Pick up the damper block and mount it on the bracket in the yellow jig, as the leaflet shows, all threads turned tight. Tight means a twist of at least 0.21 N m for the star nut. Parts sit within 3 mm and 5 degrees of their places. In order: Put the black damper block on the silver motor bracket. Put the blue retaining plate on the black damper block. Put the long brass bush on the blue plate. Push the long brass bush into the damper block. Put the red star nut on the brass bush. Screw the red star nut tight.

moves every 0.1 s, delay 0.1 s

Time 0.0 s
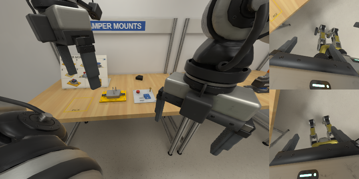C532 R530545281500600500577500437110e592499245 L470521302500600500577500436110e404484279 E539533

hold
B503500501
B510500503
B521500506
B532500508
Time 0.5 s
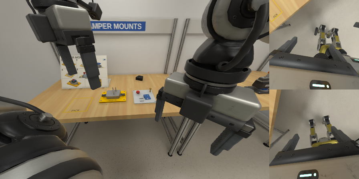C532 R530545281501600501577500437110e592499244 L470521302501600501577500436110e404484279 E539533

B542500511
B550501513
B557501515
B562501517
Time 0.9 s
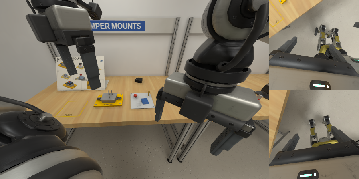C532 R530545281501600501577500437110e592499245 L470521302501600501577500436110e404484279 E539533

B566501518
B568501518
B569501518
B567501518
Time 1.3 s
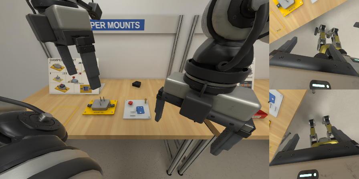C532 R530545281500600501577500437110e592499245 L470521302500600500577500436110e404484279 E539533

B564501517
B559501516
B552501514
B544501512
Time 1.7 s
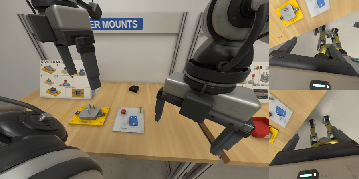C532 R530545281500600500577500437110e592499245 L470521302500600500577500436110e404484279 E539533

B536500510
B526500507
B515500504
B506500502
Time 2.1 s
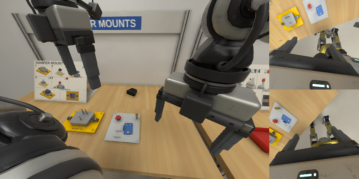C532 R530545281500600500577500437110e592499245 L470521302500600500577500436110e404484278 E539533

B501500505
B499500511
B499500518
B500500524
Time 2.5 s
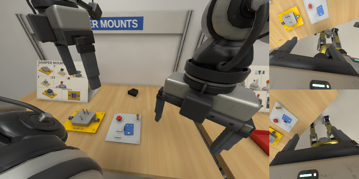C532 R530545281500600500577500437110e592499245 L470521302500600500577500436110e404484279 E539533

B501500531
B501500537
L499500500 B501500544
R499500500 B500500549
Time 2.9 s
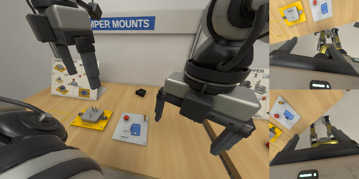C532 R530545281500600500577500437110e592499243 L470521302500600500577500436110e405484280 E539533

B500500555
B500500560
B500500565
B500500569
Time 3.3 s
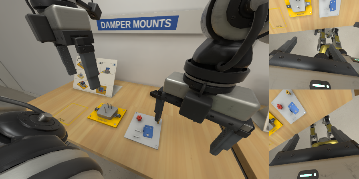C532 R530545281500600500577500437110e592499245 L470521302500600500577500436110e404484279 E539533

B500500573
B500500577
B500500579
B500500582
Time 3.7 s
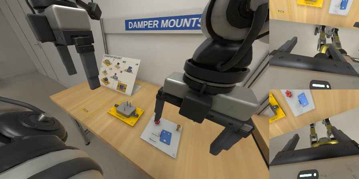C532 R530545281500600500577500437110e592499245 L470521302501600500577500436110e404484279 E539533

B500500584
B500500585
B500500586
B500500586
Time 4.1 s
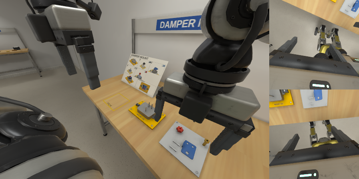C532 R530545281500600500577500437110e592499245 L470521302501600500577500436110e404484279 E539533

B500500586
B500500585
B500500584
B500500582
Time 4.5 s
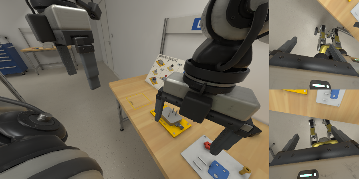C532 R530545281501600500577500437110e592499245 L470521302501600500577500436110e404484279 E539533

B500500579
B500500576
B500500573
B500500569
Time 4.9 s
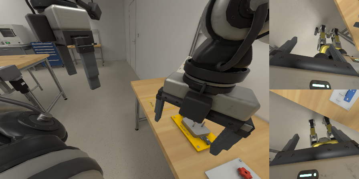C532 R530545281501600500577500437110e592499242 L470521302501600500577500436110e406484281 E539533

B500500565
B500500560
B500500554
B500500549
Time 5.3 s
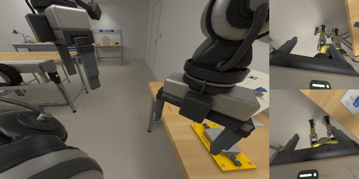C532 R530545281501600500577500437110e592499245 L470521302501600500577500436110e404484279 E539533

B500500543
B500500537
B500500531
B500500524
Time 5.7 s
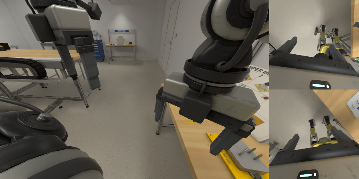C532 R530545281501600500577500437110e592499244 L470521302501600500577500436110e405484280 E539533

B500500517
R501500500 L501500500 B500500511
hold
hold
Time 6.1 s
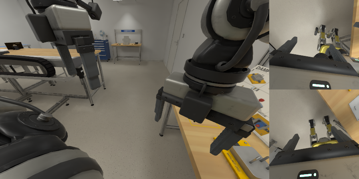C532 R530545281501600500577500437110e592499245 L470521302501600500577500436110e404484279 E539533

hold
E492501
E472502
E443505
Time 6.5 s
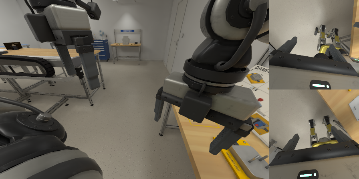C532 R529545282500600501579500439110e591499248 L468520301500600500579500439110e403484276 E537533

E410508
E381510
E359512
E346513
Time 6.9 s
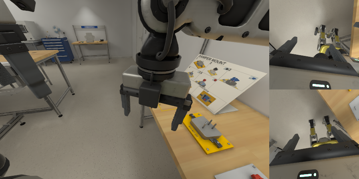C535 R503544289500600501598500479110e574499285 L440520279500600501598500479110e392483228 E512535

E342513
E348513
E365511
E390509
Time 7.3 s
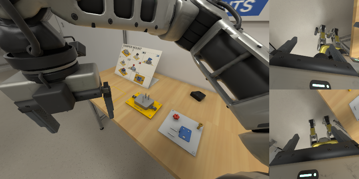C538 R466543277500600501590500543110e525497318 L422518232500600501591500542110e415482162 E474538

E422506
E455504
hold
hold
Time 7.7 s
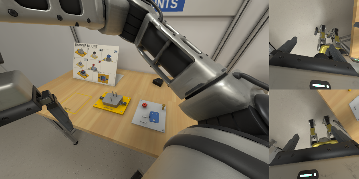C539 R455543266500600501576500566110e501497321 L424518211500600501576500565110e436481141 E459539

hold
hold
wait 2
R505502507500505500500
R510504516500510500500
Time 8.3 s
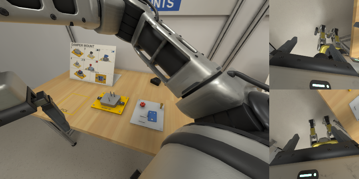C539 R455543266500600501575500566110e501497322 L424518210500600501576500566110e437481141 E459539

R517507526500516500500
R522509533500521500497
R526511539500525500500
R528512543500527499497
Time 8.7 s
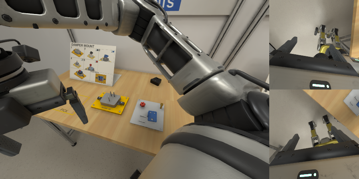C539 R462546278499600500590501544107e515500331 L424518210500600501576500566110e436481141 E459539

R529512545500528499500e549508520
R529512545500528499500e551508516
R529512544501528500500
R529512544501528500500
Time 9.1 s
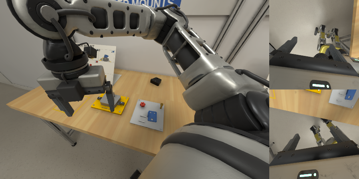C539 R473551294500600500600500509106e531503337 L424518210500600501576500566110e436482141 E459539

R529512544500528499500
R528512544500528499497
R529512545501528499500
R529512545501528500500
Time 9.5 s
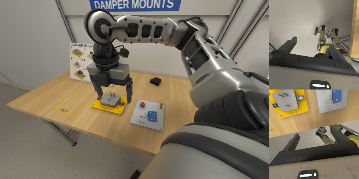C539 R487556315500600500593500463103e557511339 L424518210500600501576500566110e436482141 E459539

R529512544500528500500e540511491
R529512544500528500497
R528512544501528499500
R529513544501528499500
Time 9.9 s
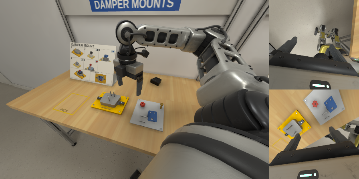C539 R500561334500600500570500428100e573517335 L424518210500600501575500566110e437481141 E459539

R529512544501528500500
R529512544500528500500
R529512544500528500500
R529513544501528500497
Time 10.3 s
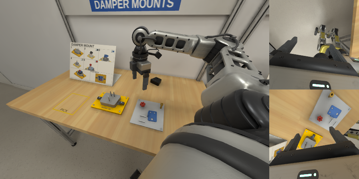C539 R511566351500600500539500408100e580520332 L424518210500600501575500566110e436481141 E459539

R529512545501528499500
R528512545500528499500
R527512544501528500500
R528512544501528500497e498500501
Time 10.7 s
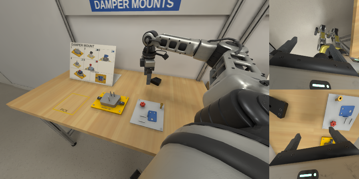C539 R525572372500600499493499400097e583524330 L424518210500600501576500566110e437481141 E459539

R528513544501528500500e493497504
R527514544501528500500
R526517543501527500500
R525520541501526500500
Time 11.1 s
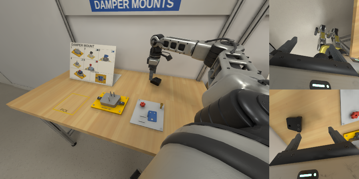C539 R538578391500600499453499412094e579523333 L424518210500600501576500566110e437481141 E459539

R521522534501521500500
R515523526501516500500
R508521516501509500500
R502517507501504500500
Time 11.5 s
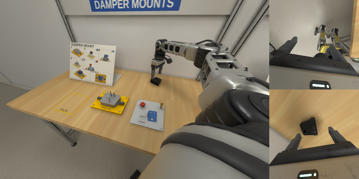C539 R546586403500600499431500428094e572525336 L424518210500600501576500566110e437481141 E459539

R499509502
R499503500
hold
R500500500
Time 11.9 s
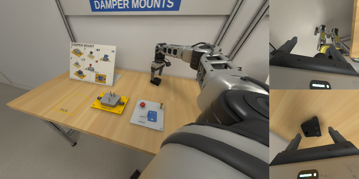C539 R547591404500600500428500430094e571527337 L424518210500600501576500566110e437481141 E459539

R500501501500499500497
R504505503500498500500
R508511505500497500500
R506517505
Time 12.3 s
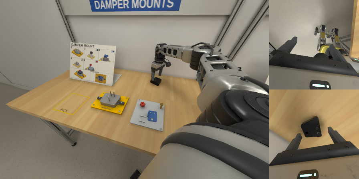C539 R548592405500600500430500429091e570528337 L424518210500600501576500566110e437481141 E459539

R502521502500499500496
R500519500
R500515500
R500509500
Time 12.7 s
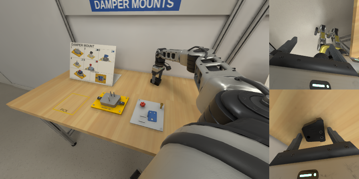C539 R549599406500600500431500428087e568530338 L424518210500600501576500566110e437481141 E459539

hold
R500500500
R500499500500500500469
hold
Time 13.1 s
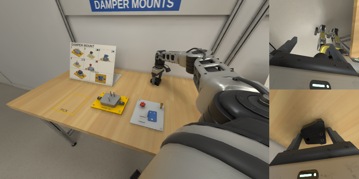C539 R549602406500600500431500428087e568531338 L424518210500600501576500566110e437481141 E459539

R500500500
hold
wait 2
R500491500
R499480500500499500500
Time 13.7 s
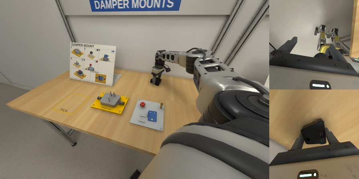C539 R549602406500600500431500428067e568531338 L424518210500600501576500566110e437481141 E459539

R496469498500496500500
R492463495500491500500
R484461489500481500500
R477464484500472500500
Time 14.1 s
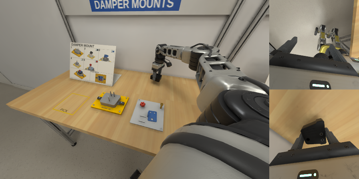C539 R546588405500600500438500421067e572526337 L424518210500600500576500566110e437481141 E459539

R473472482500467500500
R472480482499465500500
R471486482499465500500e498491500
R471489481499466500500e497493501
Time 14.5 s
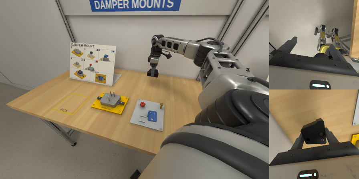C539 R536578398500600501476501403067e573523336 L424518210500600500576500566110e437481141 E459539

R471492481500466500500e497496501
R471494482500466501500
R472496482499466501500
R472497481499465500500
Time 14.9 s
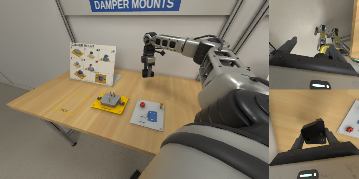C539 R522574389500600501533501406067e571521337 L424518210500600500576500566110e436481141 E459539

R471498481500465500500
R471498482500466500500
R472499482500466500500
R471500482500466500500
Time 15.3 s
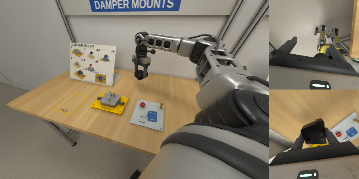C539 R510573382500600500575500434067e567521338 L424518210500600500576500566110e436481141 E459539

R471500482500466501500
R472500481499466501500e485495504
R472500481499465500500
R472499481500465500500
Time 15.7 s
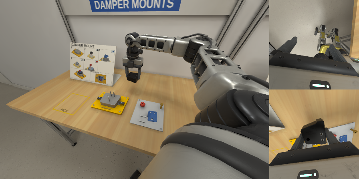C539 R498573374500600500598500479067e561519340 L424518210500600500576500566110e436481141 E459539

R471500481500466500500
R471500482500466501500
R472500482500466501500
R472500482500466500500
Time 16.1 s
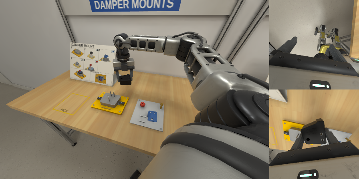C539 R487573367500600500597500524067e555519341 L424518210500600500576500566110e436481141 E459539

R471500482500466500500
R471500482500465500500
R472501481500465501500e477496500
R473502482500467501500
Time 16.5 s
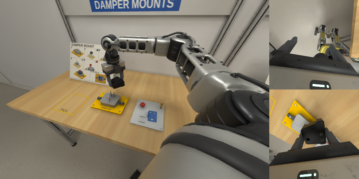C539 R475573359500600500573500569067e545520342 L424518210500600500576500566110e436481141 E459539

R475503484500471500500
R479504487500475500500
R486507490500482500500
R492509494500490500500
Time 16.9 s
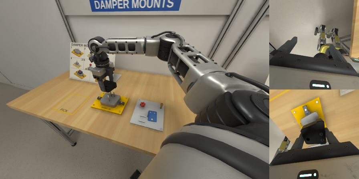C539 R464575352500600500533500594067e535519342 L424518210500600500576500566110e437481141 E459539

R497507498500496500500
hold
R500500500
hold
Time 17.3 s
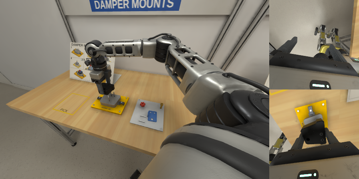C539 R462577351500600500527500596067e534520342 L424518210500600500576500566110e437481141 E459539

hold
R502500499
R505500499
R506500499
R506500498
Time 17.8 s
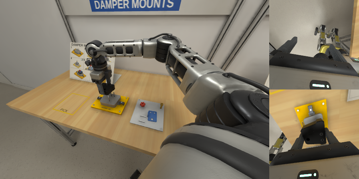C539 R463577350500600500528500596067e535520342 L424518210500600501576500566110e437481141 E459539

R505501498
R504502499
R502503499
R500504500
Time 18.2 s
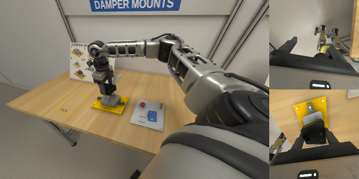C539 R465578350500600500528500596067e537520342 L424518210500600501576500566110e436481141 E459539

R500505500
R500506500
R500506500
R500506500
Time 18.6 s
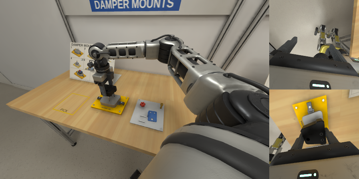C539 R465580350500600500528500596067e537522342 L424518210500600501576500566110e436481141 E459539

R500505500
R500505500
R500506500
R500506500
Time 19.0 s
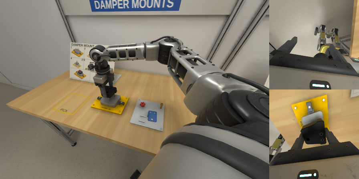C539 R465582350500600500528500596067e537523342 L424518210500600501576500566110e436481141 E459539

R500506500
R500505500
R500505500
R500505500
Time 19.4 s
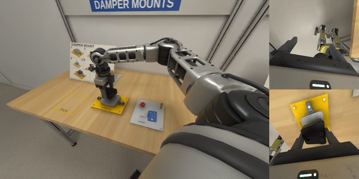C539 R465585350500600500528500596067e537524342 L424518210500600501576500566110e437481141 E459539

R500506500
R500506500
R500506500
R500506500
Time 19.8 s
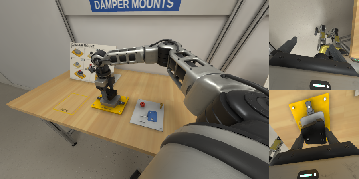C539 R465587350500600500528500596067e536525342 L424518210500600501576500566110e437481141 E459539

R500506500
R500505500
R500505500
R500506500
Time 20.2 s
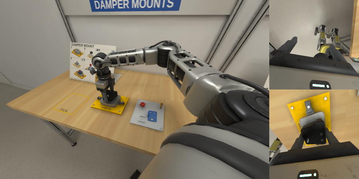C539 R465590350500600500528500596067e536526342 L424518210500600501576500566110e437481141 E459539

R500506500
R500505500
hold
hold
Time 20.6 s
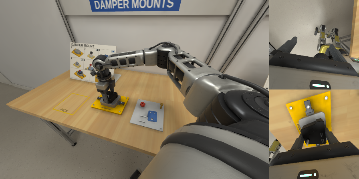C539 R465592350500600500528500596067e536527342 L424518210500600501576500566110e436481141 E459539

R500502500499500500515
L500500500
hold
hold
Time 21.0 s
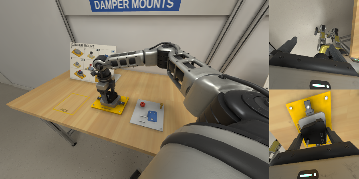C539 R465592350500600500528500596082e536527342 L424518210500600500576500566110e437481141 E459539

R500499500
R500492500
R500482500
R502471499500502500500
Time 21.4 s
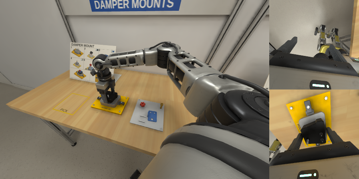C539 R465589350500600500528500596082e537526342 L424518210500600500576500566110e437481141 E459539

R506465497500505500489
R520471492500515500500
R537483485500526499490e538488499
R546493481500534499500
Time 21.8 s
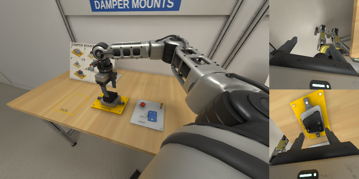C539 R474577346500600500548500588061e546520342 L424518210500600501576500566110e437481141 E459539

R548499479500536499490
R548502480500536499500
R548503480500536500490
R548505479499536500500
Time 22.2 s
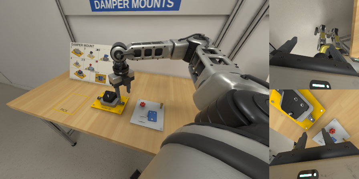C539 R491577338500600501582500558041e561520340 L424518210500600500576500566110e437481141 E459539

R548506479499535499490
R548510480499535499500
R547514481500535499495
R539520483500529499500
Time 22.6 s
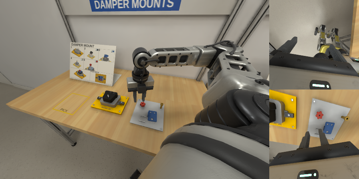C539 R514581329500600500600500503026e586525328 L424518210500600501576500566110e437481141 E459539

R529525487500522499500
R516524493500513500500
R507519497
R502511500
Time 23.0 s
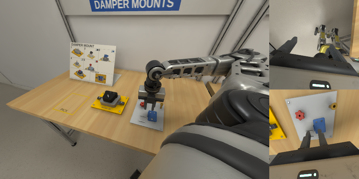C539 R522591325500600500598500481026e594528322 L424518210500600501576500566110e437481141 E459539

R500505500
hold
hold
R498509499
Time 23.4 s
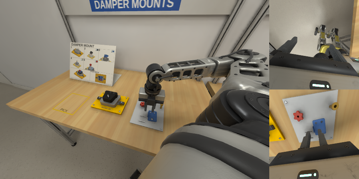C539 R522592325500600500598500482026e594528322 L424518210500600501576500566110e437481141 E459539

R497518498499501500495
R498521499
R499518499500500500500
R500511500
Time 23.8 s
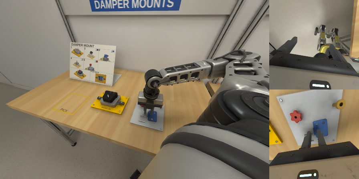C539 R521599324500600499598500481021e592529324 L424518210500600501576500566110e437481141 E459539

R500504500
hold
R500500500500500500479
hold
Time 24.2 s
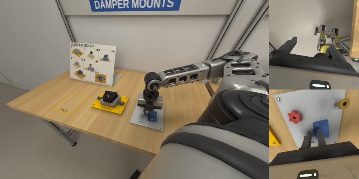C539 R521601324500600500598500481016e591529324 L424518210500600501576500566110e437481141 E459539

hold
hold
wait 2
R500490500
R499479500
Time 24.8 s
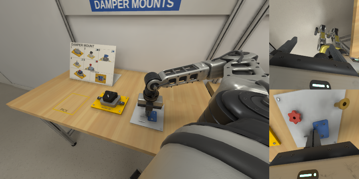C539 R521601324500600500598500481002e591529324 L424518210500600501576500566110e437481141 E459539

R496468501
R492461503
R482458508500501500500e484489512
R472460512500502500500e472485520
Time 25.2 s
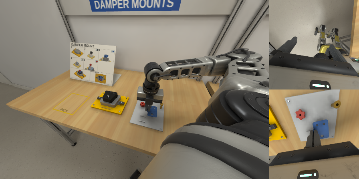C539 R519586325500600500598500481002e589527326 L424518210500600500576500566110e436481141 E459539

R461469516e461482525
R455479519500502500500e454485525
R452487522500503500500e453487522
R450494521
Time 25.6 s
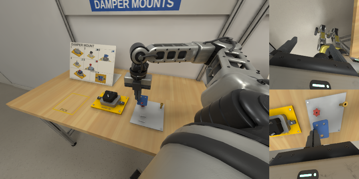C539 R502574333500600500598500478002e571520336 L424518210500600500576500566110e437481141 E459539

R450499521500502500500
R449501522501502501500
R450501522501502501500
R451502522501502501500
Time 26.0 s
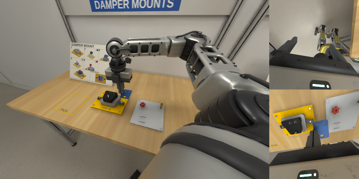C539 R481573342501600499597499475002e550518342 L424518210500600501576500566110e437481141 E459539

R456504520500502501500
R464507516500502500500
R476510511
R487511507
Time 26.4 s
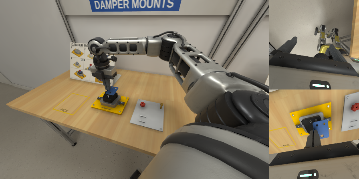C539 R463575350501600499596499472002e534519341 L424518210500600501576500566110e437481141 E459539

R495508504501500501500
hold
hold
hold
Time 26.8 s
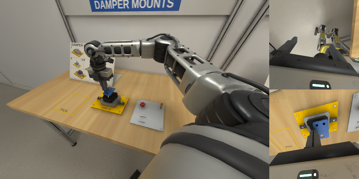C539 R461577351500600500596500472002e532520341 L424518210500600501576500566110e436481141 E459539

hold
R501502500
R501505500500501500500
R501506501
R500506501
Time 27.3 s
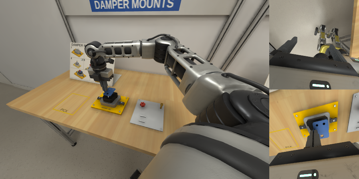C539 R461579351500600500596500471002e533521342 L424518210500600501576500566110e436481141 E459539

R500505500
R500506500
R500506500
R500506500
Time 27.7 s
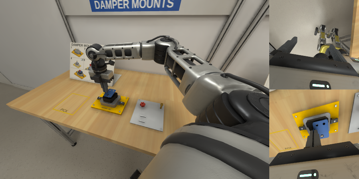C539 R461581351500600500596500471002e533522342 L424518210500600501576500566110e436481141 E459539

R500505500
R500506499e499500500
R500506500e499500500
R500505500e499500500
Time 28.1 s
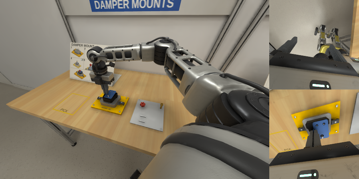C539 R461584351500600500596500471002e533523342 L424518210500600500576500566110e436481141 E459539

R500504500
hold
hold
R500501500500500500511
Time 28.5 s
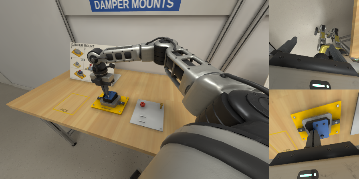C539 R461585351500600500596500471002e532523342 L424518210500600501576500566110e436481141 E459539

hold
hold
hold
R500497500
R500489500
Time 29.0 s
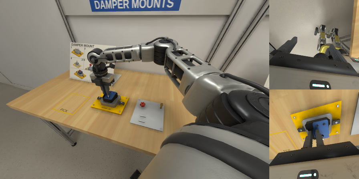C539 R461585351500600500596500471013e532523342 L424518210500600501576500566110e437481141 E459539

R504482499500499500500
R517481497500498500503
R531484495500496500505
R543490494500495500500
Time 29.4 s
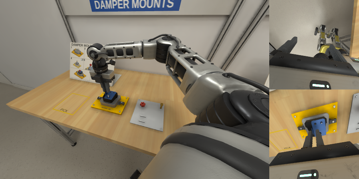C539 R464579350500600500596500473016e536520342 L424518210500600501576500566110e437481141 E459539

R549495492500494500503
R552499491500493499500
R552500491499493499503
R552501492499493500500
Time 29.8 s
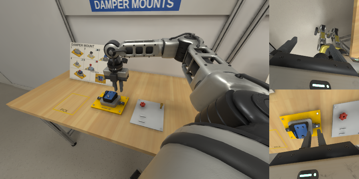C539 R484576347500600501598500481021e556520341 L424518210500600501576500566110e436481141 E459539

R552502492500493500504
R552502491500494499500
R552503491500494499503
R552503491499493500500
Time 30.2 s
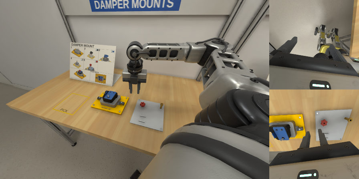C539 R509577343500600500600500492031e583524331 L424518210500600501576500566110e436481141 E459539

R552505491499493499503
R552507491500494499500
R548509492500494500500
R541513493500495500500e529510462
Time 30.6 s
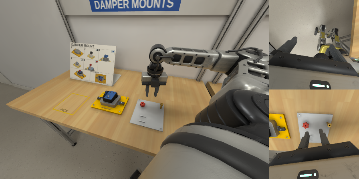C539 R531580339500600500600500502034e601529314 L424518210500600501576500566110e436481141 E459539

R530516495500496499500e519509472
R517516497
R507513499499499499503
R502508500
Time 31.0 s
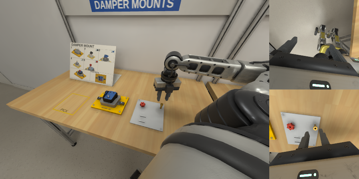C539 R542586337500600500600500507034e607531306 L424518210500600500576500566110e436481141 E459539

R500503500500500500500
R500500500
R500499500500500500503
R500500500500500500503
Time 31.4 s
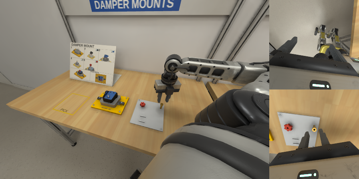C539 R542587337500600500600500507034e607531306 L424518210500600501576500566110e436482141 E459539

hold
R500500500
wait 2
R500508500500500500497
R500515499500500500494
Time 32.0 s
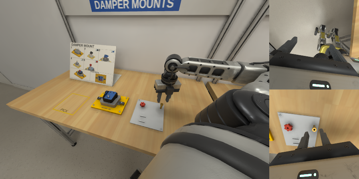C539 R542587337500600500600500507034e607531306 L424518210500600501576500566110e436482141 E459539

R501517499
R501514500
R500508500
R500503500
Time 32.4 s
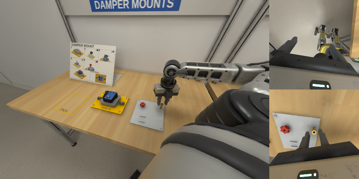C539 R542594337500600500600500507031e607531306 L424518210500600501576500566110e436482141 E459539

hold
R500500500500500500469
hold
hold
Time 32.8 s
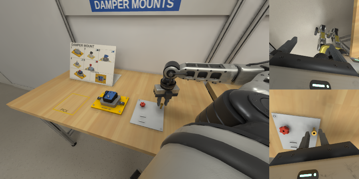C539 R542594336500600500600500507017e607531306 L424518210500600501576500566110e436481141 E459539

hold
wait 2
R500490500
R500480500
R498468500
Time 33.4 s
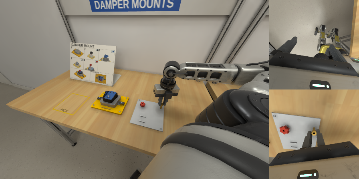C539 R542592336500600500600500507017e607531305 L424518210500600500576500566110e436481141 E459539

R494461501
R482458502
R469461503
R457470504
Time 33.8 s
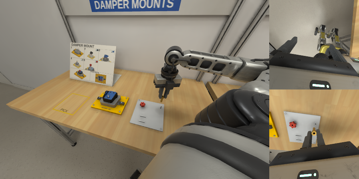C539 R537575337500600500600500507017e602529313 L424518210500600501576500566110e436482141 E459539

R450480505
R447489505
R446494505e455483533
R446497505
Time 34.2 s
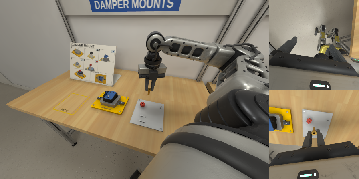C539 R519568339501600500600499507017e588525327 L424518210500600500576500566110e437481141 E459539

R446498505
R445501505
R445501505
R446501505
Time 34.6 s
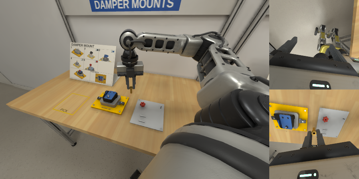C539 R493567341501600500600499507017e561518339 L424518210500600500576500566110e437481141 E459539

R447501505
R452503505
R460506505
R474509504
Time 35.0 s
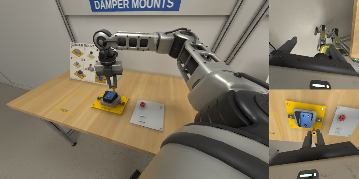C539 R471568343501600500600499507017e541517342 L424518210500600500576500566110e437481141 E459539

R486510502
R495507501
hold
hold
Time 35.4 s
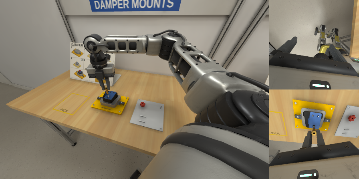C539 R466571344500600500600500507017e537518342 L424518210500600500576500566110e437481141 E459539

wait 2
R500501500
R500503501
R500505501
R500506500
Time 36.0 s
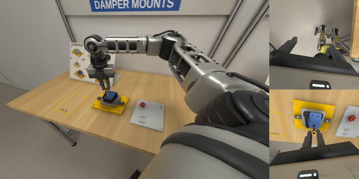C539 R466572344500600500600500507017e538518342 L424518210500600501576500566110e437481141 E459539

R500506500
R500506500
R500508500
R500510500e500500500
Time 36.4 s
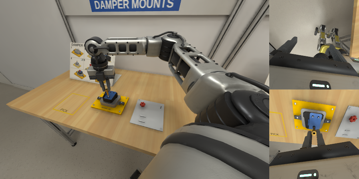C539 R465573345500600500600500507017e537519342 L424518210500600501576500566110e436481141 E459539

R500513500
R501515499
R501516498
R500513500
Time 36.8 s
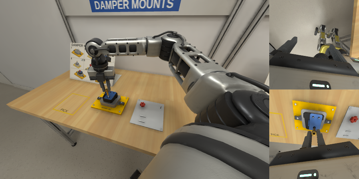C539 R466576344500600500600500507018e538520342 L424518210500600501576500566110e436482141 E459539

R500506500
R500507500
R500508500
R500507500
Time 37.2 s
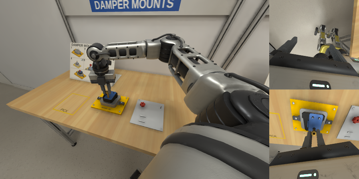C539 R466579344500600500600500507017e537521342 L424518210500600501576500566110e436482141 E459539

R500508501
R500510501
R500513501
R500501501
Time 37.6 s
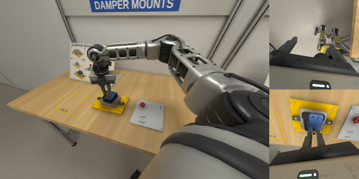C539 R465579345500600500600500507017e537521342 L424518210500600501576500566110e436482141 E459539

hold
hold
hold
hold
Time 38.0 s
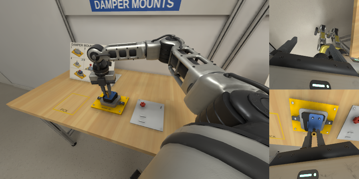C539 R466580344500600500600500507017e537521342 L424518210500600501576500566110e436481141 E459539

hold
R500498501
R500496500
R500495501
hold
R500501502
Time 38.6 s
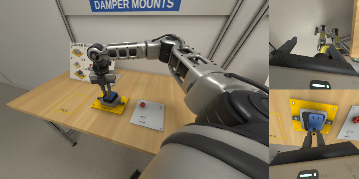C539 R466579344500600500600500507017e537521342 L424518210500600501576500566110e436481141 E459539

R500504502
R500506502
R500508501
R500509502
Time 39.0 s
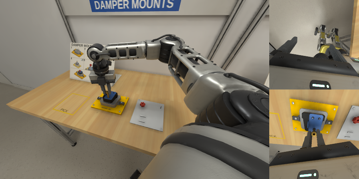C539 R465579345500600500600500507017e537521342 L424518210500600501576500566110e436482141 E459539

R500510502
R500510502
R500512502
R500501501
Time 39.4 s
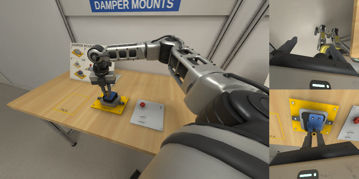C539 R465580345500600500600500507017e537522343 L424518210500600501576500566110e436482141 E459539

hold
hold
hold
hold
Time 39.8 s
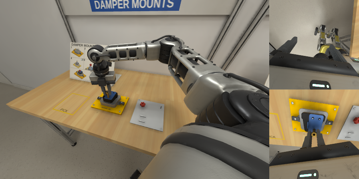C539 R466580344500600500600500507017e537522342 L424518210500600501576500566110e436481141 E459539

hold
R500500502500500500510
R500500502500500500508
R500500500
R500498499
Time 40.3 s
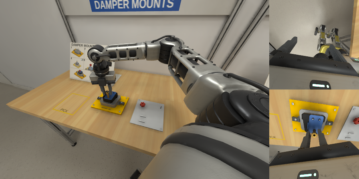C539 R466580345500600500600500507025e537522342 L424518210500600500576500566110e436481141 E459539

R500496499
R500495499
R500495498
hold
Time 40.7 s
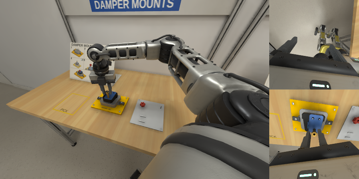C539 R466579344500600500600500507025e537521342 L424518210500600500576500566110e437481141 E459539

R500499500
hold
hold
R500500499
R501500499500500500475
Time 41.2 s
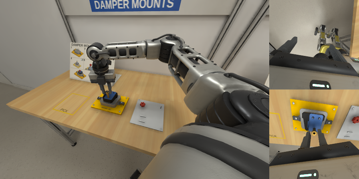C539 R466578344500600500600500507025e537521342 L424518210500600501576500566110e436481141 E459539

hold
hold
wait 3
R501500499
hold
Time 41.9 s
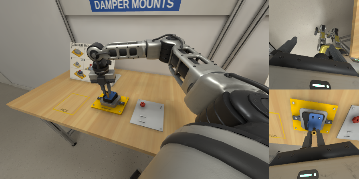C539 R466578344500600500600500507017e538521342 L424518210500600501576500566110e437481141 E459539

hold
hold
hold
R501502500
R501504500
R501505500
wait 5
R502505499
R501504499
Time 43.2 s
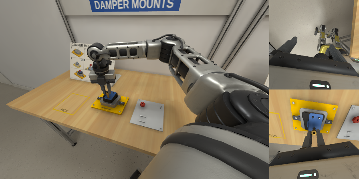C539 R466578344500600500600500507017e538521342 L424518210500600501576500566110e436482141 E459539

hold
R500504499
hold
R499505500
R500504501
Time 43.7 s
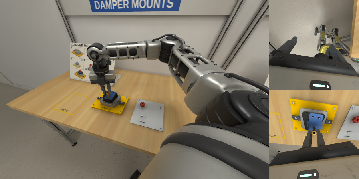C539 R466578344500600500600500507017e537521342 L424518210500600501576500566110e436482141 E459539

hold
R501504501
hold
R502505501
R503504501
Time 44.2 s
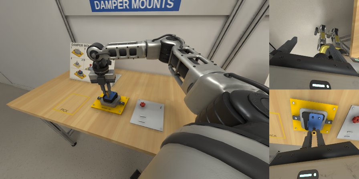C539 R466578344500600500600500507017e538521342 L424518210500600501576500566110e436482141 E459539

hold
R503505500
R504505499
hold
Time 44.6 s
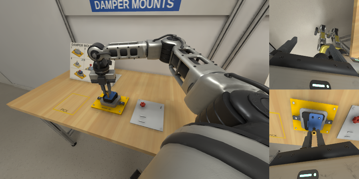C539 R466578344499600500600501507017e539521342 L424518210500600501576500566110e437482141 E459539

R503505498
R502505498
hold
R502505497
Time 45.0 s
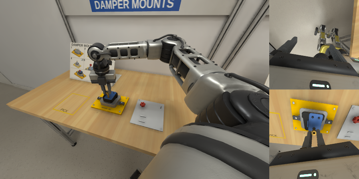C539 R466578344499600501600501507017e538521342 L424518210500600501576500566110e437481141 E459539

R501505497
R500504498
R499505499
hold
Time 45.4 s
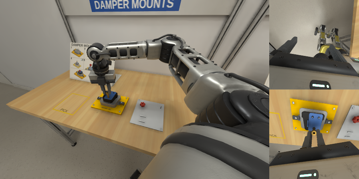C539 R466578344500600501600500507017e538521342 L424518210500600501576500566110e436481141 E459539

R498504499
R498504501
hold
R499504502
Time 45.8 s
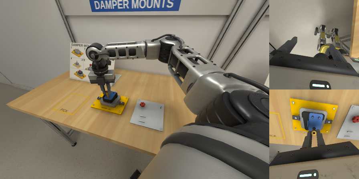C539 R465578344501600500600499507017e537521342 L424518210500600501576500566110e436482141 E459539

R499504500
hold
hold
R500504499
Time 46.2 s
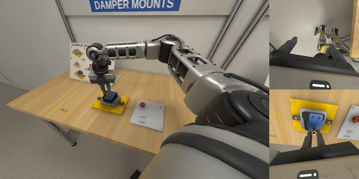C539 R465578344501600500600499507017e537521342 L424518210500600501576500566110e436482141 E459539

hold
R500504500
R500504501
R501504502
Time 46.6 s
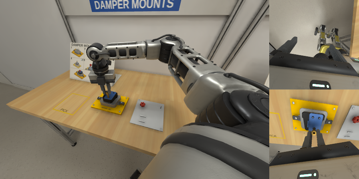C539 R465578344500600500600500507017e537521342 L424518210500600501576500566110e436482141 E459539

R502504502
R502504501
R503504501
R504504501
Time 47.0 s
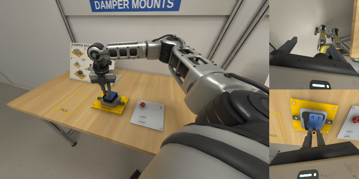C539 R466578344499600500600501507017e538521342 L424518210500600501576500566110e437481141 E459539

hold
R504505500
R504505499
hold
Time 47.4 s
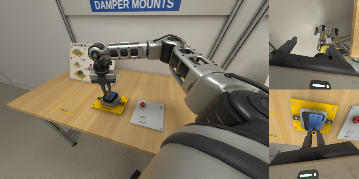C539 R466578344498600500600501507017e539521342 L424518210500600501576500566110e437482141 E459539

R503505498
hold
R503505497
R502505497
R501505498
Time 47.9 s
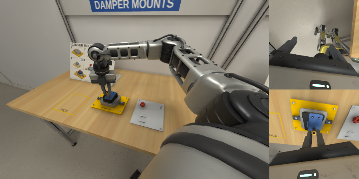C539 R466578344499600501600501507017e539521342 L424518210500600501576500566110e437481141 E459539

R500505499
hold
hold
hold
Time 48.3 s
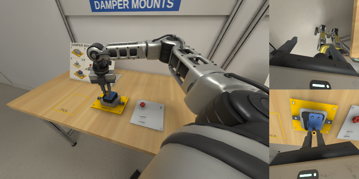C539 R466578344500600501600500507017e538521342 L424518210500600501576500566110e436482141 E459539

R500504500
R500504500499502500500
R500504499
hold
R500504500500498500500
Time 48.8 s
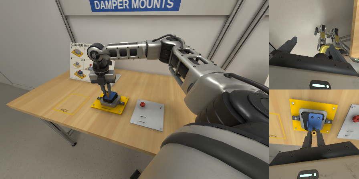C539 R466578344500600500600500505017e538521342 L424518210500600501576500566110e436481141 E459539

R499504500500496500500
R500504500500498500500
R500504500500502499500
R499502499500504500500
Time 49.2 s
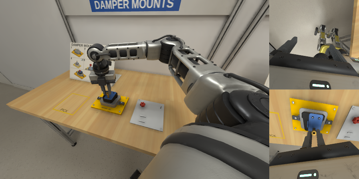C539 R466579344500600500600500507017e538521342 L424518210500600500576500566110e437481141 E459539

R499501499
R499502500
R499503500
R500504500
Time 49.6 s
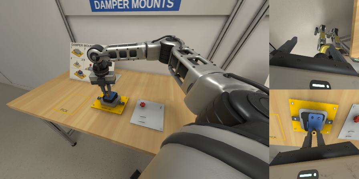C539 R466580344500600500600500504017e538522342 L424518210500600501576500566110e436481141 E459539

R500504500
R500504500500500500500
R500504500
R500504500
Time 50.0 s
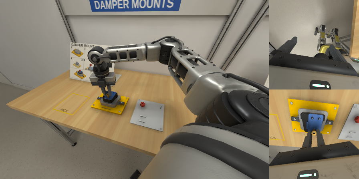C539 R466582344500600500600500504017e538523342 L424518210500600500576500566110e436481141 E459539

R500504500
R500504500
R500504500
R500504500
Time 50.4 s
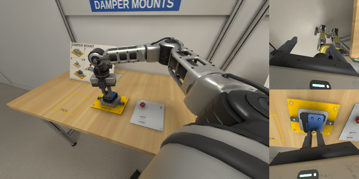C539 R466584344500600500600500504017e537523342 L424518210500600501576500566110e437481141 E459539

R500504500
R500504500
R500504500
R500504500
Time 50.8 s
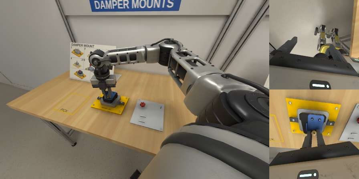C539 R466585344500600500600500504017e537524342 L424518210500600501576500566110e436481141 E459539

R500504500
R500505500
R500505500500500499500
R500506500
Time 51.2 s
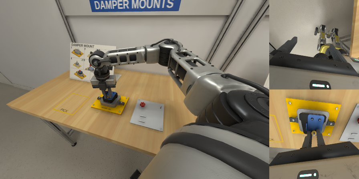C539 R465585344500600501600500504017e537524342 L424518210500600501576500566110e436482141 E459539

R501505500
hold
hold
R501504500
R500500500500500500500
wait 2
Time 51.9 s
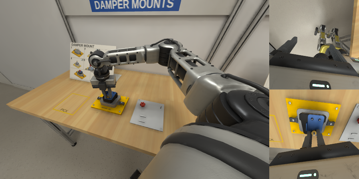C539 R466585344500600501600499504017e537524342 L424518210500600501576500566110e436481141 E459539

hold
hold
R500500501500500500510
R500500501500500500507
hold
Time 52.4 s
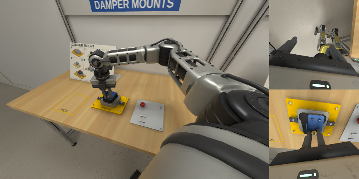C539 R466585344500600501600500504024e537524342 L424518210500600501576500566110e437481141 E459539

hold
R500498499
R500489499
R505480500500498500504
R520479500500493500500
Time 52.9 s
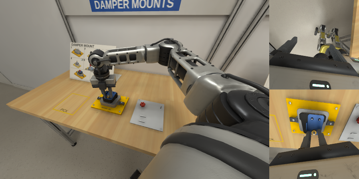C539 R466584344500600501600500504024e537523342 L424518210500600500576500566110e437481141 E459539

R536484499500488500508
R549492499500485500500
R554499499499482500506
R557503498499481500500
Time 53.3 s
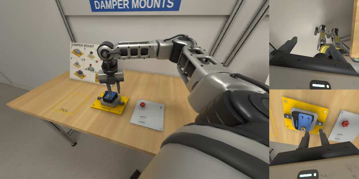C539 R482577343500600501597500523040e557522341 L424518210500600501576500566110e436482141 E459539

R557506498499481500506
R556511498499482499500
R551516499499483499500
R540523499500487499500
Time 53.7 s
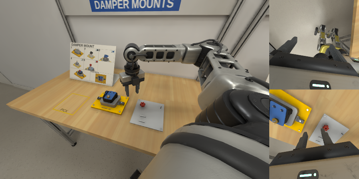C539 R506580342500600500587500548046e580526332 L424518210500600501576500566110e436482141 E459539

R527527499500491500500
R514525499
R505518500500499499503
R500509500500500499500
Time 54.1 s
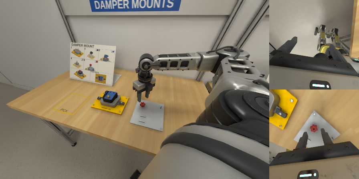C539 R516590342499600500581500558048e586528328 L424518210500600501576500566110e436482141 E459539

hold
R500500500
hold
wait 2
R499509499500501500497
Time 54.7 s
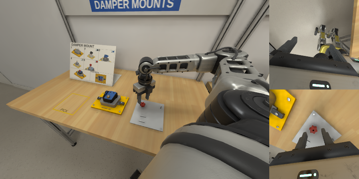C539 R516592342500600500581500558049e586528329 L424518210500600501576500566110e436481141 E459539

R498517498500503500494
R499520498
R500516499
R500510500
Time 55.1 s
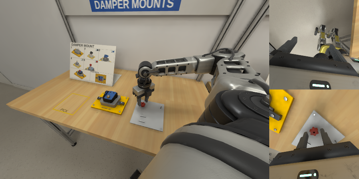C539 R515598341500600500583500556043e585530329 L424518210500600501576500566110e437481141 E459539

hold
hold
R500500500500500500476
hold
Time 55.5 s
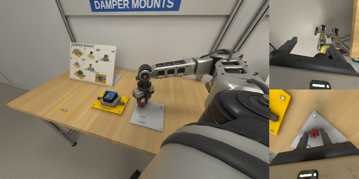C539 R515600341500600500583500556043e585530330 L424518210500600501576500566110e436481141 E459539

hold
hold
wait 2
R500491500
R500480500
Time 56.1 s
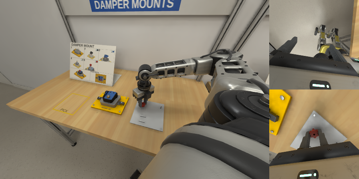C539 R515600341500600500583500556028e585530329 L424518210500600501576500566110e436481141 E459539

R498469500500499500500
R494462500500498500500e498490501 Le500500500
R485458500500496500500
R475458501500493500500
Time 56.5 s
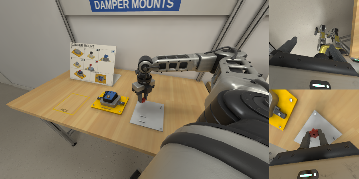C539 R513586341500600500582500557028e584526330 L424518210500600501576500566110e436481141 E459539

R463467502500490500500
R454478503500488500500
R449489503500486500500
R447496502500486500500
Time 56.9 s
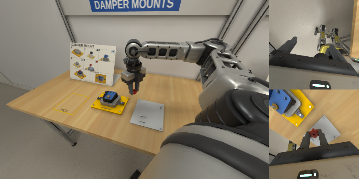C539 R497573342500600500572500569028e566522339 L424518210500600500576500566110e437481141 E459539

R447500502500486500500e449493511
R449501503500486501500e449495507
R454503503500487501500e456497503
R462507502500490501500
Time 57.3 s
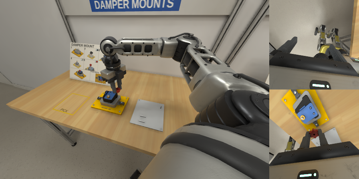C539 R475573344501600500556500583028e545520342 L424518210500600500576500566110e436482141 E459539

R475509502501493501500
R487510501501496501500
R495507501
hold
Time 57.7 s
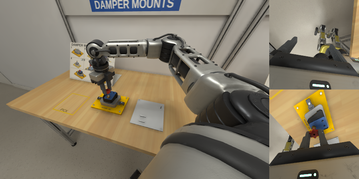C539 R466577344500600500548500588028e537521342 L424518210500600501576500566110e436481141 E459539

hold
hold
R501501500
R500504500
R500506500
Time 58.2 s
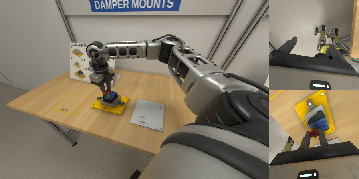C539 R465577344500600500548500588028e538521342 L424518210500600501576500566110e436481141 E459539

R500506500
R500505500
R500506500
R500506500
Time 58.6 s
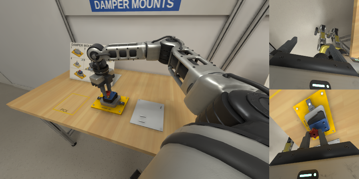C539 R465579344500600500548500588028e538522342 L424518210500600501576500566110e436481141 E459539

R500504500
hold
hold
R500502501500522500500
R500501501500544500500
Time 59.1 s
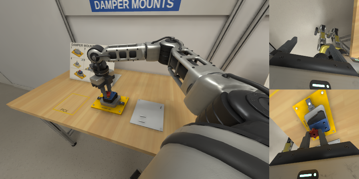C539 R465580344500600500558500582028e537523342 L424518210500600501576500566110e436482141 E459539

R500501501500553500500
R500501500500554500500
R500501500500554500500e500498500
R500501500500554500500
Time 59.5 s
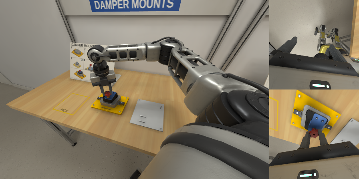C539 R466580344500600500599500517028e538523342 L424518210500600501576500566110e436482141 E459539

R500501500500554499500
R499501500500554499500
R499501500500554499500e499495499
R499501500500554499500
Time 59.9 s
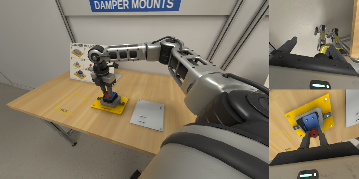C539 R465580344500600500581500442028e538521342 L424518210500600501575500566110e436481141 E459539

R499501500500554499500
R499501500500553499500
R499501500500553499500
R499501501500554499500
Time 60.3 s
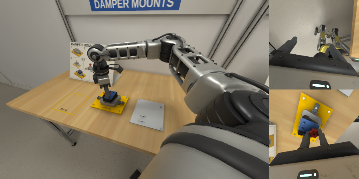C539 R466579344499600500526500403028e538520342 L424517210500600501576500566110e437481141 E459539

R499501501500554499500
R499501501500554499500
R499501501500554499500e498497500
R499501501500554500500
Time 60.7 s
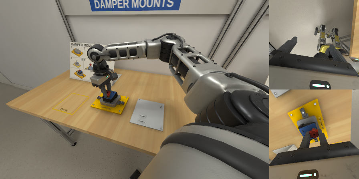C539 R466580344500600500450500414028e538520342 L424517210500600501576500566110e437481141 E459539

R499501501500554500500
R499501501500554500500
R499501501500554500500e499495499
R499501501500554500500
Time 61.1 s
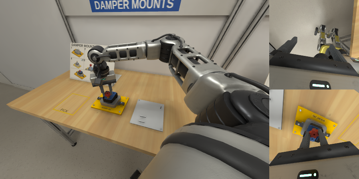C539 R466580344500600500401500485028e537519342 L424518210500600501576500566110e436482141 E459539

R499501501500554499500
R499501501500554499500
R500501501500554500500
R500501501500554500500
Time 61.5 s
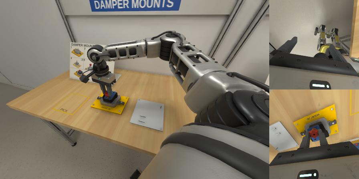C539 R465580344500600500414500551028e537518342 L424518210500600501576500566110e436481141 E459539

R500501501500554499500
R500501501500550499500e498494499
R500501501499532500500
hold
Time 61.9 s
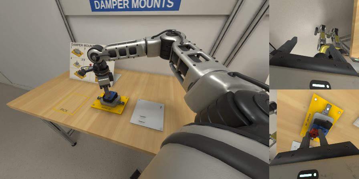C539 R465580344499600500473500596028e537516342 L424518210500600501576500566110e437481141 E459539

hold
hold
R500500500500500500500
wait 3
R500500501500500500511
hold
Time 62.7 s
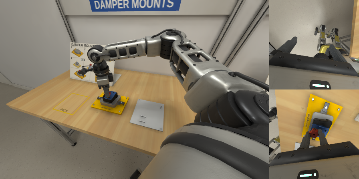C539 R466580344499600500475500597028e537516341 L424518210500600501576500566110e437481141 E459539

R500500500
hold
R500500499500491500500
R500500500500471500500
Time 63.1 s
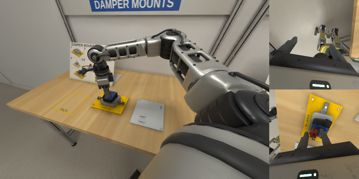C539 R466580344499600500474500597039e537516342 L424518210500600501576500566110e437481141 E459539

R500501501500453500500
R500501501500446500500
R500500500500445500500
R500500500500446500500
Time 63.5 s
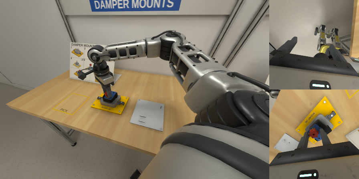C539 R465580344500600500420500559039e537518342 L424518210500600501576500566110e437481141 E459539

R500500500500446500500e499500500
R500500500500445500500
R500500500500445500500
R500500500500445500500
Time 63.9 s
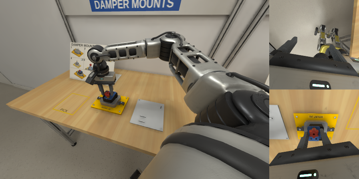C539 R465580344500600500400500494039e537519342 L424518210500600500576500566110e437481141 E459539

R500500500500445501500
R500500500499445501500
R500500500500445500500e500500500
R500500500500445500500
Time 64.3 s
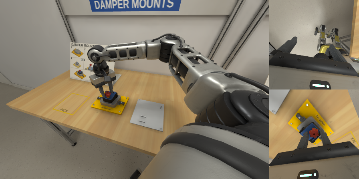C539 R465580344500600500436500423039e538520342 L424518210500600501576500566110e436481141 E459539

R500500500500445500500
R500500500500446501500
R500500500500446501500
R500500500500445500500
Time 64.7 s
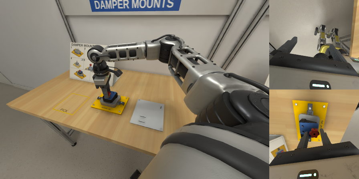C539 R465580344500600500520500402039e538522342 L424518210500600501576500566110e437481141 E459539

R500500500500445500500e499500500
R500500500500445500500
R500500500500445500500
R500501500499445500500
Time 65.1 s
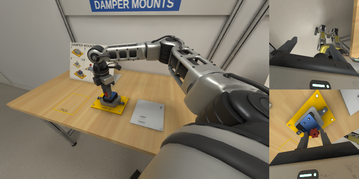C539 R466580344500600500585500447039e537522342 L424518210500600501576500566110e436481141 E459539

R500500500499446500500
R500500500500446500500e500500500
R500500500500445501500
R500500500500445501500
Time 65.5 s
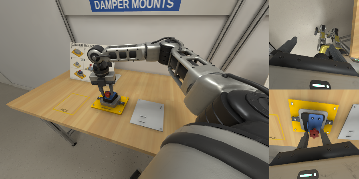C539 R465581344500600500597500524039e538523342 L424518210500600501576500566110e436482141 E459539

R500500500500454500500
R500500500500474500500
hold
R500500500500499500500
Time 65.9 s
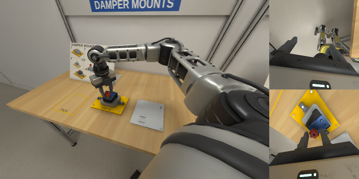C539 R465581344500600500572500570039e538524342 L424518210500600501576500566110e436482141 E459539

R500500500500500500484
hold
hold
hold
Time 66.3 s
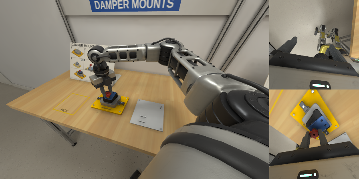C539 R465581344500600500571500571029e538524342 L424518210500600501576500566110e436482141 E459539

R500500500500509500500
R500500500500529500500e500497500
R500500500500547499500
R500500500500554499500
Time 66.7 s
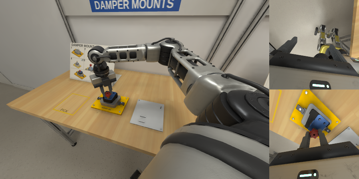C539 R465582344500600500592500539029e537524342 L424519210500600500576500566110e436482141 E459539

R500500500500555500500
R500500500500555500500e500495499
R500500500500555499500
R499500500500555499500
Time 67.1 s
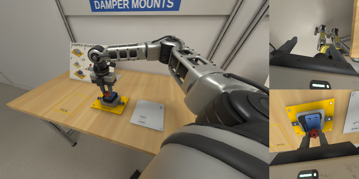C539 R466579344500600500592500461029e538520342 L424517210500600500575500566110e437481141 E459539

R499500500500555499500
R499500500500555499500
R499500500500555499500
R499500500500555499500
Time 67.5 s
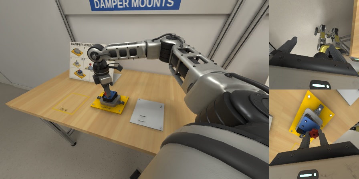C539 R466579344500600500535500406029e538520342 L424517210500600500575500566110e437481141 E459539

R499500500500555500500
R498500501500555500500
R498500501500555499500e498496500
R498500501501555499500
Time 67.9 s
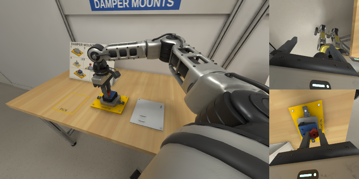C539 R466580344500600499457500410029e537520342 L424517210500600501576500566110e436481141 E459539

R498500501501555500500
R499500501501555500500
R499500502501555500500e499495499
R499500502501555500500
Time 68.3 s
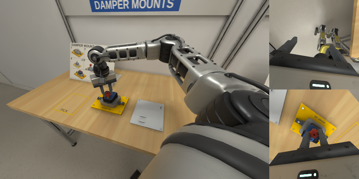C539 R466581344500600499405500469029e537519342 L424518210500600501575500566110e436481141 E459539

R499500502501555499500
R499500502501555499500
R499500502501555499500
R500500502500555499500
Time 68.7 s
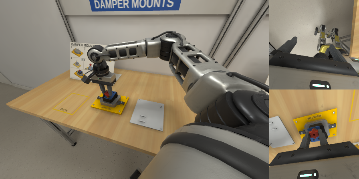C539 R465580344500600500412500547029e537518342 L424517210500600501576500566110e437481141 E459539

R500500502500555499500
R500500502500555499500e498493499
R500500501500547499500
R500500501500526499500
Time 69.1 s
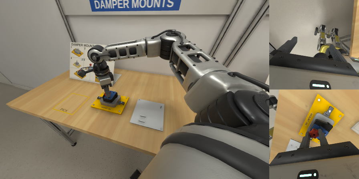C539 R465581344499600500469500595029e537516342 L424518210500600501576500566110e437481141 E459539

R500500501500508499500
hold
hold
R500500501500500500511
hold
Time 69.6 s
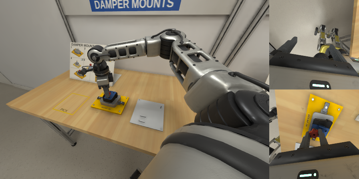C539 R465580344500600500476500597029e537516342 L424518210500600501576500566110e437481141 E459539

hold
hold
R500500500500491499500
R500500500500471500500
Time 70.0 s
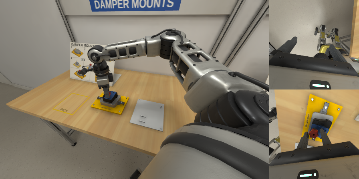C539 R465580344500600500476500597040e537516341 L424518210500600501576500566110e437481141 E459539

R500500500500454500500
R501500500500446500500
R500500500500445500500
R500500500500445501500
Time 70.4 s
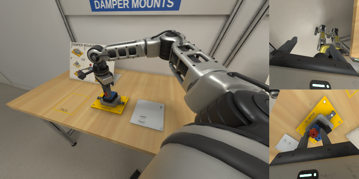C539 R465580344500600500420500560040e537518342 L424518210500600501576500566110e437481141 E459539

R500500500500445501500
R500500500500445500500
R500500500500446500500e500499500
R500500500500446500500
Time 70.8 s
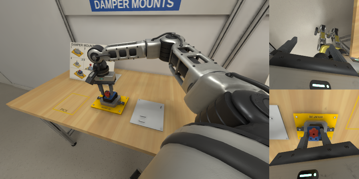C539 R465580344500600500400500494040e537519342 L424518210500600501576500566110e437481141 E459539

R500500500500445501500
R500501500500445500500
R500500500500445500500
R500500500500445500500
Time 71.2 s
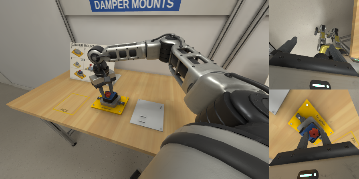C539 R465581344500600500435500424040e537520342 L424518210500600501576500566110e436481141 E459539

R501500500499445501500
R500500500499445501500e501500500
R500500500500446500500
R500500500500446500500
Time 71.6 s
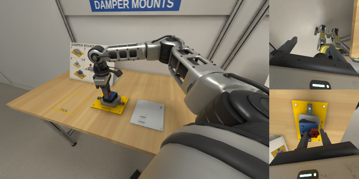C539 R466581344500600500510500401040e538521342 L424518210500600501576500566110e436481141 E459539

R500500500500445500500
R500500500500445501500
R500500500500445501500
R500500500500445500500e500500500
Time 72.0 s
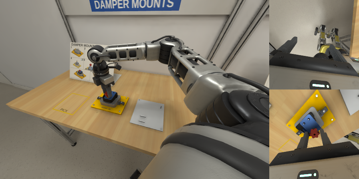C539 R465580344500600500579500438040e537522342 L424518210500600501576500566110e437481141 E459539

R500500500500445500500
R500500500500445500500
R500500500500446500500
R500500500500446500500e500500500
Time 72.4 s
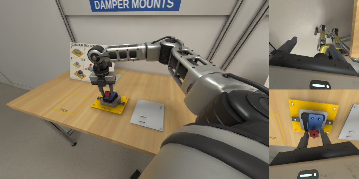C539 R466581344500600500597500524040e538523342 L424518210500600500575500566110e437481141 E459539

R500500500499453500500
R500500500499474500500
R500500500500492500500
hold
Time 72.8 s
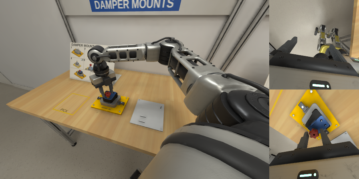C539 R466581344500600500572500570040e537523342 L424518210500600501576500566110e436481141 E459539

R500500500500500500484
R500500500
hold
hold
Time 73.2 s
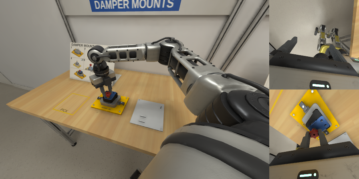C539 R465581344500600500572500570029e537523342 L424518210500600501576500566110e436481141 E459539

R500500500500509500495
R500500500500529500500
R500500500500547500500
R500500500500554499500e499497500
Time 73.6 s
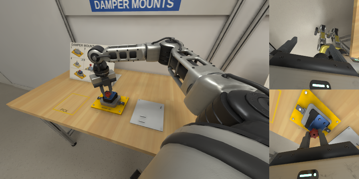C539 R465581344500600500592500538029e538523342 L424518210500600501576500566110e436481141 E459539

R500500500500555499500
R500500500500555499500
R500500500500555499500
R499500500500555499500e498495499
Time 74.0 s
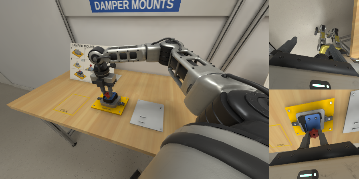C539 R466582344500600500592500460029e538524342 L424519210500600500576500566110e436482141 E459539

R499500500500555499500
R499500500500555499500
R499500500500554499500
R499500500500554499500
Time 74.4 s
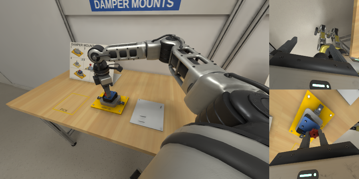C539 R466580344500600500535500406029e538521342 L424517210500600501575500566110e437481141 E459539

R499500501500555499500
R498500501501555500500
R498500501501555500500
R498500501501555500500e499494499
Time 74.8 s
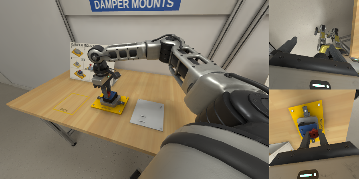C539 R466580344500600500457500410029e537521342 L424517210500600501575500566110e436481141 E459539

R499500501501555500500
R499500501500555499500
R499500502500555499500
R499500502501555499500
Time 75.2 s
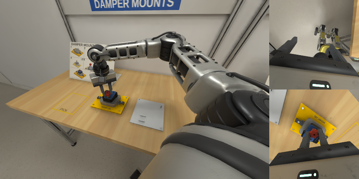C539 R466580344500600499405500469029e537519342 L424517210500600501576500566110e437481141 E459539

R499500502501556499500
R499500502501555499500
R499500502501555499500
R500500502501555499500e499495500
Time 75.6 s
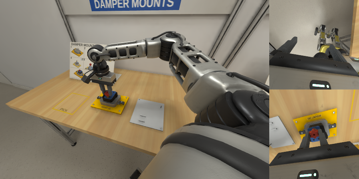C539 R465580344500600499407500538029e537518342 L424517210500600501576500566110e437481141 E459539

R500500502500555499500
R500500502500555499500
R500500501500547499500
R500500501500526499500
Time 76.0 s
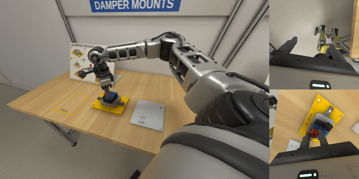C539 R465581344500600500469500595029e537518342 L424519210500600501576500566110e436482141 E459539

R500500501500509499500
hold
R500500501500500500500
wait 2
R500500501500500500511
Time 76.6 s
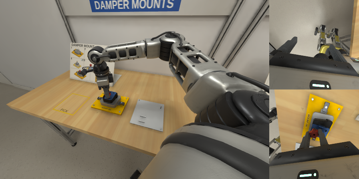C539 R465581344500600500476500597029e537518342 L424518210500600501576500566110e436482141 E459539

hold
hold
hold
R500500500500491500500
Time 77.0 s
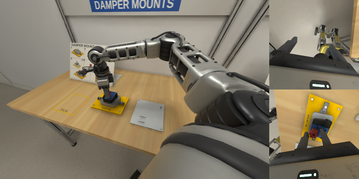C539 R465581344500600500477500597040e537518342 L424518210500600501576500566110e436482141 E459539

R500500500500470500500
R500500500500453500500e500498499
R500500500500447500500
R500499500500446501500
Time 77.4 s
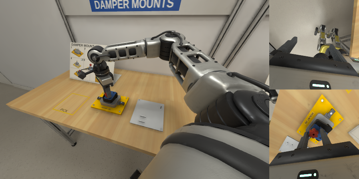C539 R465580344500600500434500575040e537517342 L424517210500600500575500566110e437481141 E459539

R500500499500445501500
R500501500500445500500
R500500500500445500500
R500500500500445500500
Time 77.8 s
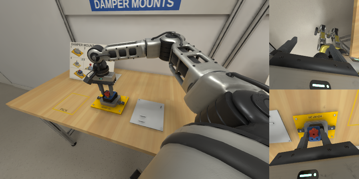C539 R465580344500600500400500495040e537519342 L424517210500600500575500566110e437481141 E459539

R501500500500445500500e500499500
R500500500500445500500
R499500500500445501500
R500501500499445501500
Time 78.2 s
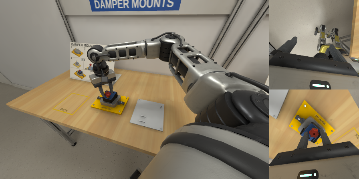C539 R465580344500600500435500424040e537520342 L424517210500600501575500566110e437481141 E459539

R501500500500446500500
R500500500500446500500
R500500500500445500500
R500500500500445501500e500498500
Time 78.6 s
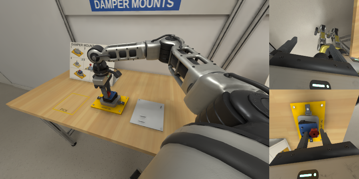C539 R465580344500600500509500400040e537521342 L424517210500600501576500566110e437481141 E459539

R500500500500445501500
R500500500500445500500
R500500500499445500500
R500500500499446500500
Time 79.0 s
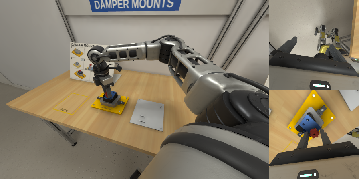C539 R465581344500600500578500438040e537522342 L424518210500600501576500566110e437481141 E459539

R500500500500446500500
R500500500500445501500
R500500500500445501500
R500500500500445500500e500499500
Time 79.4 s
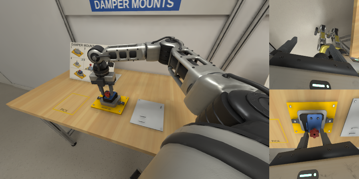C539 R465581344500600500599500513040e538523342 L424518210500600501576500566110e437481141 E459539

R500500500500445500500
R500500500500454500500
R500501500500474500500
R500500500
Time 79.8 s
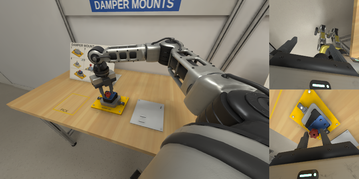C539 R465581344500600500573500569040e537524342 L424518210500600501576500566110e436482141 E459539

hold
R500500500500501500484
hold
R500500500500500500500
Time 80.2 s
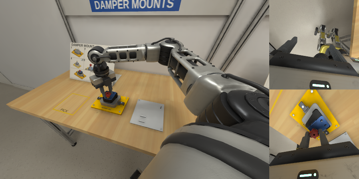C539 R465581344500600500572500569029e537524342 L424518210500600501576500566110e436482141 E459539

hold
R500500500500508500500
R500500500500529500500
R500500500500547500500
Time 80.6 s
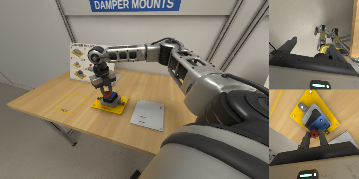C539 R465581344500600500583500555029e538524342 L424518210500600501576500566110e436482141 E459539

R500500500500554500500e500497500
R500500500500554499500
R500500500500554499500
R500500500500555499500
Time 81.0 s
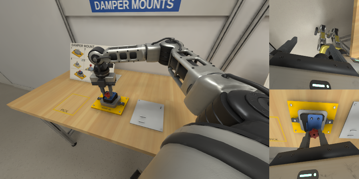C539 R466582344500600500598500479029e538524342 L424519210500600500576500566110e436482141 E459539

R499500500500555499500e498495499
R499500500500555499500
R499500500500555499500
R499500500500555499500
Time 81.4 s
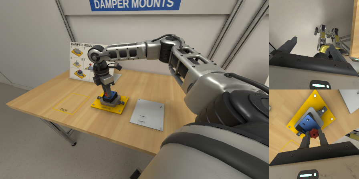C539 R466580344500600500561500421029e537521342 L424517210500600501575500566110e437481141 E459539

R499500500500555499500
R499500501500555500500
R499500501500554500500
R498500501500554499500
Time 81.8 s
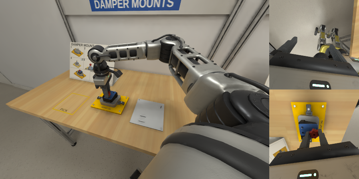C539 R466581344500600500476500403029e538521342 L424517210500600501575500566110e437481141 E459539

R498500501500555499500e498494499
R499500501501555500500
R499500501501555500500
R499500502501555499500
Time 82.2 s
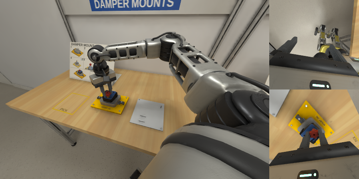C539 R466580344500600499413500450029e538519342 L424517210500600501576500566110e437481141 E459539

R499500502501555499500
R499499502501555499500
R499499502501555499500
R499499502501555499500
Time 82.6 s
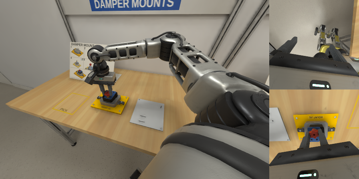C539 R466580344500600500404500528029e537518342 L424517210500600501576500566110e437481141 E459539

R500499502500555499500
R500499502500555499500e499493499
R500499501500555499500
R500499501501547499500
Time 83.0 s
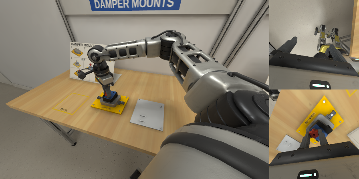C539 R465580344499600500454500589029e537517342 L424517210500600501576500566110e437481141 E459539

R500499501500526499500
hold
R500499501500501500500
hold
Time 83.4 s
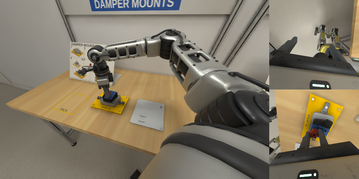C539 R465580344500600500475500597029e537517341 L424517210500600501576500566110e437481141 E459539

hold
R500499501500500500511
hold
hold
hold
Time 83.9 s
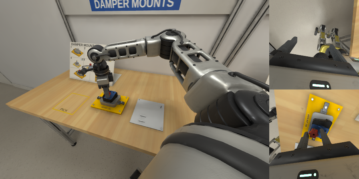C539 R465580344500600500476500597040e537516341 L424517210500600501576500566110e437481141 E459539

R500501500500491500500
R500501500500471500500
R500500500500453500500
R500500500500446500500
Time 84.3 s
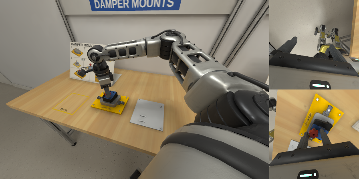C539 R465580344500600500441500581040e537517342 L424517210500600501576500566110e437481141 E459539

R500500500500445500500
R500500500500445500500
R500500500500446501500e501499500
R500500500500446501500
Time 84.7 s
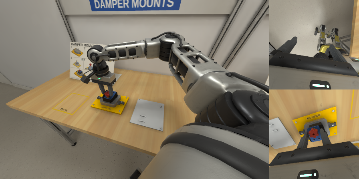C539 R465580344500600500401500514040e537518342 L424517210500600501576500566110e437481141 E459539

R501500500500445500500
R500500500500445500500
R500500500500445500500
R500500500500445500500
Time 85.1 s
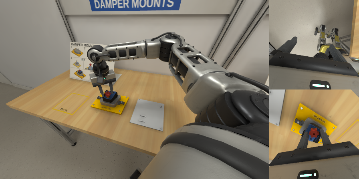C539 R465580344500600500421500438040e537520342 L424517210500600501576500566110e437481141 E459539

R500500500500445501500
R500500500499445501500e501499500
R500501500499445500500
R500500500500446500500
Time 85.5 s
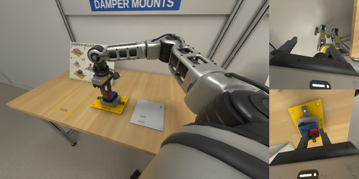C539 R466581344500600500480500402040e537520342 L424517210500600501576500566110e437481141 E459539

R500500500500446501500
R500500500500445501500
R500500500500445500500
R500500500500445500500
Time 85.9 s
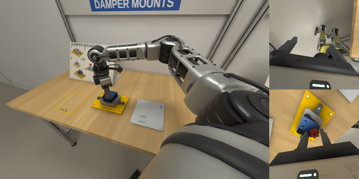C539 R465581344500600500565500424040e537522342 L424517210500600501576500566110e437481141 E459539

R500500500500445500500e500499500
R500500500500445501500
R500500500500445501500
R500501500500446500500
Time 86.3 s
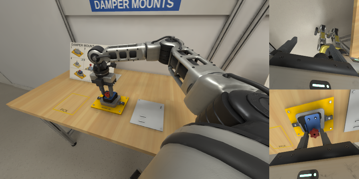C539 R465581344500600500599500484040e537522342 L424518210500600501576500566110e437481141 E459539

R500500500500446500500
R500500500500445500500
R500500500500453500500e500499500
R500500500500474500500
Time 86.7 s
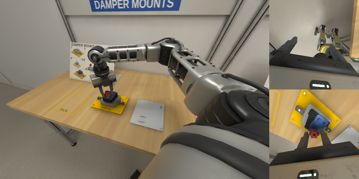C539 R466581344500600500576500565040e538524342 L424518210500600501576500566110e436481141 E459539

hold
hold
R500500500500500500480
hold
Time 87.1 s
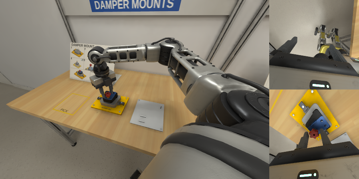C539 R465582344500600500571500570038e538523342 L424518210500600501576500566110e436482141 E459539

hold
hold
R500500500500509500500
R500500500500528500500
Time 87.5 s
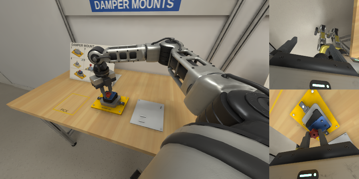C539 R465582344500600500574500567029e538524342 L424518210500600501576500566110e436482141 E459539

R500500500500545499500
R500500500500551499500
R500500500500552499500e499495499
R500500500500552499500
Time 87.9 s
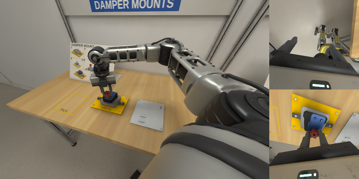C539 R465581344500600500600500503029e538522342 L424517210500600501575500566110e437481141 E459539

R500500500500553499500
R499500500500553499500
R499500500500553499500
R499500500500552499500
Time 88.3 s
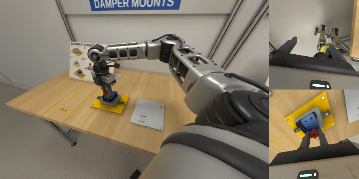C539 R466580344500600500574500432029e538521342 L424516210500600500576500566110e437481141 E459539

R499500500500552499500
R499500500500553499500
R499500500500553499500e498497500
R498500501500552499500
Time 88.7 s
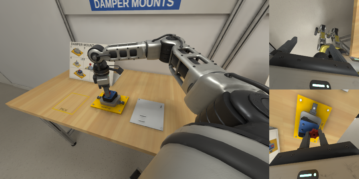C539 R466580344500600500515500401029e538521342 L424517210500600500576500566110e437481141 E459539

R498500501500552500500
R498500501500553500500
R498500501500553500500e499495499
R498500501500553500500
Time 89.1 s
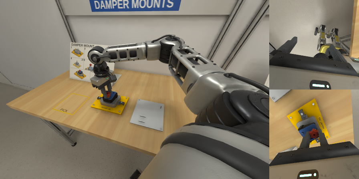C539 R466581344500600500435500424029e537520342 L424517210500600501575500566110e436481141 E459539

R499500502500553500500
R499500502500552500500
R499500502500549499500
R499499502500540499500
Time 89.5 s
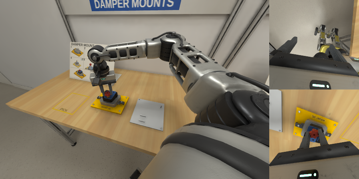C539 R466580344500600500402500481029e538519342 L424517210500600501576500566110e437481141 E459539

R499499502500531499500
R499500502500528500500
R499500502500528499500
R500500502500528499500
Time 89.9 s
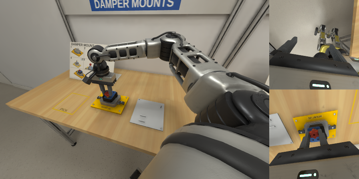C539 R465580344500600500405500531029e537519342 L424517210500600501576500566110e437481141 E459539

R500499502500528499500
R500499502500528499500
R500499502500529499500
R500499502500529499500e499496500
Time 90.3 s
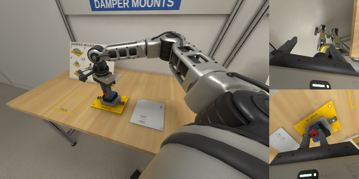C539 R465580344500600500424500565029e537518342 L424517210500600501576500566110e437481141 E459539

R500499502500525500500
R500499502500515500500
hold
hold
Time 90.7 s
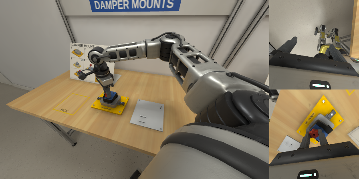C539 R465582344499600500439500580029e537519342 L424518210500600501576500566110e436482141 E459539

R500499501500502499516
hold
hold
R500500500500501500500
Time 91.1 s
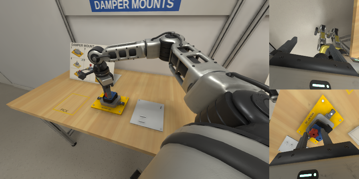C539 R465581344500600500441500580045e537519342 L424518210500600501576500566110e436482141 E459539

hold
R500495500
R500487500
R501477499
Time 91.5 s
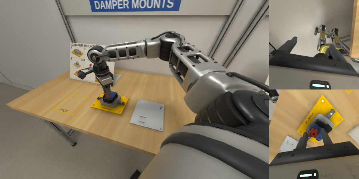C539 R465579344500600500441500581045e537518342 L424518210500600501576500566110e436482141 E459539

R503470497500500500513
R509468490
R516469483500500500514
R518474480
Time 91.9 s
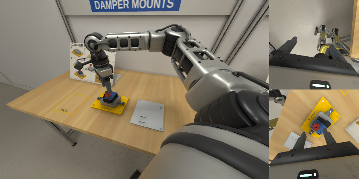C539 R469566340500600500441500581067e541512341 L424518210500600500576500566110e436482141 E459539

R517480481500500500503
R513487485
R509491489e507492497
R505495494e504494498
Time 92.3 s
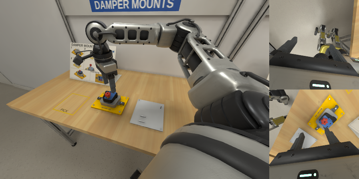C539 R475559333499600500441500581070e547509340 L424518210500600501575500566110e436481141 E459539

R502498498
hold
hold
hold
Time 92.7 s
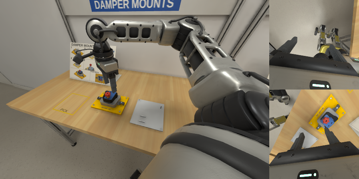C539 R475559333500600500441500581070e547508340 L424518210500600500575500566110e436481141 E459539

hold
hold
hold
hold
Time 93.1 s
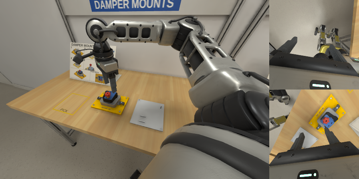C539 R475559333500600500441500581070e547508340 L424518210500600501576500566110e436481141 E459539

hold
hold
hold
hold
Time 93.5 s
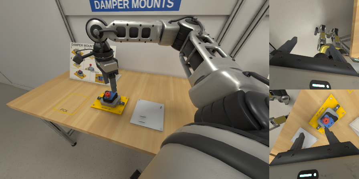C539 R475559333500600500441500581070e547508340 L424518210500600501576500566110e436481141 E459539

done
